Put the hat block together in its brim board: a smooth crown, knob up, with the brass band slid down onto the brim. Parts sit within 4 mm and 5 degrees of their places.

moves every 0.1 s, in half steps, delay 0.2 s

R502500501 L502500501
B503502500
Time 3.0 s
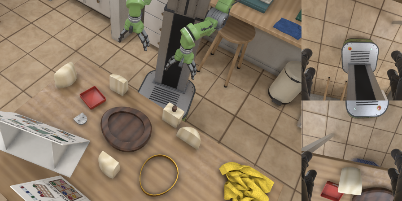C556 R496741504500600500594500465126t518426647i518574647m482574647r482426647e514706574 L560757474500600500406500535126t518574647i518426647m482426647r482574647e604717533

B512509500
B524518500
L503502492 B535526500
R505502484 B543532500
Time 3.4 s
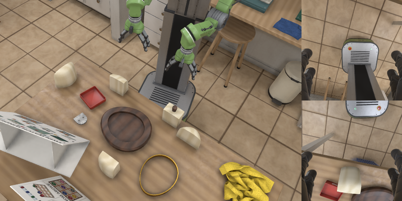C556 R497740501500600499594499465126t518426647i518574647m482574647r482426647e516706568 L561757471500600499406501535126t518574647i518426647m482426647r482574647e606717528

B548536501
B549538501
B548537500
B543532500
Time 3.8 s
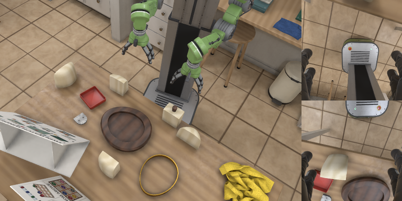C556 R505741475500600500594500465126t518426647i518574647m482574647r482426647e522706545 L569758445500600500406500535126t518574647i518426647m482426647r482574647e613717505

B534526500
B524518500
B512509500
hold
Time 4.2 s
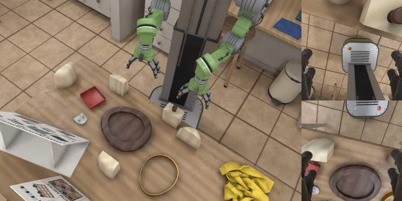C556 R510741457500600501594500465126t518426647i518574647m482574647r482426647e528705528 L574758427500600501406500535126t518574647i518426647m482426647r482574647e618717487

hold
hold
hold
hold
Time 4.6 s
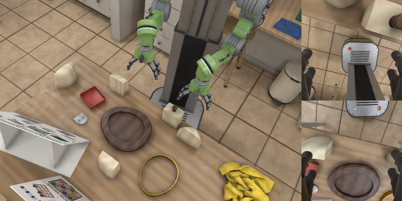C556 R510741458500600500594500465126t518426647i518574647m482574647r482426647e528705527 L574757428500600500406500535126t518574647i518426647m482426647r482574647e618717487

hold
hold
hold
hold
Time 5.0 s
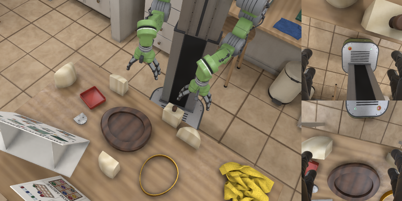C556 R510741456500600500594500465126t518426647i518574647m482574647r482426647e528706526 L574757427500600500406500535126t518574647i518426647m482426647r482574647e618717486

R483502492500502500500t500501500i500499500m500499500r500501500 L501498483500494500500t500499500i500501500m500501500r500499500
R462504474500504500500t500507500i500494500m500494500r500506500 L502498456500488500500t500493500i500507500m500507500r500493500e481492472
R435506453500506500500t500512500i500488500m500488500r500512500 L505498423500480500500t500488500i500512500m500512500r500488500e472490452
R416508441500506500500t500511500i500489500m500489500r500511500 L507498401500476500500t500489500i500511500m500511500r500489500e467490435
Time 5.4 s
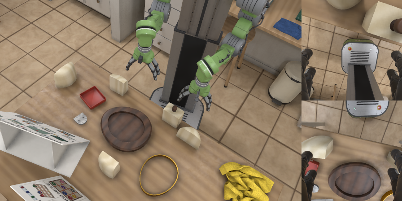C556 R507741455500600500593500464126t518429647i518571647m482571647r482429647e527706523 L574757423500600500405500531126t518571647i518429647m482429647r482571647e616716483

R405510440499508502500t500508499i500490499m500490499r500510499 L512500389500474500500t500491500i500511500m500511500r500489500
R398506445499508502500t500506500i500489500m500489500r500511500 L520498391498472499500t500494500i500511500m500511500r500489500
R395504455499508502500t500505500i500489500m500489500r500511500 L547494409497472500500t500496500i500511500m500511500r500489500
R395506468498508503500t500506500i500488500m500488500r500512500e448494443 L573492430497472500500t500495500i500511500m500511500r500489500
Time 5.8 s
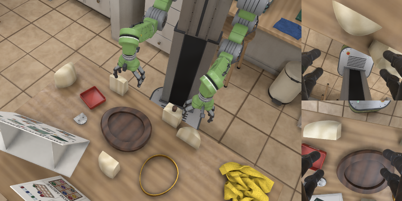C556 R488743442501600501591500459098t518442647i518556647m482556647r482444647e520706507 L577757401500600501401500513098t518558647i518444647m482444647r482556647e610714468

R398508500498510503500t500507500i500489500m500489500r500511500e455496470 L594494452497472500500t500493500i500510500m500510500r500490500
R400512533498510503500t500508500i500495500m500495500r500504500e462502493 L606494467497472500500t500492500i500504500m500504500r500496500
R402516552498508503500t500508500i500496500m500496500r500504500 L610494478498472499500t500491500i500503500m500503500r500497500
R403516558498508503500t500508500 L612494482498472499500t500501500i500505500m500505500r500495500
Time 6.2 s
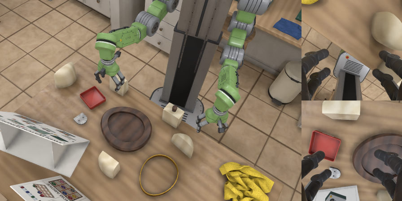C556 R466746441501600501588500453077t518450647i518544647m482544647r482456647e510705500 L594756389499600501400499493079t518550647i518455647m482455647r482545647e613713462

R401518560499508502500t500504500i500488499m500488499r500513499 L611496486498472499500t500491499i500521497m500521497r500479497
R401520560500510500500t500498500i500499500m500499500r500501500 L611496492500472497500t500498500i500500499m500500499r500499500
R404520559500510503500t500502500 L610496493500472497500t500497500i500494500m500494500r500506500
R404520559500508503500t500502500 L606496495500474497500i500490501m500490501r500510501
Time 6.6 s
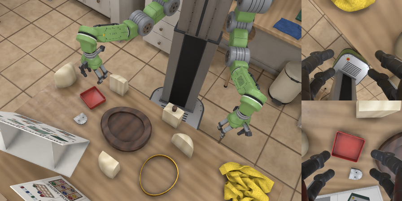C556 R446749452501600500585499448064t518456647i518537646m482537646r482463646e502706501 L618756386499600500404499473059t518542647i518467646m482467646r482533646e619713461

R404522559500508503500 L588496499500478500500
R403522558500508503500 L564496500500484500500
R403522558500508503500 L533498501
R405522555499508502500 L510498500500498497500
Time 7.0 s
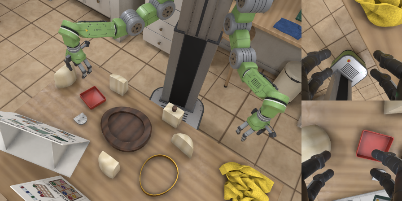C556 R425754464501600500582499443067t518458647i518541647m482541647r482459647e490706502 L636755385499600500410499457070t518543647i518458647m482458647r482542647e625712459

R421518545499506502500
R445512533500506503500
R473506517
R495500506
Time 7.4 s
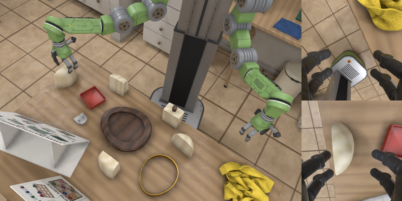C556 R409758473501600500579499439067t518458647i518541647m482541647r482459647e479704503 L637755385500600500410500457070t518543647i518458647m482458647r482542647e625712459

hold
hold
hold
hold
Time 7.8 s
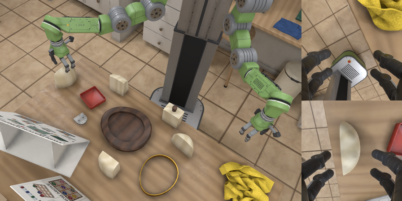C556 R408758474500600500579500438067t518458647i518541647m482541647r482459647e479704503 L637755385500600500410500457070t518543647i518458647m482458647r482542647e625712459

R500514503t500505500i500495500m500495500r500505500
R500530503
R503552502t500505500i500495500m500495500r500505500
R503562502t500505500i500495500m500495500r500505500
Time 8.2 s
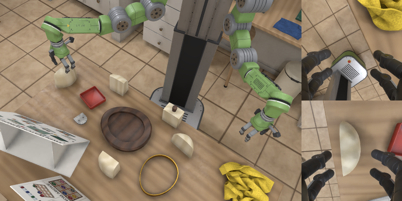C556 R408761474500600500579500439060t518462647i518538647m482538647r482462647e479705503 L637755385500600500410500457070t518543647i518458647m482458647r482542647e625712459

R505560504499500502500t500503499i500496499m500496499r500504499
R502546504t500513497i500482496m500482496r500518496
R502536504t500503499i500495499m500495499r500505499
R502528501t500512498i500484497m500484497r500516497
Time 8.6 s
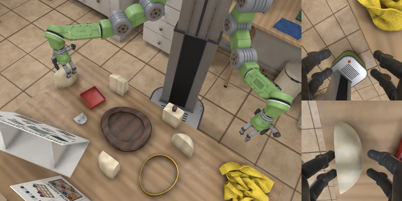C556 R408773474500600500579500439045t518469646i518530646m482530646r482470646e479710503 L637755385500600500410500457070t518543647i518458647m482458647r482542647e625712459

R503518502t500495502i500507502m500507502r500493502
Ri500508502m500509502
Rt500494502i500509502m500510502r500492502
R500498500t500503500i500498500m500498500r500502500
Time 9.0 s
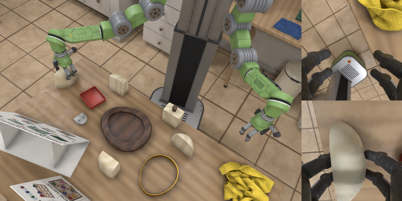C556 R408777474500600500579500439045t518469647i518531646m482530646r482469647e479711503 L637755385500600500410500457070t518543647i518458647m482458647r482542647e625712459

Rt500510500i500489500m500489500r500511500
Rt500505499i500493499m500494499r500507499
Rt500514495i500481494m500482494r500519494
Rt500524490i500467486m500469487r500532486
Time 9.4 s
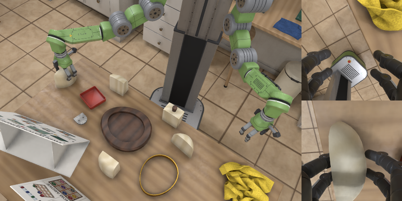C556 R408777474500600500579500439040t518472647i518528647m482527647r482473647e480711503 L637755385500600500410500457070t518543647i518458647m482458647r482542647e625712459

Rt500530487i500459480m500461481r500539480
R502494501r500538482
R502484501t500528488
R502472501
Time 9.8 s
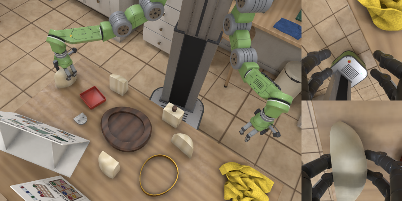C556 R408778474500600500579500439036t518475646i518527646m482525646r482475645e480711503 L637755385500600500410500457070t518543647i518458647m482458647r482542647e625712459

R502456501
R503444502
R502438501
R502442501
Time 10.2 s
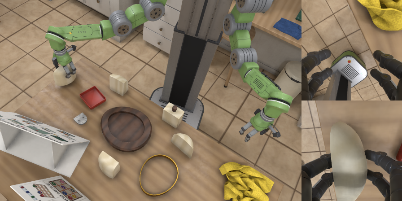C556 R408770474500600500579500439036t518475646i518527646m482525646r482475645e480709504 L637755385500600500410500457070t518543647i518458647m482458647r482542647e625712459

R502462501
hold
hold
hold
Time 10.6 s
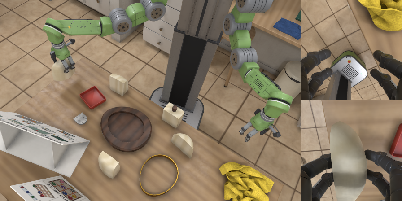C556 R408762474500600500579500439036t518475646i518527646m482525646r482475645e479707503 L637755385500600500410500457070t518543647i518458647m482458647r482542647e625712459

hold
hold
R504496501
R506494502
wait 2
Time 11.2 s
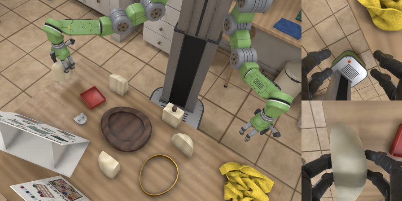C556 R408762474500600500579500439036t518475646i518527646m482525646r482475645e480707503 L637755385500600500410500457070t518543647i518458647m482458647r482542647e625712459

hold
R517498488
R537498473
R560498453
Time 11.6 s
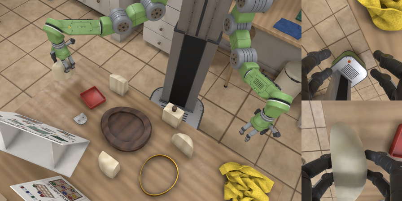C556 R409762474500600500579500438036t518475646i518527646m482525646r482475645e480707503 L637755385500600500410500457070t518543647i518458647m482458647r482542647e625712459

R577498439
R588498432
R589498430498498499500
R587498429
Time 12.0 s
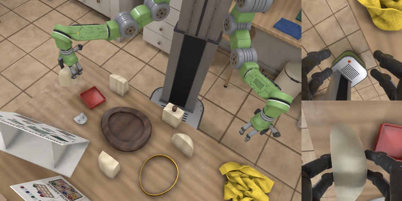C556 R423762462499600500579500439036t518475646i518527646m482525646r482475645e490711501 L637755385500600500410500457070t518543647i518458647m482458647r482542647e625712459

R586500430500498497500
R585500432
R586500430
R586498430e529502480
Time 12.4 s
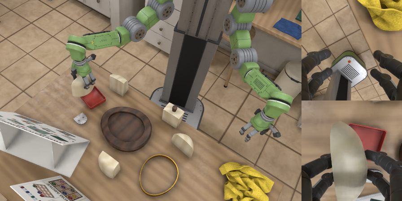C556 R441763447500600500580500440036t518475646i518527646m482525646r482475645e498714497 L637755385500600500410500457070t518543647i518458647m482458647r482542647e625712459

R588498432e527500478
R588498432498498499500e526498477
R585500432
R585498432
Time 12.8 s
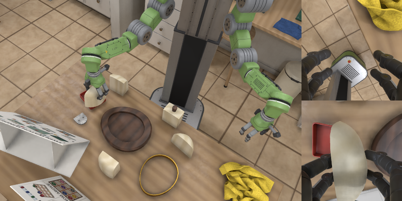C556 R459763432500600500580500440036t518475646i518527646m482525646r482475645e505714493 L637755385500600500410500457070t518543647i518458647m482458647r482542647e625712459

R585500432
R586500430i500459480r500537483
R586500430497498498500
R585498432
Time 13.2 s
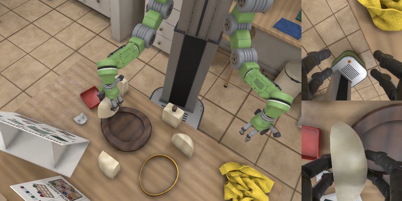C556 R477764417500600500580500440036t518475646i518527646m482525646r482475645e510714486 L637755385500600500410500457070t518543647i518458647m482458647r482542647e625712459

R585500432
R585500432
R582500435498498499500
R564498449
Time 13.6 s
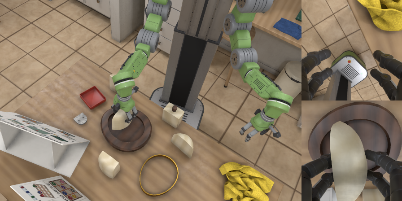C556 R495764403501600499581499441036t518475646i518527646m482525646r482475645e515712477 L637755385500600500410500457070t518543647i518458647m482458647r482542647e625712459

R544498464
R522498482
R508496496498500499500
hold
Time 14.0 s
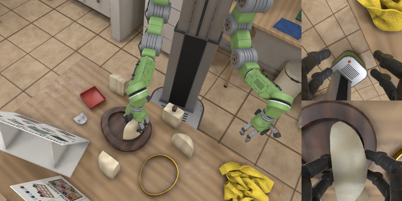C556 R505765394501600499581499442036t518475646i518527646m482525646r482476645e518710470 L637755385500600500410500457070t518543647i518458647m482458647r482542647e625712459

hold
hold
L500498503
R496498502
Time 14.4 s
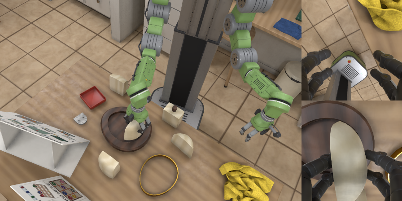C556 R505765394501600499581498442036t518475646i518527646m482525646r482475645e518710470 L637755385500600500410500457070t518543647i518458647m482458647r482542647e625712459

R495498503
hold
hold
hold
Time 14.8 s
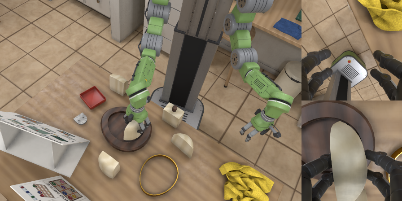C556 R505765394501600499581498442036t518475646i518527646m482525646r482475645e518710471 L637755385500600500410500457070t518543647i518458647m482458647r482542647e625712459

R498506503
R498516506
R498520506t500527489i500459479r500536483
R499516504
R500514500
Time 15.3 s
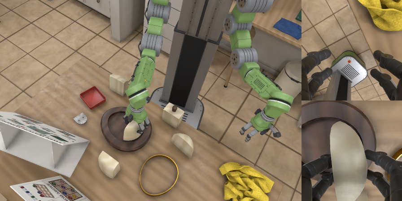C556 R505767394502600499581498441036t518475646i518527646m482525646r482475645e518711471 L637755385500600500410500457070t518543647i518458647m482458647r482542647e625712459

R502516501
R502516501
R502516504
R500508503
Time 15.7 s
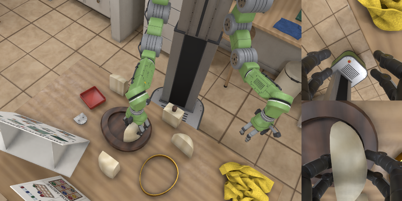C556 R505771394501600499581498441036t518475646i518527646m482525646r482475645e518712471 L637755385500600500410500457070t518543647i518458647m482458647r482542647e625712459

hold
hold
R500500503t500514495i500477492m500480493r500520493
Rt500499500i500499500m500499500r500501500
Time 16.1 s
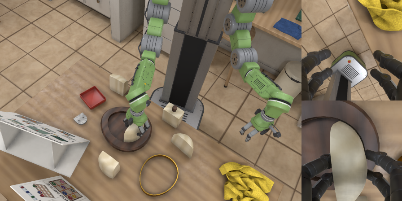C556 R505773394501600499581498441039t518473646i518528646m482526646r482474646e518713471 L637755385500600500410500457070t518543647i518458647m482458647r482542647e625712459

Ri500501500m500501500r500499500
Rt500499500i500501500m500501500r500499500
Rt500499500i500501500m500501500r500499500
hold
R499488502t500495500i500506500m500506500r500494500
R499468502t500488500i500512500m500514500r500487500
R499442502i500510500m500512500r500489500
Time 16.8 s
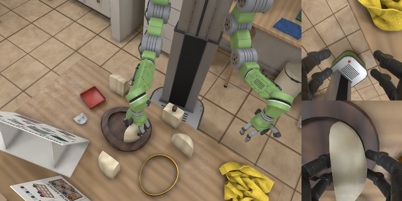C556 R505772394501600499581498442044t518470646i518531646m482529646r482471646e518713471 L637755385500600500410500457070t518543647i518458647m482458647r482542647e625712459

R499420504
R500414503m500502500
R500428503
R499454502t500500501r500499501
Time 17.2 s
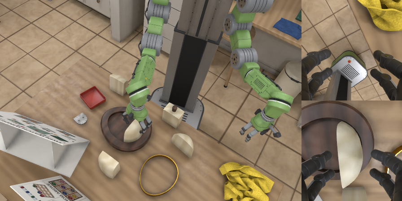C556 R505758394501600498581498442064t518460646i518540646m482540646r482460646e518708470 L637755385500600500410500457070t518543647i518458647m482458647r482542647e625712459

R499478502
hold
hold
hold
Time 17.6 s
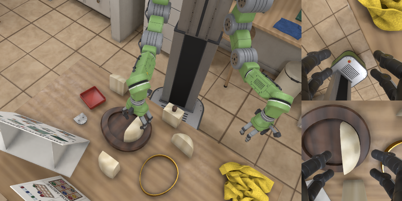C556 R505752394501600499581498442064t518460647i518540646m482540646r482459647e518706469 L637755385500600500410500457070t518543647i518458647m482458647r482542647e625712459

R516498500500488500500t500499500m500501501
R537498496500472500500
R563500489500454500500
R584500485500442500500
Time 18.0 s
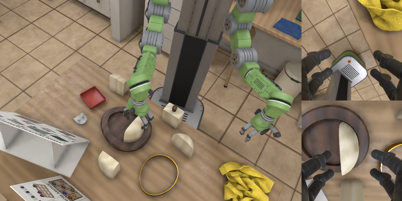C556 R508752393502600499586498449065t518459647i518540646m482541647r482459647e519705469 L637755385500600500410500457070t518543647i518458647m482458647r482542647e625712459

R595504484500436500500
R598506483500432500500e541480484 Le500502497
R598510483500432500500
R596508482497432500500
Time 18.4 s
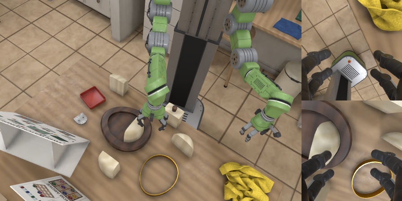C556 R527754390501600501600499491065t518459647i518540646m482541647r482459647e527703466 L637755385500600500410500457070t518543647i518458647m482458647r482542647e625712459

R596510485498432499500
R596508485500432500500
R595508484499432502500
R592508484498436499500
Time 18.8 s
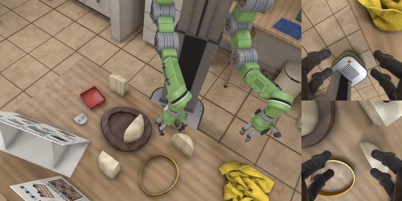C556 R547756385500600501592499540065t518459647i518540646m482541647r482459647e536698461 L637755385500600500410500457070t518543647i518458647m482458647r482542647e625712459

R571504488498450499500
R547502492498466499500
R522500497498482499500
R506498502
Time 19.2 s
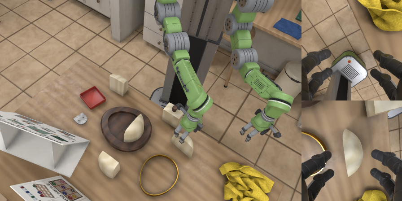C556 R563757382499600501571499571065t518459647i518540646m482541647r482459647e544694457 L638755385500600500410500457070t518543647i518458647m482458647r482542647e625712459

hold
R496498505498500499500
R498498503
hold
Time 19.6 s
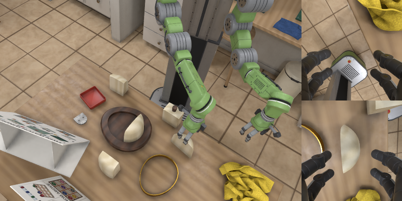C556 R564757382500600501568499573065t518459647i518540646m482541647r482459647e544694457 L637755385500600500410500457070t518543647i518458647m482458647r482542647e625712459

R500502503t500503500i500497501m500497500r500503500
R498514503t500505500i500495501m500495500r500505500
R498530503t500505500i500495500
R498552503t500505500i500495500m500495500r500505500
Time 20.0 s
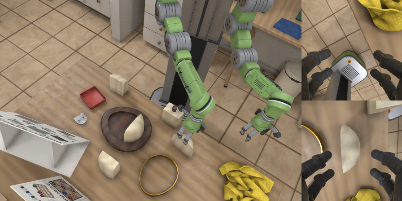C556 R564759382500600501568500573060t518462647i518538647m482539647r482462647e544694457 L637755385500600500410500457070t518543647i518458647m482458647r482542647e625712459

R498566503497502500500t500505500i500495500m500495500r500505500
R499564504t500504499i500494499m500495499r500505499
R500552503t500513497i500482496m500482496r500518496
R500538503t500501500i500500499m500499500r500501500
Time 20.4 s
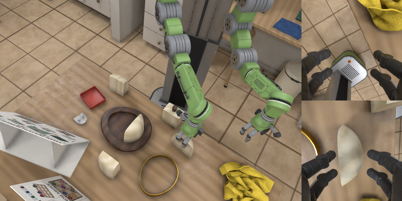C556 R564771382500600500569500572048t518468647i518532647m482533647r482467647e545697456 L637755385500600500410500457070t518543647i518458647m482458647r482542647e625712459

R499530504t500497501i500505501m500503501
R498518506t500494501i500508501m500506501r500493501
R498504503t500498500i500503501
Rm500501500r500499500
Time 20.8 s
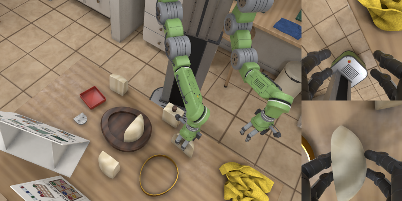C556 R564778382500600500569500572046t518469647i518531646m482531647r482469646e545698455 L637755385500600500410500457070t518543647i518458647m482458647r482542647e625712459

Rt500503500i500498500m500497500r500503500
Rt500508500i500492500m500491500r500509500
Rt500503500i500498500m500498500r500502500
Rt500508498i500487497m500488497r500512497
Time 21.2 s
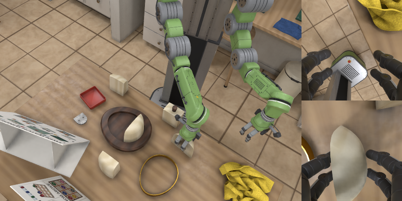C556 R564778382500600500569500572042t518471647i518530647m482529647r482471647e545698455 L637755385500600500410500457070t518543647i518458647m482458647r482542647e625712459

Rt500518493i500473490m500473490r500526490
Rt500528488i500462482m500460481r500538482
R499494502t500525490i500466485m500464484r500535484
R499484502t500519494i500474490m500472489r500527490
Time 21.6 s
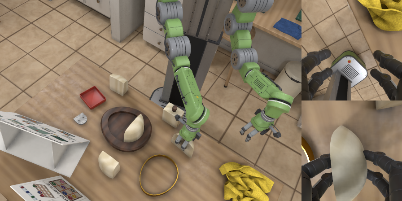C556 R564778382500600500569500572033t518475645i518524645m482525646r482476645e545698455 L637755385500600500410500457070t518543647i518458647m482458647r482542647e625712459

R499470504
R499456504
R499446504
R499440504t500522492i500470488m500468487r500531487
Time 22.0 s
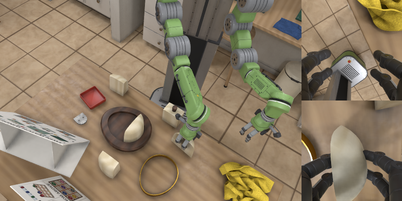C556 R564773382500600500569500572033t518475646i518524645m482525646r482475646e545698457 L637755385500600500410500457070t518543647i518458647m482458647r482542647e625712459

R499442504t500525490i500467485m500465484r500535484
R499464504t500527488i500463482m500461481r500538481
R499484502
hold
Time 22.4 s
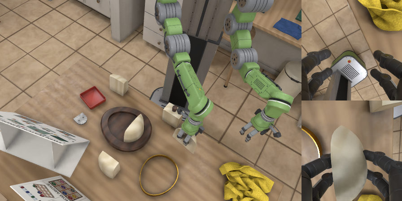C556 R564763382500600499569501572032t518475646i518524645m482525646r482476645e544697458 L637755385500600500410500457070t518543647i518458647m482458647r482542647e625712459

hold
R489478507500492500500
R477456513500484500500
R457436519500474500500
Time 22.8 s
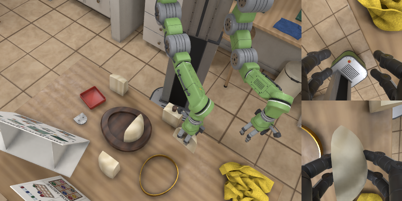C556 R563762382500600500568500574032t518476646i518524645m482525646r482476645e544696458 L637755385500600500410500457070t518543647i518458647m482458647r482542647e625712459

R438428527500464500500
R418436532500456500500
R405454536502450501500
R396466540504446501500
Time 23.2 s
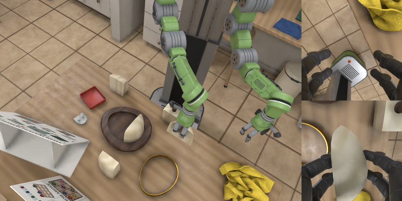C556 R552748386500600499548501588032t518476646i518524645m482525646r482476645e538696463 L637755385500600500410500457070t518543647i518458647m482458647r482542647e625712459

R395470542502444501500
R395474542502444501500
R395476542502444501500
R394482541502446501500
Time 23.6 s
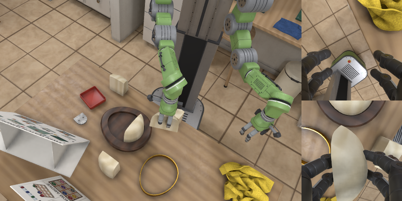C556 R531742394501600499511501599032t518476646i518524645m482525646r482476645e529694471 L637755385500600500410500457070t518543647i518458647m482458647r482542647e625712459

R392490542502446501500
R392496542502444501500
R392498542502444501500
R392498542502444501500
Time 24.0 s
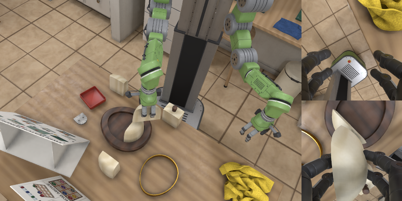C556 R509740402501600500472501596032t518476646i518524645m482525646r482476645e520692477 L637755385500600500410500457070t518543647i518458647m482458647r482542647e625712459

R395504542502446501500
R410532536502450501500
R428564530500456503500
R446586523500462503500
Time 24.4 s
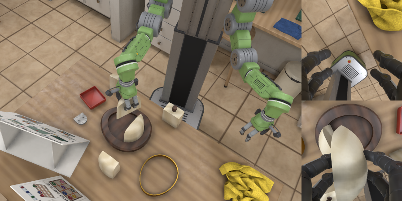C556 R488743410500600500438500579032t518476646i518524645m482525646r482476645e513691482 L637755385500600500410500457070t518543647i518458647m482458647r482542647e625712459

R461594517499468502500
R474582513500476500500
R485558509499482502500
R493530505
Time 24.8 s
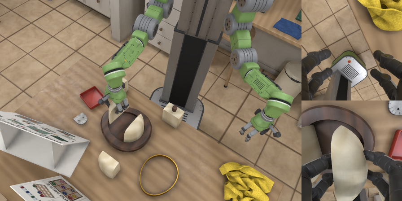C556 R479761413500600501421499562032t518476646i518524645m482525646r482476645e510698483 L637755385500600500410500457070t518543647i518458647m482458647r482542647e625712459

hold
hold
hold
hold
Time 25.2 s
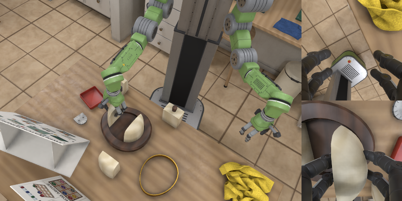C556 R478765414499600500419499559032t518476645i518524645m482525646r482476645e510700484 L637755385500600500410500457070t518543647i518458647m482458647r482542647e625712459

hold
R502498501
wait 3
R503506500
R504514498500500497500
R503518500
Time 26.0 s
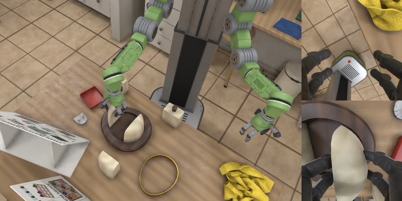C556 R478765413499600500419499559032t518476645i518524645m482525646r482476645e510700484 L637755385500600500410500457070t518543647i518458647m482458647r482542647e625712459

R499516502
R499516502
R499514502
R499516504
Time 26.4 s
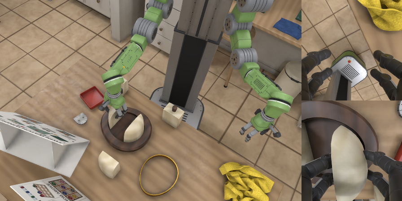C556 R478769413500600501419500559032t518476645i518524645m482525646r482476645e510701483 L637755385500600500410500457070t518543647i518458647m482458647r482542647e625712459

R499514504
R499508504
hold
hold
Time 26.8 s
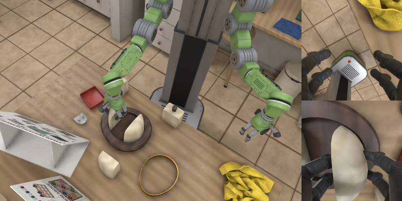C556 R478773413500600500419500559032t518476646i518524645m482525646r482476645e509703483 L637755385500600500410500457070t518543647i518458647m482458647r482542647e625712459

R500500503t500520493i500471488m500469488r500529488
Rt500507498i500489497m500489497r500511497
Rt500499500i500501500m500501500r500500501
Rt500499500i500501500m500501500r500499500
Rt500499500i500501500m500501500r500499500
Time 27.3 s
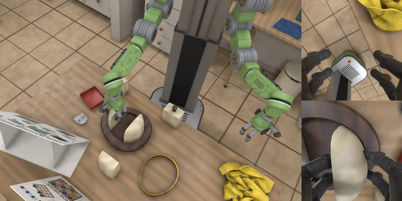C556 R478773413500600500419500559036t518474646i518526646m482527646r482474646e509703483 L637755385500600500410500457070t518543647i518458647m482458647r482542647e625712459

Rt500499500i500501500m500501500r500499500
R500496503t500498500i500502500m500502500r500498500
R500478503t500491500i500510500m500509500r500491500
R502456501t500488500i500512500m500511500r500488500
R502430501
R500416503
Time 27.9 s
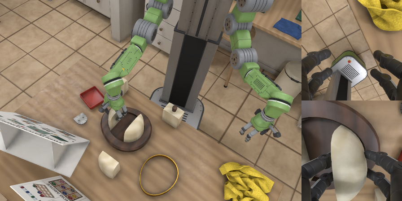C556 R478770413500600500419500559049t518467646i518532646m482533646r482468646e510701484 L637755385500600500410500457070t518543647i518458647m482458647r482542647e625712459

R500422503
R499442502t500500501i500502501
R499468502
hold
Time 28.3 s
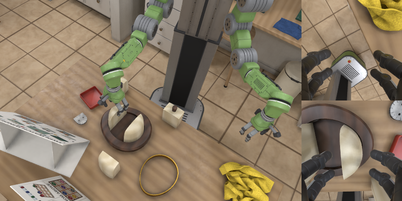C556 R478755413500600500419500559062t518460646i518539646m482539646r482461646e510695484 L637755385500600500410500457070t518543647i518458647m482458647r482542647e625712459

R500498503
hold
R498498506t500497500i500502500m500503501r500497501 L498498503t500501500i500498500m500498500r500502500
R489498520500506500500i500503500m500504501r500496501 L478498503500496500500
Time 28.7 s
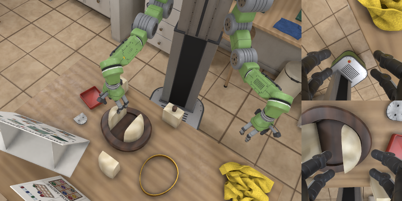C556 R478753413500600500419500559064t518461647i518540647m482539646r482461646e510694483 L637755385500600500410500457070t518543647i518458647m482458647r482542647e625712459

R474498538500512500500m500503500r500497500 L452496505500494500500
R457498563500520500500 L421494506500492500500
R444498583500524500500e494518549 L397492507500492500500
R438500594500528500500e494524549 L383492509500490500500
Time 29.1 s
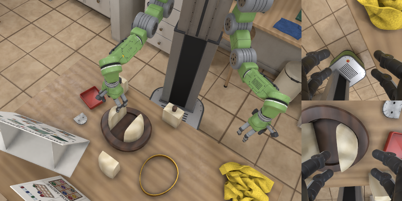C556 R475752418500600500423500563069t518458647i518543647m482542647r482458647e509695488 L631755385500600500411500454072t518544647i518456647m482456647r482544647e622712460

R437500595500530500500 L382492511499490502500
R437498593502530501500e492520539 L385492516499488502500e469490504
R438498591502528501500e491516534 L387492520500488503500
R439502592503528500500e489518533 L389494527502490501500e482494501
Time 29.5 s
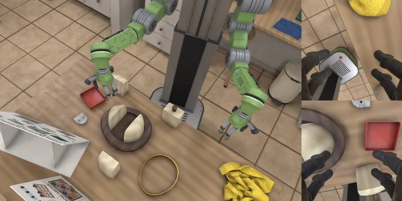C556 R462752437500600499437501578069t518458647i518543647m482543646r482457647e508700499 L607753387500600500415500448072t518544647i518456647m482456647r482544647e615713460

R438502594503530500500e488516528 L391492534499490502500e469492506
R437500593502530501500e487510526 L392490542499490502500
R438498594502530501500e486504524 L395490549500490503500e482496506
R442498595502530501500 L399492553502490501500e471494510
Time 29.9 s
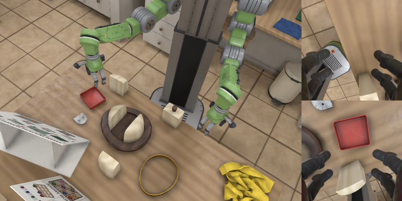C556 R449752455500600500455500589069t518458647i518543647m482543646r482457647e506703506 L584752392501600500419500441072t518544647i518456647m482456647r482544647e609711462

R444500596502530501500 L403492558502488501500e472490513
R448500597502528501500 L405494565500488503500e472494516
R453498601500528500500 L408496570500490503500e473500517
R461498604500530500500 L410498571500490500500e470500515
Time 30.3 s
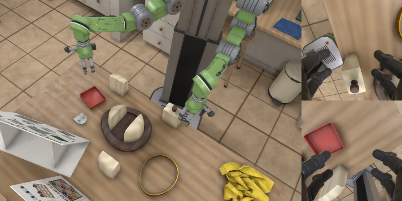C556 R436753475500600500475500597069t518458647i518543647m482543646r482457647e503703511 L562750404501600500424500435072t518544647i518456647m482456647r482544647e603710465

R467498606502530501500 L411498573500490500500e467496512
R472498606502528501500 L413500574500488503500e467498512
R477498607503528500500 L413502574500488503500
R479498606503528500500 L413506571502490501500
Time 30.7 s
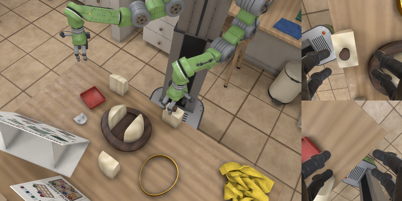C556 R428753496500600499495501600069t518458647i518543647m482543646r482457647e501703517 L543750418501600499429500429072t518544647i518456647m482456647r482544647e597709469

R479496603502528501500 L411508570502490501500
R484498584502522501500 L411510570500490503500
R490498561502516501500 L411510570500490503500
R498498532502510501500 L411510570500490503500
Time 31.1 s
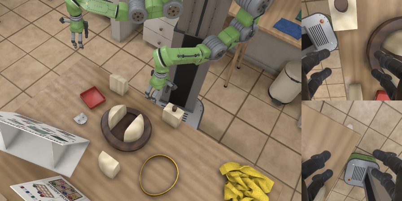C556 R423752518500600499515501599069t518458647i518543647m482543646r482457647e499703522 L524752433501600500435501424072t518544647i518456647m482456647r482544647e586710470

R501498511 L411510567500488503500
L411510567500488503500
L410508569500490503500
L410508569500490503500
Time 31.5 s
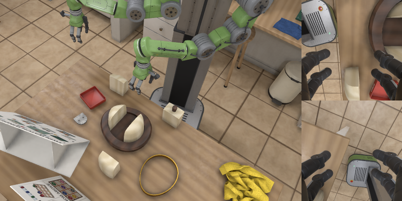C556 R422753524500600500521500598069t518458647i518543647m482543646r482457647e498703523 L504754448501600500442501419072t518544647i518456647m482456647r482544647e573709473

L412508566500490503500
L428506552500492503500
L450504537499494504500
L475500518
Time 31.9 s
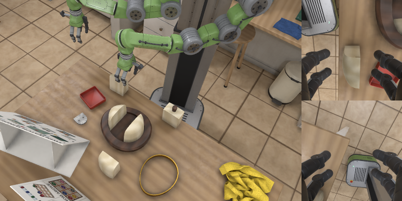C556 R422753524500600500521500598069t518458647i518543647m482543646r482457647e498703523 L486757462502600500448501415072t518544647i518456647m482456647r482544647e559703477

hold
hold
L504500498502500501500
hold
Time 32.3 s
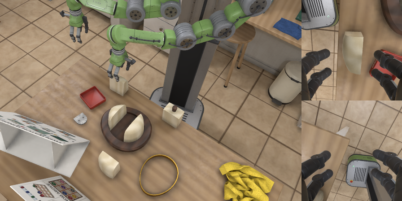C556 R422753524500600500521500598069t518458647i518543647m482543646r482457647e498703523 L480757465501600499449500414072t518544647i518456647m482456647r482544647e556702478

hold
hold
hold
R504498501 L504496501
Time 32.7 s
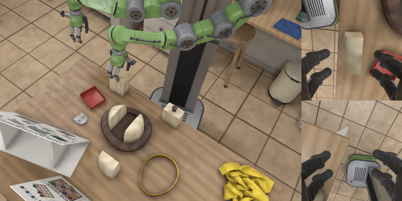C556 R422753524500600500521500598069t518458647i518543647m482543646r482457647e498703523 L480757465500600500450500414072t518544647i518456647m482456647r482544647e556702478

R506498499 L507496501
hold
R504498501
hold
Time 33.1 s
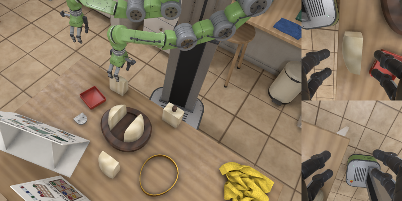C556 R422753523500600500521500598069t518458647i518543647m482543646r482457647e498703523 L481757465500600500449500414072t518544647i518456647m482456647r482544647e557703478

hold
L502512501t500495500i500505500m500505500r500495500
L504528501
L504548501t500495500i500505500m500505500r500495500
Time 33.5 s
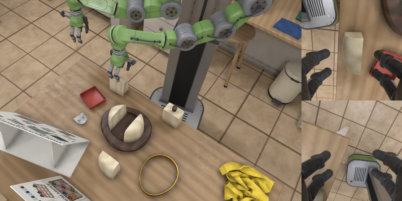C556 R422753524500600500521500598069t518458647i518543647m482543646r482457647e499703523 L480758465500600500450500414070t518543647i518457647m482457647r482543647e556703478

L503560500t500495500i500505500m500505500r500495500
L503558500t500497500
L503546500t500487498i500518497m500518497r500482497
L503536502t500498500i500503500m500503500r500497500
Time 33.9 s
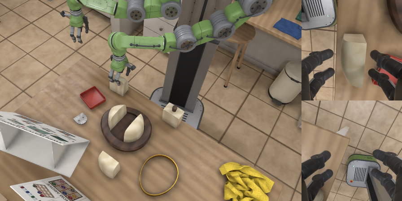C556 R422753523500600500521500598069t518458647i518543647m482543646r482457647e499703523 L481769465501600500449501414058t518537647i518463647m482463647r482537647e557705478

L503528502t500502500i500498500m500498500r500502500
L504516501i500493501m500493501r500507501
Lr500504500
Lm500499500r500501500
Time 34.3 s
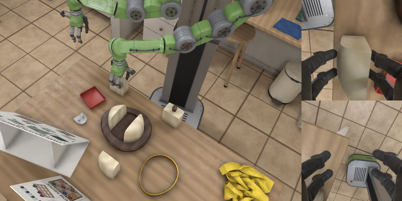C556 R422753524500600500521500598069t518458647i518543647m482543646r482457647e499703523 L481776465501600500450501414052t518535647i518466646m482466646r482534646e557706478

L503498502499500502500t500497500i500503500m500503500r500497500
Lt500491500i500509500m500509500r500491500
Lt500498500i500501500m500501500r500498500
Lt500492499i500512498m500512498r500488498
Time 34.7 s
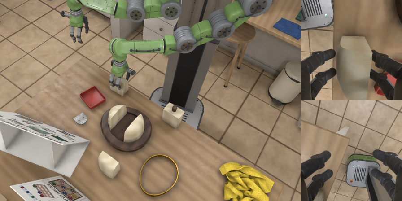C556 R422753523500600500521500598069t518458647i518543647m482543646r482457647e499703523 L481776465500600500450500414048t518532647i518468646m482468646r482532647e557707478

Lt500482494i500526491m500526491r500474491
Lt500472489i500539483m500539483r500461483
L503496500t500472489i500538483m500539483r500460482
L503484500t500473489r500461483
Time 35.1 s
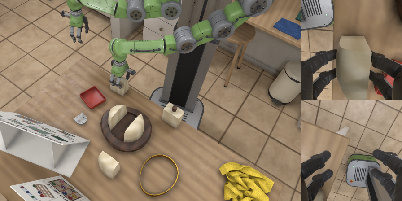C556 R422753523500600500521500598069t518458647i518543647m482543646r482457647e499703523 L481776465500600500450500414040t518528646i518472646m482472646r482528646e557707478

L503470500i500538483m500539483r500462483
L502456501
L503448502
L503440502
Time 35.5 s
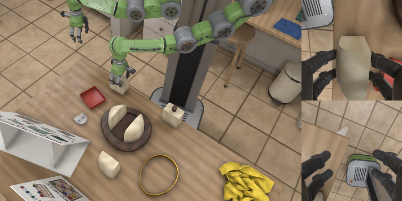C556 R422753523500600500521500598069t518458647i518543647m482543646r482457647e499703523 L480771465500600500450499414039t518528646i518472646m482472646r482528646e557706478

L502442501
L503462500
hold
L503496502
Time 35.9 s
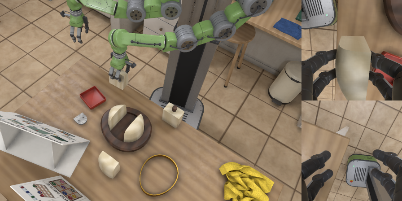C556 R422753524500600500521500598069t518458647i518543647m482543646r482457647e499703523 L480761465499600500450499414039t518528646i518472646m482472646r482528646e557704478

hold
hold
hold
hold
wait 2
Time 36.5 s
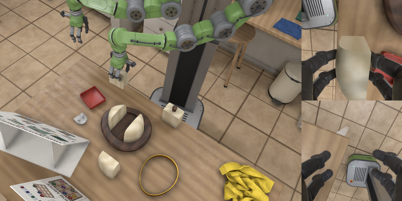C556 R422753523500600500521500598069t518458647i518543647m482543646r482457647e499703523 L480761465500600500450500414039t518528646i518472646m482472646r482528646e557704478

L510486487
L515472471500502500500
L523456449
L527444434502504501500
L531436425500504500500
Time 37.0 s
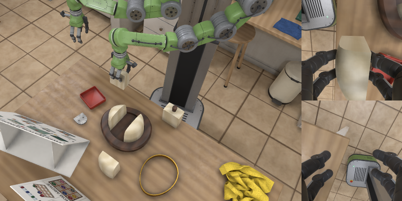C556 R422753524500600500521500598069t518458647i518543647m482543646r482457647e499703523 L483756459500600500449500414039t518528646i518472646m482472646r482528646e558703475

L531434422500504500500
L532438421501504498500
L532444418501504498500
L534460412498504499500
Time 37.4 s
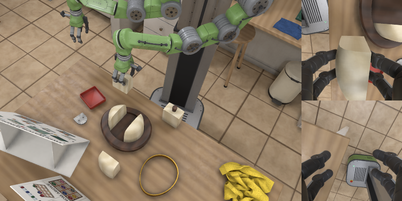C556 R422753523500600500521500598069t518458647i518543647m482543646r482457647e498703523 L489743443499600501446500416039t518528646i518472646m482472646r482528646e560698468

L538476407498504499500
L540488404501504498500
L537494409500504500500
L530502427500504500500
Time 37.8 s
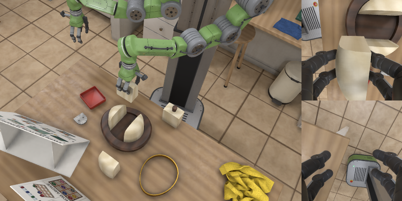C556 R422753524500600500521500598069t518458647i518543647m482543646r482457647e498703523 L496738424500600501444501417039t518528646i518472646m482472646r482528646e563694458

L521504451
L513502477
L507498495
hold
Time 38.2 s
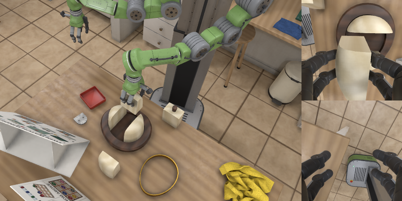C556 R422753523500600500521500598069t518458647i518543647m482543646r482457647e498703523 L500739412500600502442502418039t518528646i518472646m482472646r482528646e564692452

hold
L502506501497500500500
L500518500
L500522500
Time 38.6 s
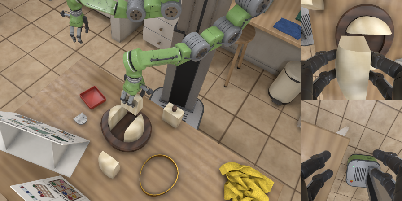C556 R422753524500600500521500598069t518458647i518543647m482543646r482457647e498703523 L500740412500600501442501418039t518528646i518472646m482472646r482528646e564693453

L502520501
L503520502
L503522502
L503530502
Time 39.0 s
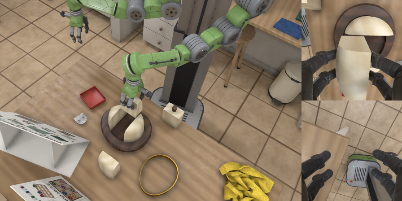C556 R422753523500600500521500598069t518458647i518543647m482543646r482457647e498703523 L499745412500600500442501418039t518528646i518472646m482472646r482528646e564695453

L503540502
L503554502
L502560501
L503560502
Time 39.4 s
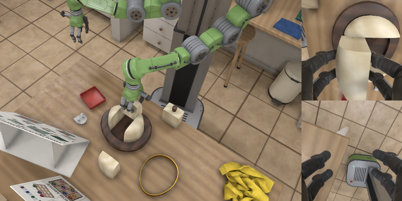C556 R422753523500600500521500598069t518458647i518543647m482543646r482457647e498703523 L500754412501600500442501418039t518528646i518472646m482472646r482528646e564699453

L503550502
L503536502
L503524502
L505518504
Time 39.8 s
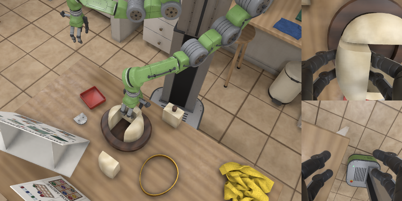C556 R422753523500600500521500598069t518458647i518543647m482543646r482457647e498703523 L500765412501600500442501418039t518528646i518472646m482472646r482528646e565703453

L503518502
L503518502
L503516502
L503508502
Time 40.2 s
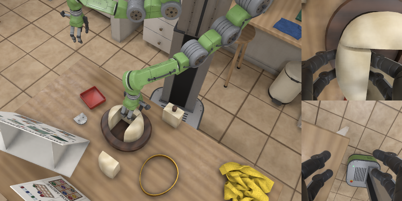C556 R422753523500600500521500598069t518458647i518543647m482543646r482457647e498703523 L500770412500600500442501418039t518528646i518472646m482472646r482528646e565704454

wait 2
Lt500487496i500521494m500521494r500479494
Lt500499500i500501500m500500501r500499500
Lt500501500i500499500m500499500r500501500
L503500502t500501500i500499500m500499500r500501500
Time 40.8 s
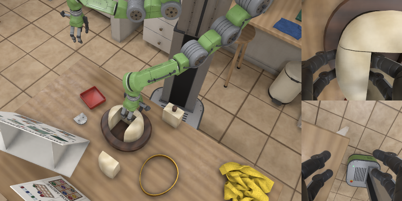C556 R422753523500600500521500598069t518458647i518543647m482543646r482457647e498703523 L500771412500600500442500418043t518530646i518470646m482470646r482530646e565704454

Lt500501500i500499500m500499500r500501500
Lt500501500i500499500m500499500r500501500
Li500499500m500499500
Lt500501500
L503488502t500505500i500495500m500495500r500505500
L503470502t500511500i500489500m500489500r500511500
L503448500i500489500
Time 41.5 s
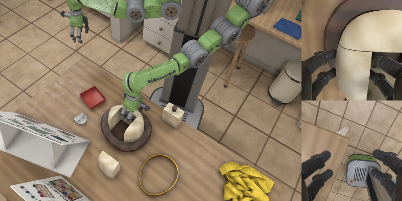C556 R422753523500600500521500598069t518458647i518543647m482543646r482457647e498703523 L500770413500600500442501418048t518533646i518468646m482468646r482532646e565704454

L503426500m500493500r500507500
L502422501t500503500
L503434502
L503458502
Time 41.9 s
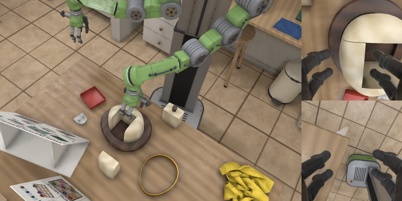C556 R422753524500600500521500598069t518458647i518543647m482543646r482457647e498703523 L500757412500600500442500418068t518542646i518458646m482458646r482542646e565701454

hold
hold
hold
hold
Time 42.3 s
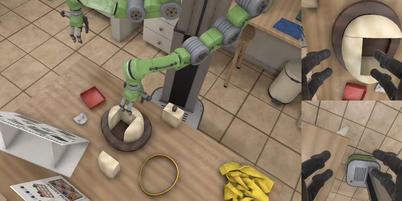C556 R422753523500600500521500598069t518458647i518543647m482543646r482457647e498703523 L500752413500600500442500418070t518543646i518457646m482457646r482542646e565699453

L526496506t500494500i500505500m500506500r500494500
L551494510t500489500m500510500r500490500
L583492515t500495500i500505500m500505500r500495500
L604492517t500495500i500505500m500505500r500495500
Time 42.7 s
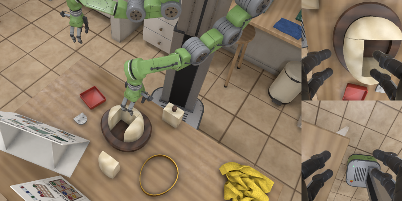C556 R422753523500600500521500598069t518458647i518543647m482543646r482457647e498703523 L504752413500600500442500418061t518538646i518461646m482462646r482538646e569702455

L617492519i500505500m500503500r500497500
L617492519i500505500m500503500
R502498501 L616494518t500497500i500505500m500506500r500495500
L612498517t500490498i500514498m500515497r500485497
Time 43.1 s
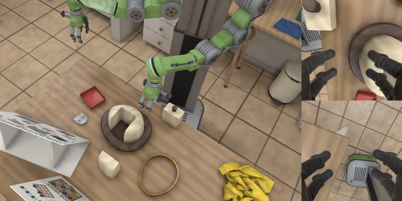C556 R422752524500600500521500598069t518458647i518543647m482543646r482457647e498703523 L526750417499600500442499418051t518533646i518466646m482467646r482533646e586710462

L592500517t500498500i500503500m500503500r500497500
L567500512t500503501i500497501m500495501r500504501
L536500506
L514500501
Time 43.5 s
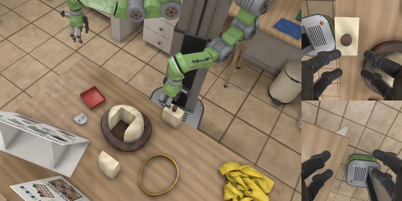C556 R422752524500600500521500598069t518458647i518543647m482543646r482457647e498703523 L545750420499600500442499418041t518529646i518472646m482472646r482528646e599712470

hold
hold
L504514501t500497500i500503500m500503500r500497500
L504530501t500495500i500505500m500506500r500495500
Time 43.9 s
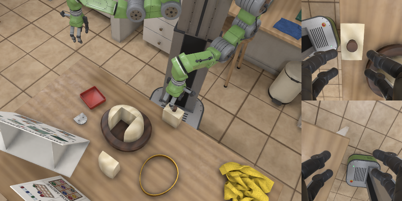C556 R422753523500600500521500598069t518458647i518543647m482543646r482457647e498703523 L546750420500600500442500418047t518532647i518468647m482468647r482531647e600712470

L504542501500498500500t500495500i500505500r500495500
L504544501t500495500i500505500m500506500r500495500
L503542502t500497499i500504499m500504499r500496499
L502532501499500502500t500488496i500518494m500518494r500482494
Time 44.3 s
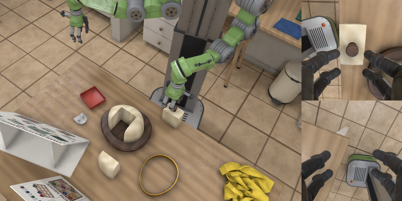C556 R422752524500600500521500598069t518458647i518543647m482543646r482457647e498703523 L547758420501600501443501418036t518526647i518474647m482474647r482526647e601716470

L502518501t500497499i500504499m500505499r500496499
Lt500490498i500514496m500514496r500486496
Lt500504502i500493503m500492503r500507503
Li500494503m500497503r500504503
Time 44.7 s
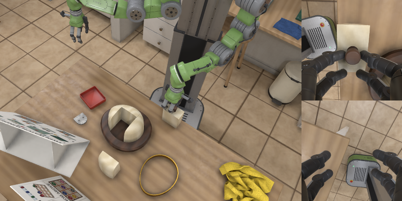C556 R422753524500600500521500598069t518458647i518543647m482543646r482457647e498703523 L546762420500600500443500418020t518519645i518483644m482485644r482516644e601719471

Li500495502m500499503r500501503
Lr500497501
Lm500505500r500495500
Lm500506500r500495500
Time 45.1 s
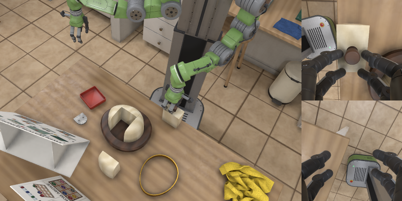C556 R422753524500600500521500598069t518458647i518543647m482543646r482457647e498703523 L546762420500600500443500418029t518523646i518478647m482484647r482517647e601719471

Lr500495500
Lt500494499i500509498m500508497r500493497
Lt500483494i500525490m500522488r500478489
Lt500497500i500504500m500500501r500499500
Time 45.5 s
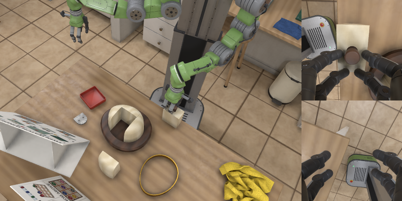C556 R422753524500600500521500598069t518458647i518543647m482543646r482457647e498703523 L546762420500600500443500418026t518522646i518480646m482491646r482510646e601719471

Lt500499500i500502500m500501500r500499500
Lt500489496i500515494m500517492r500484492
Lt500482492i500525487m500526485r500475486
L503496502t500490496i500515493m500516491r500484492
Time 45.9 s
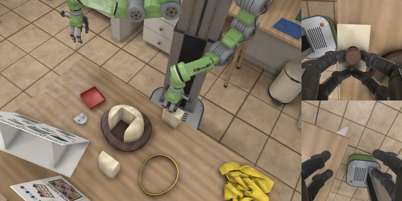C556 R422753523500600500521500598069t518458647i518543647m482543646r482457647e498703523 L546762420500600500443500418012t518516645i518488645m482495645r482506644e601719471

L504486501t500491497m500516492r500485493
L503472500
L502458501i500515494
L502446501t500490496i500517492m500518491r500482491
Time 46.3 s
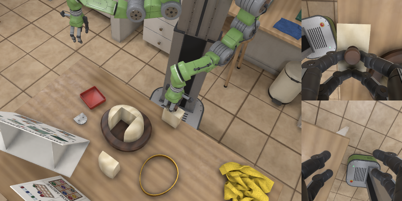C556 R422753523500600500521500598069t518458647i518543647m482543646r482457647e498703523 L547760420500600500443500418009t518514645i518488645m482495645r482506645e601718471

L502440501t500487495i500521490m500521488r500479489
L502442501t500485493i500525487m500525485r500475486
L503464502t500482492i500528484m500528482r500472483
Lt500480489i500532480m500531478r500469479
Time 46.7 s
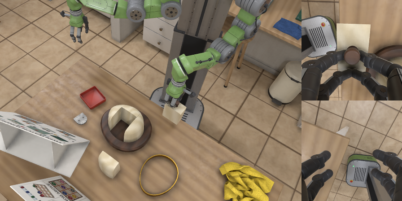C556 R422753524500600500521500598069t518458647i518543647m482543646r482457647e498703523 L546749420500600500443500418009t518513645i518488645m482496645r482506645e600711470

Lt500477487i500535477m500534475r500466476
Lt500478488
hold
hold
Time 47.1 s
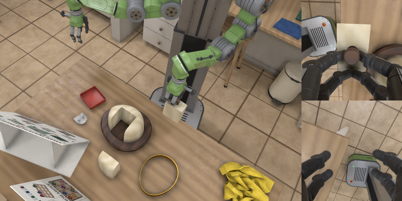C556 R422753523500600500521500598069t518458647i518543647m482543646r482457647e498703523 L546747420500600500443500418008t518512644i518488645m482496645r482505644e600710470

L502496501 B502502499
B509508495
B519517490
B528526485
B536533481
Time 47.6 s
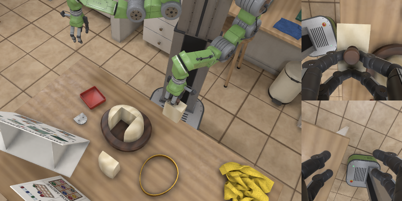C556 R423753523500600500522500598069t518458647i518543647m482543646r482457647e500703520 L546747419500600500442500418008t518512644i518488645m482496645r482505644e601710465

B543539477
B548543475
B549544474
B549544474
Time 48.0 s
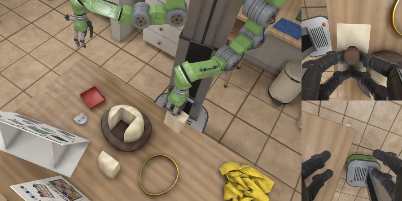C556 R431752512500600500528500596069t518458647i518543647m482543646r482457647e509703503 L549747400500600500438500422008t518512644i518488645m482496645r482505644e606710442

B546541475
L501496506 B542537478
B535531482
B526525486
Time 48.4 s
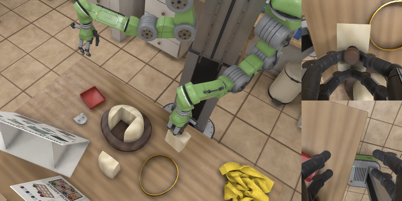C556 R440752497500600500535500594069t518458647i518543647m482543646r482457647e516703484 L549747377500600500432500427008t518512644i518488645m482496645r482505644e609710417

B517516490
hold
hold
hold
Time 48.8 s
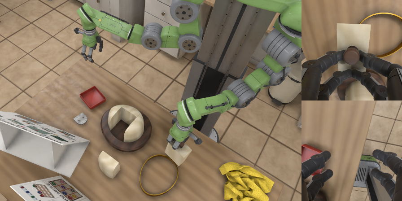C556 R444752489500600501538500592069t518458647i518543647m482543646r482457647e519703476 L549748366500600501429500429008t518512644i518488645m482496645r482505644e610710406

hold
hold
L505500491500500500500
L505500494
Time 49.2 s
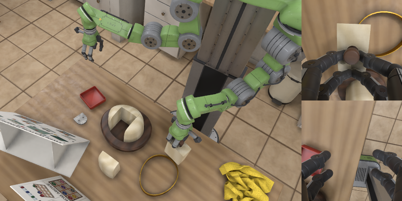C556 R444753492500600500538500592069t518458647i518543647m482543646r482457647e519703477 L548747368500600500429500429008t518512644i518488645m482496645r482505644e609710406

Lt500480489i500536476
hold
hold
R503498480t500498500i500501500m500502500r500498500
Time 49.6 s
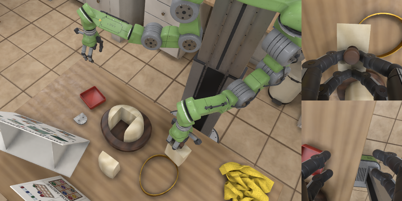C556 R444752490500600500538500592069t518458647i518543647m482543646r482457647e519703476 L548748366500600500429500429008t518512644i518488645m482496645r482505644e609710406

R504498450500502500500 L503498500
R508498417500504500500i500501500m500501500r500499500
R508498397500506500500
R510500385
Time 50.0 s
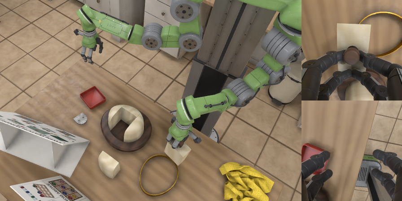C556 R444753484500600500539500592071t518456647i518543647m482544646r482456647e520704474 L548747367500600500429500429008t518512644i518488645m482496645r482505644e609710406

R511500386499504502500
R516498387497506500500
R521498387498506499500
R527498389498506499500
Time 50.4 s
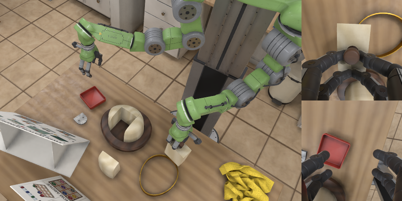C556 R446753460499600501542499591072t518456647i518544647m482544646r482456647e521705467 L548747367500600500429500429008t518512644i518488645m482496645r482505644e609710406

R533498388
R537498389497504500500
R539498390499506502500
R538498392499506502500
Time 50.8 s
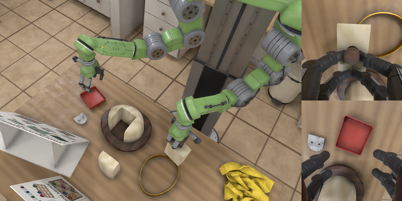C556 R451753437500600501545499589072t518456647i518544647m482544646r482456647e522707461 L548747367500600500429500429008t518512644i518488645m482496645r482505644e609710406

R538498392497506500500
R537498389
R537498389498504499500
R536498391498506499500
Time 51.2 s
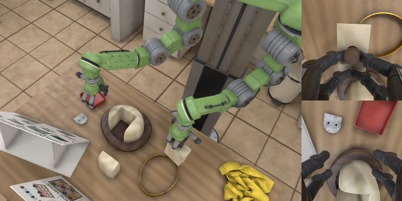C556 R459753414500600501549500587072t518456647i518544647m482544646r482456647e521708453 L548747367500600500429500429008t518512644i518488645m482496645r482505644e609710406

R536500391497506500500 Lt500480490i500536475
R536504391497504500500
R534506389497504500500
R533508391497506500500
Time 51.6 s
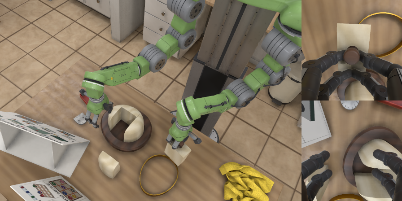C556 R466753390500600501552499585072t518456647i518544647m482544646r482456647e519707441 L548747367500600500429500429008t518512644i518488645m482496645r482505644e610710406

R533508391497506500500
R533510391497504500500
R531508394497504500500
R526506413497504500500
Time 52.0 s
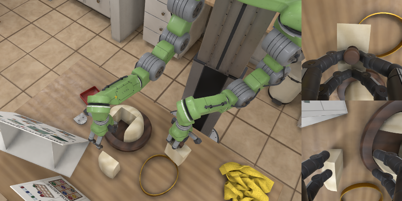C556 R473756367501600501556499583072t518456647i518544647m482544646r482456647e517704427 L548747367500600500429500429008t518512644i518488645m482496645r482505644e610710406

R519502438496504502500
R511500470
hold
hold
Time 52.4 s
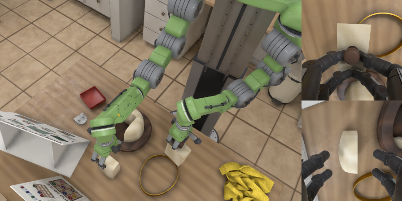C556 R477757350500600501558499582072t518456647i518544647m482544646r482456647e516700417 L548747366500600500429500429008t518512644i518488645m482496645r482505644e610710406

hold
hold
hold
R500500500
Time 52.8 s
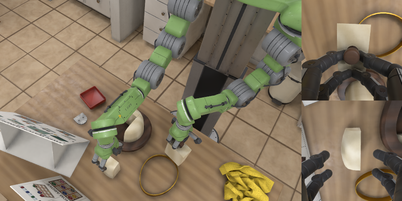C556 R477757350500600500558500582072t518456647i518544647m482544646r482456647e516701417 L548747367500600500429500429008t518512644i518488645m482496645r482505644e610710406

R499500502
hold
hold
hold
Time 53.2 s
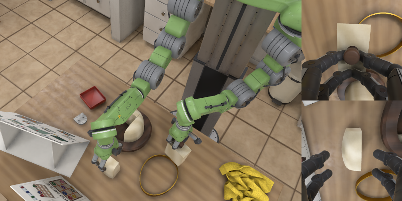C556 R477758350500600500558500582072t518456647i518544647m482544646r482456647e516700417 L548747367500600500429500429008t518512644i518488645m482496645r482505644e610710406

R503520502t500505500i500495500m500495500r500505500 Lt500481491i500537474
R504544501
R504564501t500505500i500495500m500495500r500505500
R503568500t500505500i500495500m500495500r500505500
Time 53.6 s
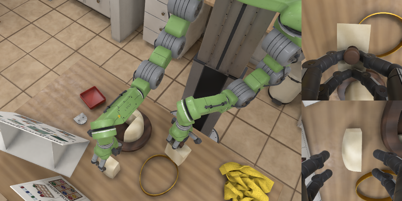C556 R477761350500600500558500582067t518458647i518542647m482542646r482458647e516702417 L548747367500600500429500429008t518512644i518489645m482496645r482505644e610710406

R503560502500500500500i500495500m500495500r500505500
R502542501t500513498i500481497m500481497r500519497
R502522501t500504499i500495499m500495499r500505499
Rt500498500i500503500m500503500r500497500
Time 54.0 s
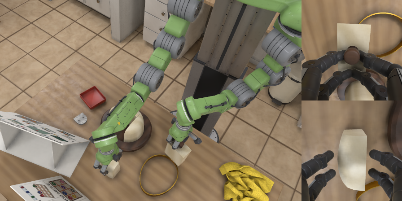C556 R477773350501600500558499582055t518465647i518535647m482535646r482465647e516705416 L548747367500600500429500429008t518512644i518489645m482496645r482505644e610710406

Rt500494501i500508501m500507501r500493501
Rt500502501i500499501m500499501r500501501
Rt500509500i500494500m500492500r500507500
Rt500504500i500496500m500496500r500504500
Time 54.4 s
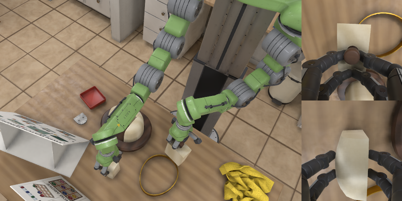C556 R477776350500600500558500582053t518465647i518535646m482534646r482466646e516705417 L548747367500600500429500429008t518512644i518489645m482496645r482505644e610710406

Rt500508498i500488498m500488498r500512498
Rt500518494i500473491m500473491r500526491
Rt500529488i500460482m500460482r500539482
R503494502t500529488i500460481m500460481r500540481
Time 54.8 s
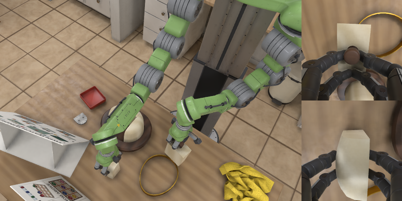C556 R477776350500600500558500582039t519472646i518528646m482528646r482472646e516705417 L548747367500600500429500429008t518512644i518489645m482496645r482505644e610710406

R503484502i500461482
R502470501r500539482
R502456501
R502444501
R503440502
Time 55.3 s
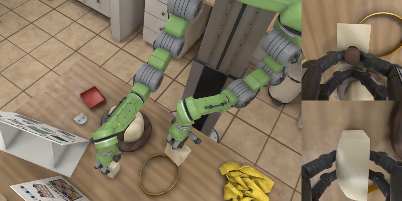C556 R477772350500600500558500582038t519473646i518527646m482528646r482473646e516704417 L548747367500600500429500429008t518512644i518489645m482496645r482505644e610710406

R503442502
R503464502
R502484501
R502496501
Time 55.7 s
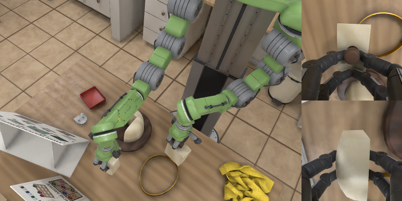C556 R477761350500600500558500582038t519473646i518527646m482528646r482473646e516702417 L548747367500600500429500429008t518512644i518489645m482496645r482505644e610710406

hold
hold
hold
R505496504
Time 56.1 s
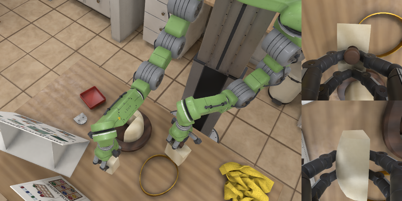C556 R477761350500600500558500582038t519473646i518527646m482528646r482473646e516701417 L548747367500600500429500429008t518512644i518489645m482496645r482505644e610710406

R505494504
hold
Li499537473
hold
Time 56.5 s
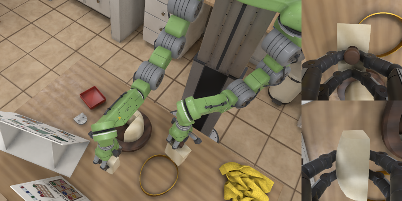C556 R478760350500600500558500582038t519473646i518527646m482528646r482473646e516702417 L548747367500600500429500429008t518512644i518489645m482496645r482505644e610710406

hold
R505484517
R508468532
R512450553
R516436566502500501500
R517428575
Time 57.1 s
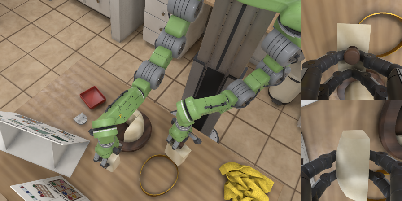C556 R478756354500600500558500582038t519473646i518527646m482528646r482473646e518703422 L548747366500600500429500429008t518512644i518489645m482496645r482505644e610710406

R516428576
R516440582
R520456590
R522476597
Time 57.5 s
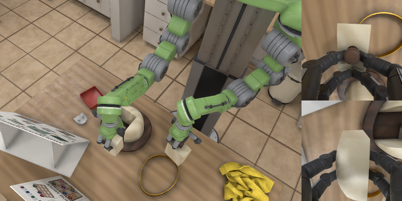C556 R481742369499600499558501582038t519473646i518527646m482528646r482473646e523701433 L548747367500600500429500429008t518512644i518489645m482496645r482505644e610710406

R521488596
R518498581e531490558 Le498502499
R514504557e522492540
R508504529e511496519
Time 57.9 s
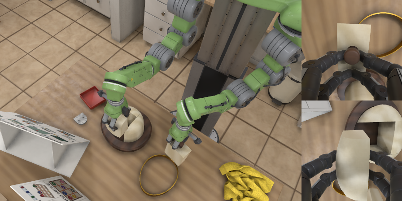C556 R485738388499600499558501582038t519473646i518527646m482528646r482473646e530701448 L548747367500600500429500429008t518512644i518489645m482496645r482505644e609710406

Re502500504
hold
hold
R505506504501500498500
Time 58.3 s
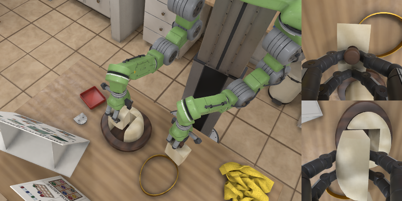C556 R486739393500600500558500582038t519473646i518527646m482528646r482473646e531701451 L548747367500600500429500429008t518512644i518489645m482496645r482505644e609710406

R506516505
R506522505
R503522502
R502522501 Lt500482491i499537472
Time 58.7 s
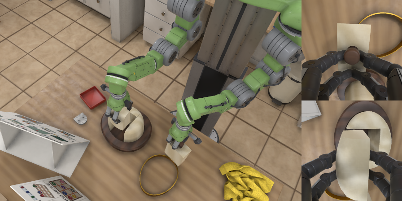C556 R486741393501600501558499582038t519473646i518527646m482528646r482473646e531702451 L548747367500600500429500429008t518512644i518489645m482496645r482505644e609710406

R502522501
R503530502
R503540502
R503552502
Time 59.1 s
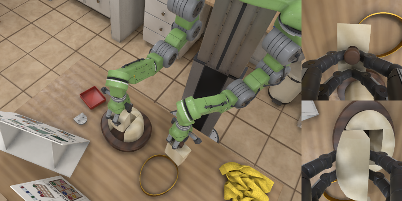C556 R486747393501600501558499582038t519473646i518527646m482528646r482473646e532706451 L548747367500600500429500429008t518513644i518489645m482496645r482505644e609710406

R502560501
R502560501
R502554501
R502538501
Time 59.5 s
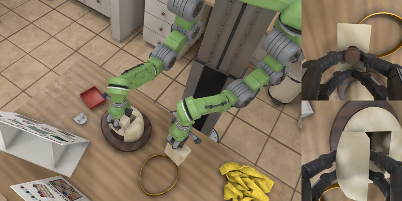C556 R486759393501600501558499582038t519473646i518527646m482528646r482473646e532713452 L548747367500600500429500429007t518513644i518489644m482496645r482505644e609710406

R502524501
R502518501t499527489i501461481m501460481r501539482
R503518502
R502518501
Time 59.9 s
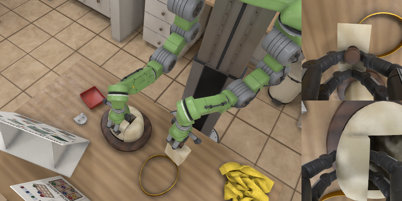C556 R486767393501600501558499582038t519473646i518527646m482528646r482473646e533716453 L548747367500600500429500429008t518513644i518489644m482496645r482505644e609710406

R501516498
R500508500
hold
hold
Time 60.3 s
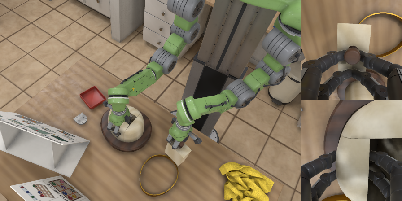C556 R486771393501600501558499582038t518473646i518527646m482528646r482473646e533718453 L548747367500600500429500429008t518513644i518489644m482496645r482505644e609710406

hold
R502500501t500514496i500479493m500478493r500521494
Rt500499500i500499500m500499500r500501500
Ri500501500m500501500r500499500
Rt500499500i500501500m500501500r500499500
Rt500499500i500501500m500501500r500499500
Rt500498500i500502500m500502500r500498500
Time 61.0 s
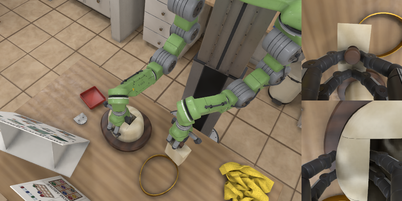C556 R486771393500600501558499582043t518471646i518530646m482531646r482470646e533718453 L548747367500600500429500429008t518513644i518489644m482496645r482505644e609710406

Rt500497500r500498500
Rt500498500
R502488501t500495500i500505500m500505500r500495500
R502472501t500490500i500511500m500510500r500489500
R502448501t500490500m500510500
R503428502i500507500
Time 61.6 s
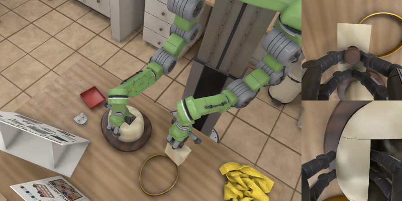C556 R486770393500600501558499582052t518466646i518534646m482534646r482466646e533717453 L548747367500600500429500429008t518513644i518489644m482496645r482505644e609710406

R503424502
R503436500
R503458500
R502482501
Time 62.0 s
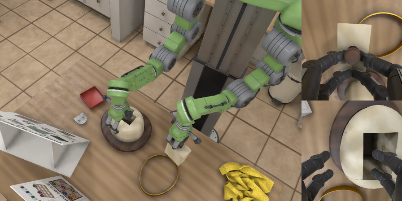C556 R486756393500600500558500582069t518457646i518543646m482542646r482458646e532711452 L548747367500600500429500429008t518513644i518489644m482496645r482505644e609710406

Rt500500501r500499501
R502498501
hold
R493498505 L495492506
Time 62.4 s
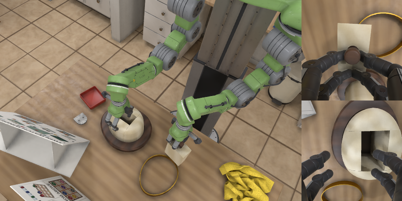C556 R486752393500600501558499582070t518457647i518543646m482543646r482457646e532709451 L548747367500600500429500429008t518513644i518489644m482496645r482505644e609710406

R476498511 L482480516500498500500t500481492i499537473
R452498528 L460464527501496498500i499537473
R433498552 L439452541500494497500i499537473
R427498570 L427442550500494497500i499537473
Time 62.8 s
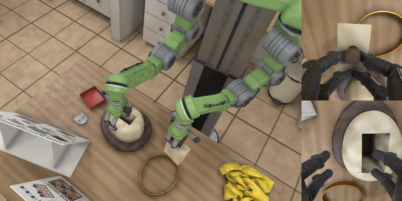C556 R483752394501600501558499582069t518457647i518543646m482543646r482457647e530709451 L545745369500600500430500429008t518513644i518489644m482496645r482505644e606707406

R428498581 L424438554501494498500i499537472
R434498586 L424436554501494498500i499537472
R439498589 L424440554501492498500i499537472
R445498592 L421450555500492500500i499537472
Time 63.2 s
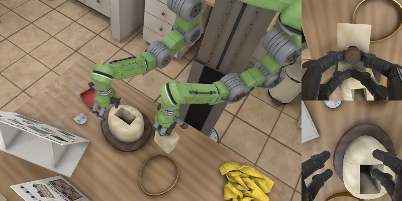C556 R467752409501600500558499582069t518457647i518543646m482543646r482457647e526708455 L530734378503600501433502426008t518513644i518489644m482496645r482505644e594695406

R449498593 L418466558500492500500i499537472
R455498595 L414482560503492500500i499537472
R457498599 L411492560503492500500i499537472
R462498600 L411496560500492500500i499537472
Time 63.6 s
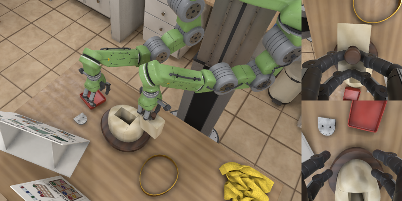C556 R455752428501600500558499582069t518457647i518543646m482543646r482457647e523707460 L513725390505600501438504422008t518513644i518489644m482496645r482505644e579687408

R464498599 L411498560500492500500i499537472
R469498588 L424502554502494501500i499537472
R476498568 L445508540502496501500i499537472
R488498541 L469510524500496503500i499537472
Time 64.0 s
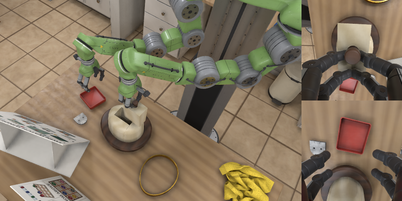C556 R447752448501600500558499582069t518457647i518543646m482543646r482457647e520705465 L493725403507600503442506419008t518513645i518489644m482496645r482505644e561683412

Li499537472
R503496502 L503500500i499537472
Li499537472
Li499537472
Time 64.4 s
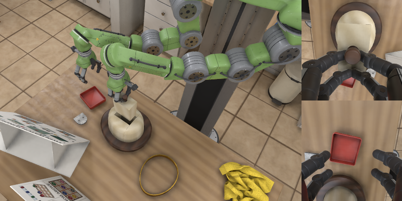C556 R443752455501600500558499582069t518457647i518543646m482543646r482457647e519705467 L487727407507600503444506417008t518513645i518489644m482496645r482505644e558683413

Li499537472
Li499537472
R503500500 Li499537472
Li499537472
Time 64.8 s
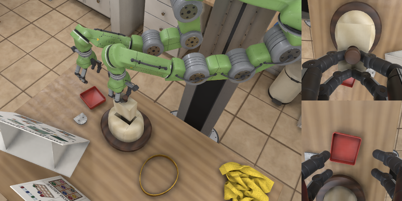C556 R444752455501600501558499582069t518457647i518543646m482543646r482457647e518705467 L487727407506600503444506417008t518513645i518489644m482496645r482505644e558684413

Li498537472
R503496500 Li498537472
Li498537472
Li498537472
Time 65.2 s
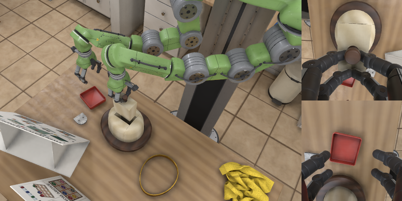C556 R444753455501600501558499582069t518457647i518543646m482543646r482457647e518705467 L487727407506600503444506417008t518513645i518489644m482496645r482505644e558684413

L503506502497498500500i498537472
L505516504i498537472
L505522504497498500500i498537472
L506522502i498537472
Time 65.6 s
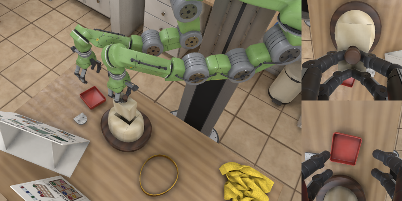C556 R443752455501600501558499582069t518457647i518543646m482543646r482457647e518705466 L487728407506600502445505417008t518513645i518489644m482496645r482505644e558685413

L504520501i498537472
L504522501i498537472
L504530501i498537472
L504540501i498537472
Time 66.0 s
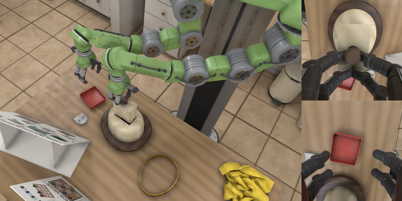C556 R443752455501600501558499582069t518457647i518543646m482543646r482457647e518705466 L487733407506600502445505417008t518513645i518489644m482496645r482505644e559688414

L504552501i498537472
L504560501i498537472
L504560501i498537472
L504552501i498537472
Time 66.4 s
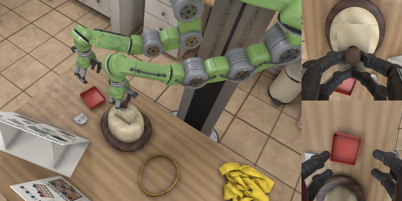C556 R443752455501600501558499582069t518457647i518543646m482543646r482457647e518705466 L487743407506600502445505417008t518513645i518489644m482496645r482505644e560693414

L504536501i498537472
L504524501i498537472
L503518502i498537472
L503518502i498537472
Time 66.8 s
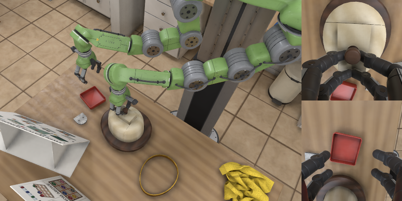C556 R443752455501600501558499582069t518457647i518543646m482543646r482457647e518705466 L487753407506600502445505417008t518513645i518489644m482496645r482505644e560696414

L504516501i498537472
L504516501i498537472
Li498537472
Li498537472
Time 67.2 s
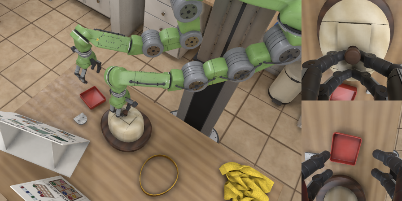C556 R443752455501600501558499582069t518457647i518543646m482543646r482457647e518705466 L487758407506600502445505417008t518513645i518489644m482496645r482505644e561697414

L504500501i498537472
Li498537472
Lt500485494i499529481m500527483r500474484
Lt500495498i499511495m500510495r500490495
L503498500t500501500i500499500m500499500r500501500
Lt500502500i500499500
L503496500500500503500t500502501i500499500m500499500r500501500
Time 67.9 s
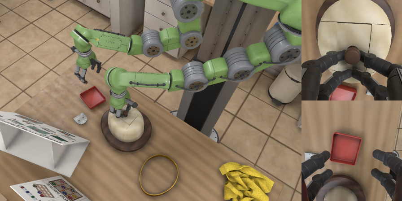C556 R443752455501600501558499582069t518457647i518543646m482543646r482457647e518705466 L487758407506600501445504417009t518513644i518488645m482494645r482506645e561697414

L504496501499500504500t500503501i500499500m500499500r500501500
L504494501499500504500t500507501i500495500m500493500r500507500
L504494501499500504500t500516501i500486501m500482501r500517501
L504496501498500506500t500517501i500481501m500478501r500521501
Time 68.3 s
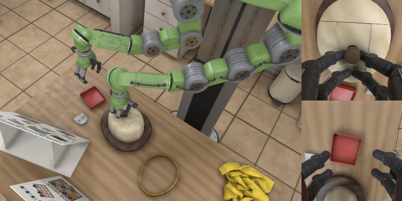C556 R443752455501600501558499582069t518457647i518543646m482543646r482457647e518705466 L487758407504600501445503417017t518518645i518485645m482491645r482509645e562698414

L504496501t500510501i500488501r500516501
L504494501499500504500t500501500
L503490500t500498500
L503484500r500502500
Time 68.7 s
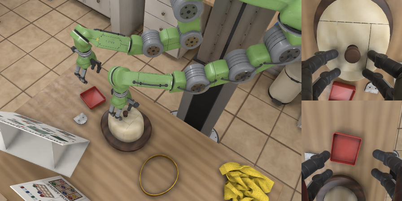C556 R443752455501600501558499582069t518457647i518543646m482543646r482457647e518705466 L487757407501600500445500416047t518532646i518469646m482471646r482529646e564701414

L503468500m500499500
L504456501
L503450502
L503452502
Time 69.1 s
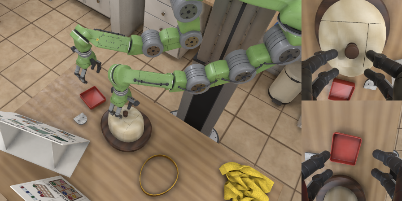C556 R443752455501600501558499582069t518457647i518543646m482543646r482457647e518705466 L487752407500600500445500416046t518531646i518469646m482469646r482531646e564700414

L504468501
L504486501
hold
hold
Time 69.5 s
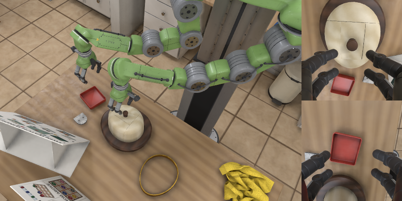C556 R443752455501600501558499582069t518457647i518543646m482543646r482457647e518705466 L487745407500600500445500416046t518531646i518469646m482469646r482531646e563698414

R512496482500496500500t500503500i500497501m500497501r500503500 L520498488500498500500t500503500i500497500m500497500r500503500
R522492456500494500500t500504499i500494500m500494500r500506499 L539498470500496500500t500509500i500491500m500491500r500509500
R534488428500492500500t500512498i500481497m500481497r500518497 L564498449500492500500
R542486408500490500500t500503500i500496500m500496500r500504500 L579500435500488500500
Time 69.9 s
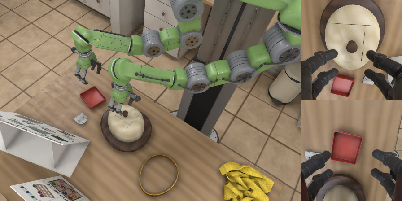C556 R445752451501600501556499583065t518460647i518540647m482540647r482459647e519705465 L490745404500600500446500416052t518534646i518466647m482466646r482534646e565700413

R548486398500490500500t500497501i500505501m500505501r500495501 L589508430500488500500
R549486396499490502500t500494501 L589518430500488497500
R550486399497488500500r500495500 L586528430500488497500
R553488401498488499500 L584534434500488497500
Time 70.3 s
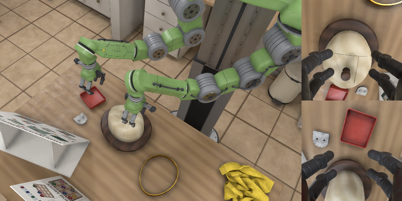C556 R454750431500600502550499587061t518461647i518538647m482538647r482462647e523705460 L507747390499600500453500412063t518540646i518460646m482461646r482539646e578709408

R556486404498488499500 L584538434498488499500
R560486405498490499500 L585538432498488499500
R562486403497490500500 L585538432500488497500
R562488403497488500500 L583536431501488498500
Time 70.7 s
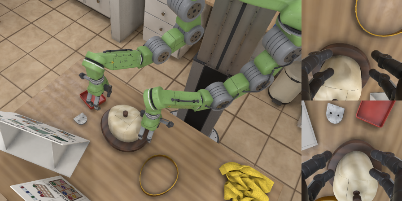C556 R465747410500600501543499590063t518460647i518540647m482539647r482460646e525704454 L524754376499600500461500408063t518540646i518460646m482461646r482539646e592717404

R562496403498488499500 L583536431500488500500
R560506405498488499500 L585536432498486499500
R559520406497488500500 L584536434498486499500
R557528410497490500500 L582534432498488499500
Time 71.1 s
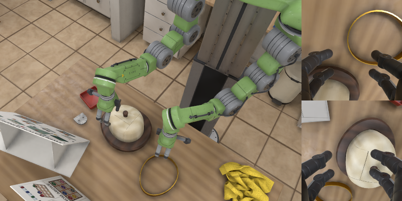C556 R478747390500600501535499594063t518460647i518540647m482540647r482460646e526704446 L541762362500600500470500405063t518540646i518460646m482461646r482539646e603723402

R557534410497490500500 L582534435498488499500
R555538411497490500500 L579532435498488499500
R553548414497488500500 L567526448498490499500
R549558419497490500500 L547518463500494500500
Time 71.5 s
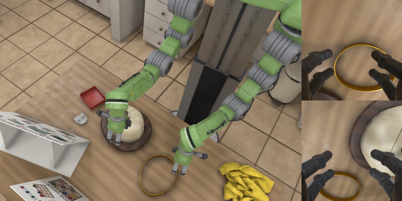C556 R489754371500600501528499596063t518460647i518540647m482540647r482460646e527707436 L558769348500600500478500402063t518540646i518460646m482461646r482539646e611726400

R547566422497490500500 L525510482
R544564428497492500500 L509502495498498499500
R536552442497492500500
R525538459 L499498504
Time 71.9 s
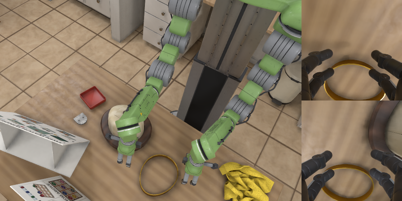C556 R499767354500600502521498598064t518460647i518540647m482540647r482460646e528709424 L564772342500600500481500402063t518540646i518460646m482461646r482539646e613727399

R513520480496498499500
R504506495
hold
hold
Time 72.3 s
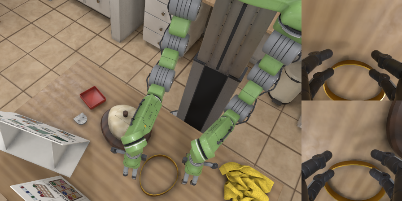C556 R503772348500600501518499598064t518460647i518540647m482540647r482460646e529709420 L564772342500600500482500402063t518540646i518460646m482461646r482539646e613727399

hold
hold
L499498502
R499498502 L499498502
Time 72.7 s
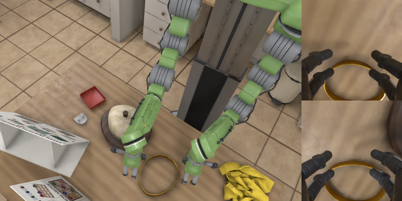C556 R503772348500600500518500598064t518460647i518540647m482540647r482460646e529709421 L564772342500600500482500402063t518540646i518460646m482461646r482539646e613727399

hold
hold
hold
R503520502 L499520502
R504542501 L498542503
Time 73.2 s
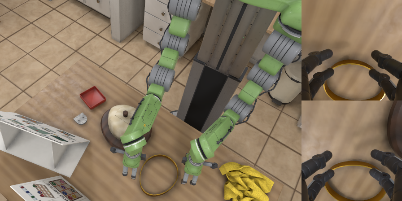C556 R502772348500600500518500598064t518460647i518540647m482540647r482460646e529709421 L564772342500600500482500402063t518540646i518460646m482461646r482539646e613727399

R506558502 L496558505
R506562502499498502500 L495562503
R506556502 L498556503
R506542502499500502500 L498542503
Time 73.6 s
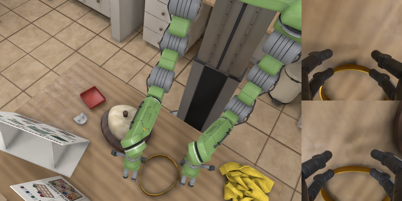C556 R503783348500600500518500598064t518460647i518540647m482540647r482460646e529712420 L563783343501600500482500402063t518540646i518460646m482460646r482539646e614729400

R512524502 L492526504
R519512502 L485512506
R520502501 L481502505
R520500501 L481500505
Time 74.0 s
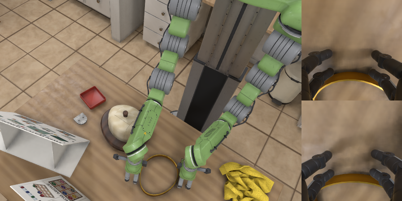C556 R505789348500600500518500598064t518460647i518540647m482540647r482460646e530713420 L561790343500600500482500402063t518540646i518460646m482460646r482539646e613730400

R517500501 L485498503
R514498498 L488496503
R513492500 L488490503
R513484500 L490482503r500500501
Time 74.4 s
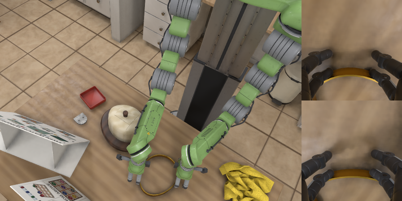C556 R507790347499600500518500598064t518460647i518540647m482540647r482459646e531713420 L558790344501600500482500402063t518540646i518460646m482458646r482540646e612730399

R513466500r500501500 L490462503500502503500
R514448501 L490442503m500503500
R513428503m500501500 L490422503
R513416503 L492412504m500504500r500498500
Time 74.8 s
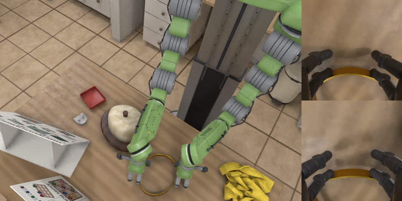C556 R507784347498600500518501598064t518460647i518540647m482539647r482459647e532713421 L558784343501600500483500401063t518540646i518460646m482458647r482542647e611729399

R512410502m500501499r500502500 L490404503
R513410500 L490404503m500505500
R513408500 L490404503r500497499
R513410500m500502500r500503500 L490406503m500506500
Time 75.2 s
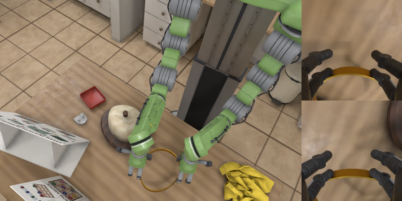C556 R507766347498600499518501598064t518460647i518540647m482539646r482459647e532709421 L558767343501600499483500401063t518540646i518460646m482458647r482541647e610725398

R513410503 L490404503
R513414503 L491410505
R514444501 L492438507m500507499
R514476501e500488490 Lm500508499e497466498
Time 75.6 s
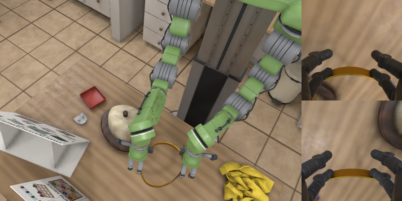C556 R507748347498600499519501598064t518460647i518540647m482540646r482459647e531702420 L558749343501600500483500401063t518540646i518460646m482457647r482541647e608714396

Rr500504500 Lr500497499
Lr500496499
Lm500508499
hold
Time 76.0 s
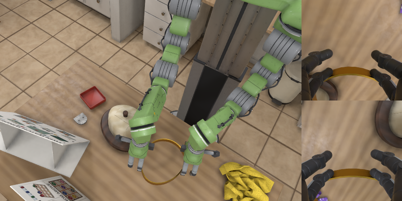C556 R507746347498600500519501598064t518460647i518540647m482540646r482459647e531700419 L558746343501600500483500401063t518540646i518460646m482458647r482541646e608710396

Lm500509499r500495500
Rr500505500 B500500499
B498498492
B495496478
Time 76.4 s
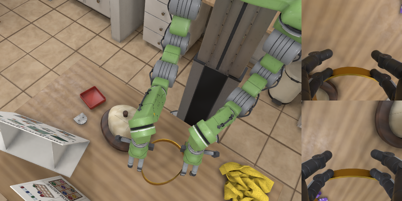C556 R507746347498600500519501598064t518460647i518540647m482541646r482459647e531700419 L558746343501600500483500402063t518540646i518460646m482458646r482541646e608710396

Rm500500501 Lm500510499r500494500 B491493461
B488490447
Rr500505499 B485487436
B483486429
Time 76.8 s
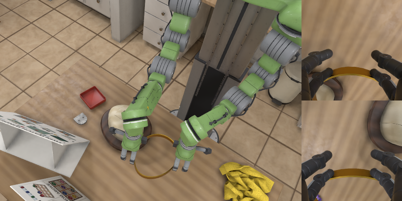C556 R496746360498600500528500596064t518460647i518540647m482541647r482459647e527700431 L546747351501600500473501404063t518540646i518460646m482458646r482541647e601710400

Lm500511499r500493499 B483486426
Rm500499499 B483487428
Rr500505499 B485488434
Lm500512499 B487490444
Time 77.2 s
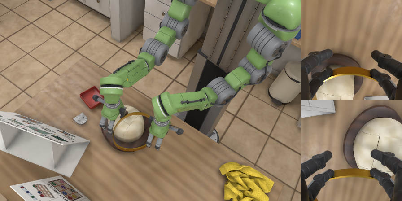C556 R475746394498600500548500588064t518460647i518540647m482541647r482459647e520700455 L523746375501600499454500411063t518540646i518460646m482458646r482541647e587710410

B490492458
Rr500506500 B493495473
Lr500492500 B498498488
Lm500513499
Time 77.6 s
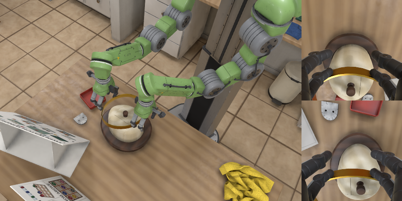C556 R467746417498600500559501581064t518460647i518540647m482540646r482459646e519700471 L512746392501600499443500418063t518540646i518460646m482459646r482541647e579710417

hold
hold
Rr500507499 Lr500492499
R514496498m500499500 Lm500513499
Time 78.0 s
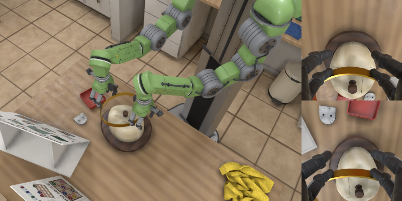C556 R467746416498600501559500581064t518460647i518540647m482540646r482459647e519700471 L511747391501600500442500418063t518540646i518460646m482459647r482541647e579710417

Lm500514499r500491499
hold
hold
hold
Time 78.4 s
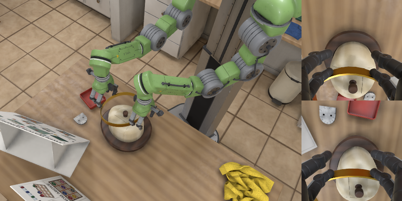C556 R467746417498600501559500581064t518460647i518540647m482541647r482460646e519700471 L511746392501600499442500418063t518540646i518460646m482459647r482541647e579710417

Rm500498500
hold
R517498501498504496500 L493492505502508501500m500515498r500490498
R521498506498510496500 L491492498502516501500
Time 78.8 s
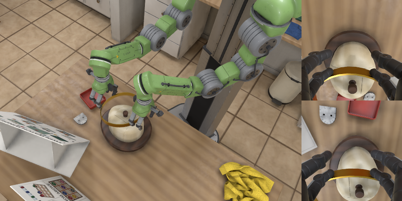C556 R467746416498600501559500581064t518460647i518540647m482541647r482460646e519700471 L511746391501600500442500418063t518540646i518460646m482459647r482541647e579710417

R525498510498518499500e503506502 L488492493500524503500e488484493
R528498512498526499500 L484492488502528504500
R533498513497528498500m500497500 L483492486502532504500
R534500515498530496500 L482494488502534501500m500515498
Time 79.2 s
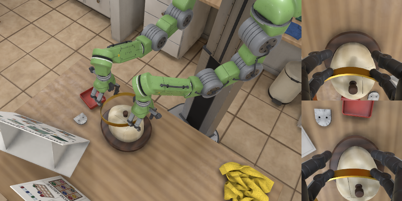C556 R469746419498600501569501572064t518460647i518540647m482541647r482460646e521702474 L510746388501600499432500427063t518540646i518460646m482459647r482541646e577707416

R534496512498530496500 L480492489502534501500r500490499
R534496509500530497500 L479492491500534503500
R534496509500530497500 L478494493500534503500
R537498509498530496500 L478494495502534501500r500489499
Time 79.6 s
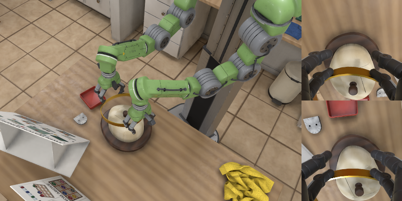C556 R474746423499600501584501555064t518460647i518540647m482541647r482460646e525705477 L507746384501600499417501444063t518540646i518460646m482460647r482541646e574705414

R536496506497530498500m500496500 L478494495503534502500
R535496505497530498500 L478494498503534502500m500515497
R536494503497530498500 L477496500502534501500
R537494501498530499500r500507500 L476496501502534501500
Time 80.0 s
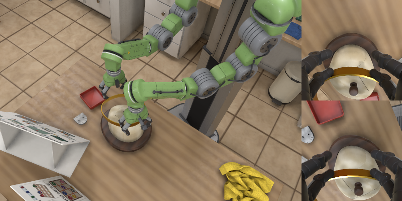C556 R479746426499600500594500534064t518460647i518540647m482541647r482460646e529708481 L503746380501600499407501464063t518540646i518460646m482460647r482541646e570703412

R537494499500530497500 L476496504502534501500r500488499
R535496497500530497500m500496499r500507500 L475496506503534502500
R535494497497530498500 L477496507504534501500m500514498
R535494495496530499500 L477496510503534500500r500487499
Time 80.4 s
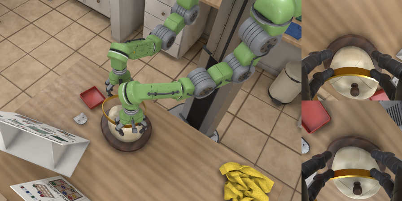C556 R485746428500600501599500513064t518460647i518540647m482540647r482460647e532709483 L498746378501600498401501486063t518540646i518460646m482460646r482541646e566700410

R533492493498530499500 L476496511502534501500
R533492493498528499500r500507499 L477498513502532501500
R527492491497524498500 L483498515504528501500
R520494491496516499500 L488500516503520500500r500487499
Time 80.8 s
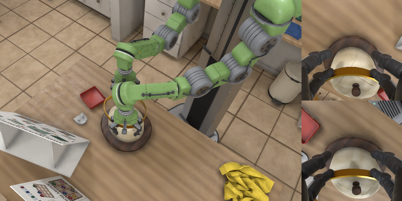C556 R491746428500600501600500491064t518460647i518540647m482540646r482460647e536711485 L493745377501600498400501508063t518540646i518460646m482460646r482541647e562698409

R512492492497508500500m500496500 L493500515503512500500
hold
Lr500486498
hold
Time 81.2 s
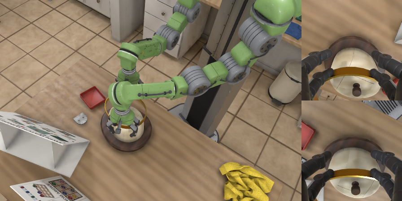C556 R494747428501600501598500482064t518460647i518540647m482540646r482460647e537712486 L491745377501600498401502517063t518540646i518460646m482460646r482541647e560696408

R503494492 L503502515
R505506491500500500500r500507499 L503516515504504501500m500513499r500486499
R506520492m500496500e499504494 L502536517507504501500
R506538492502500501500e503508500 L502554517507504501500
R503552492500502500500e503520500 L502566517507504501500e502518501
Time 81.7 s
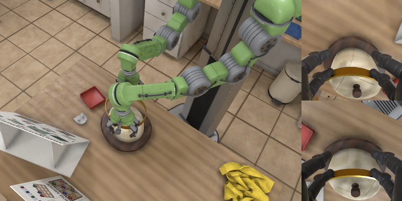C556 R494750428501600502598500482064t518460647i518540647m482541647r482460647e537712486 L491749377501600499402501517063t518540646i518460646m482459647r482540647e561698408

R503560492500500500500 L503572515m500515498
R502558491 L503568515r500488498
R502560491r500507499 L503568515
R501558493 L503566515
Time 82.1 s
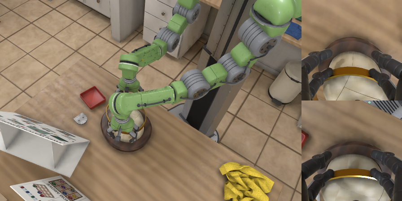C556 R495763428501600504598500481064t518460647i518540647m482540647r482460647e538718487 L491763378501600501402501518063t518540646i518460646m482459647r482539647e561703408

R501546493m500495500 L503554515m500516498
R499532492 L503540515r500489498
R500520490 L504528514
R500514490 L504524514
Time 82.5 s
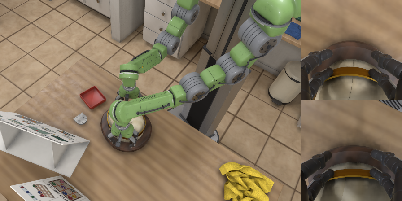C556 R495774429501600504598500481064t518460647i518540647m482540647r482460647e539723488 L491774378501600501402501518063t518540646i518460646m482459647r482539647e561706408

R500510490 L504520514
R499512492m500496499r500508499 L504520514m500517497
R500512490 L504520514
R500510490 L503520515r500489498
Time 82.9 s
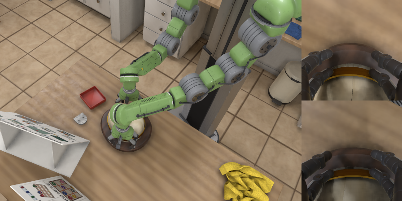C556 R495779428501600504598500481064t518460647i518540647m482540647r482459646e539724488 L491779378501600501402501519063t518540646i518460646m482459647r482539647e561708408

R499502492 L502512514r500489498
hold
Rm500497500 Lm500516498
Rr500509499
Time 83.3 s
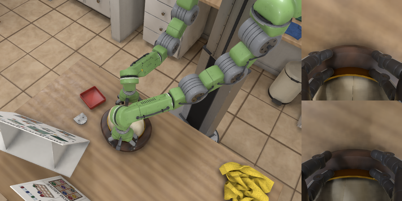C556 R495781428501600504598500481064t518460647i518540647m482540646r482460646e540725489 L491781378501600501402501519063t518540646i518460646m482460646r482540646e561708408

hold
R499494494 L504500511
R500494497 L504500508r500489499
R502494501 L502500504
R502494504 L503500500
R503494515 L502500491r500491499
R503492525r500505500 L501496480m500508499r500495499
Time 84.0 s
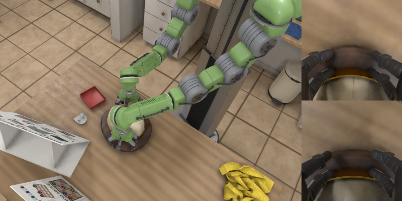C556 R495781429501600503598500481064t518460647i518540647m482539646r482462646e540725490 L491781377501600501402501519063t518540646i518460646m482464646r482536646e560708407

R495476532m500501501r500499501 L499482466m500502500r500499500
R483456535m500503500r500494501 L498466458m500490502r500507501
R471434536r500494501 L497450446m500487502r500509501
R467422538r500495500 L493440438m500489501
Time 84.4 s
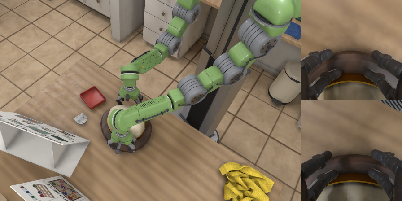C556 R494777434500600502598500482064t518460647i518540647m482538647r482466646e541725493 L490779372501600502402500519063t518540646i518460646m482474645r482531646e558705404

R464416538 L495434435m500494500r500504500
R466418539 L496436438500500500500m500497500
R466418539e483440502 L496450453e486472476
R467420538e488458498 L498464468e486472476
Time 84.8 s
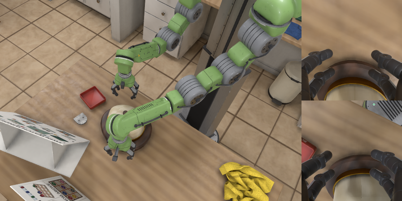C556 R487761442500600502598500482064t518460647i518540647m482540646r482460647e539718494 L489768359501600502402500519063t518540646i518460646m482461647r482539646e555696396

R475436531 L501480486
R481456521 L502492497
R490476513
hold
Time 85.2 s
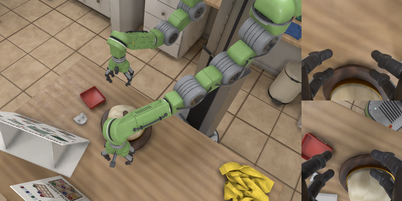C556 R481747448500600502598500482064t518460647i518540647m482540646r482460647e536710494 L488761353501600502402500519063t518540646i518460646m482460647r482540646e553693393

hold
Re509468505
hold
hold
R504500501
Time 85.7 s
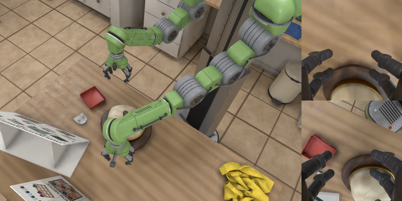C556 R480745449501600503598500482064t518460647i518540647m482540646r482460647e535709494 L488762353501600502402500519063t518540646i518460646m482460647r482540646e553693393

L503498502
R503498502
hold
hold
hold
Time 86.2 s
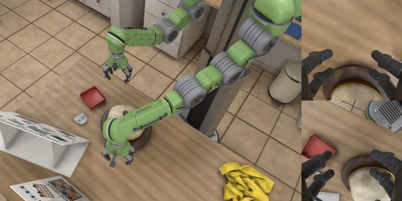C556 R480745449501600503598500482064t518460647i518540647m482540646r482460647e536709494 L488762353501600502402500519063t518540646i518460646m482460647r482540646e553693393

hold
hold
hold
hold
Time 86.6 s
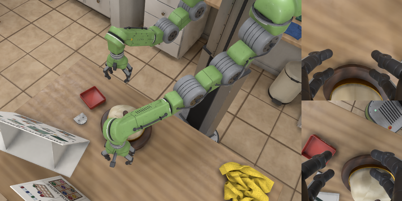C556 R480745449501600503598500482064t518460647i518540647m482540646r482460647e536709494 L488762353501600502402500519063t518540646i518460646m482460647r482540646e553693393

hold
hold
hold
hold
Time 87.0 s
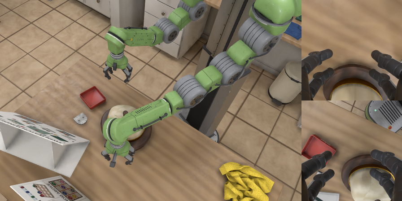C556 R480745449501600503598500482064t518460647i518540647m482540646r482460647e536709494 L488762353501600502402500519063t518540646i518460646m482460647r482540646e553693393

done
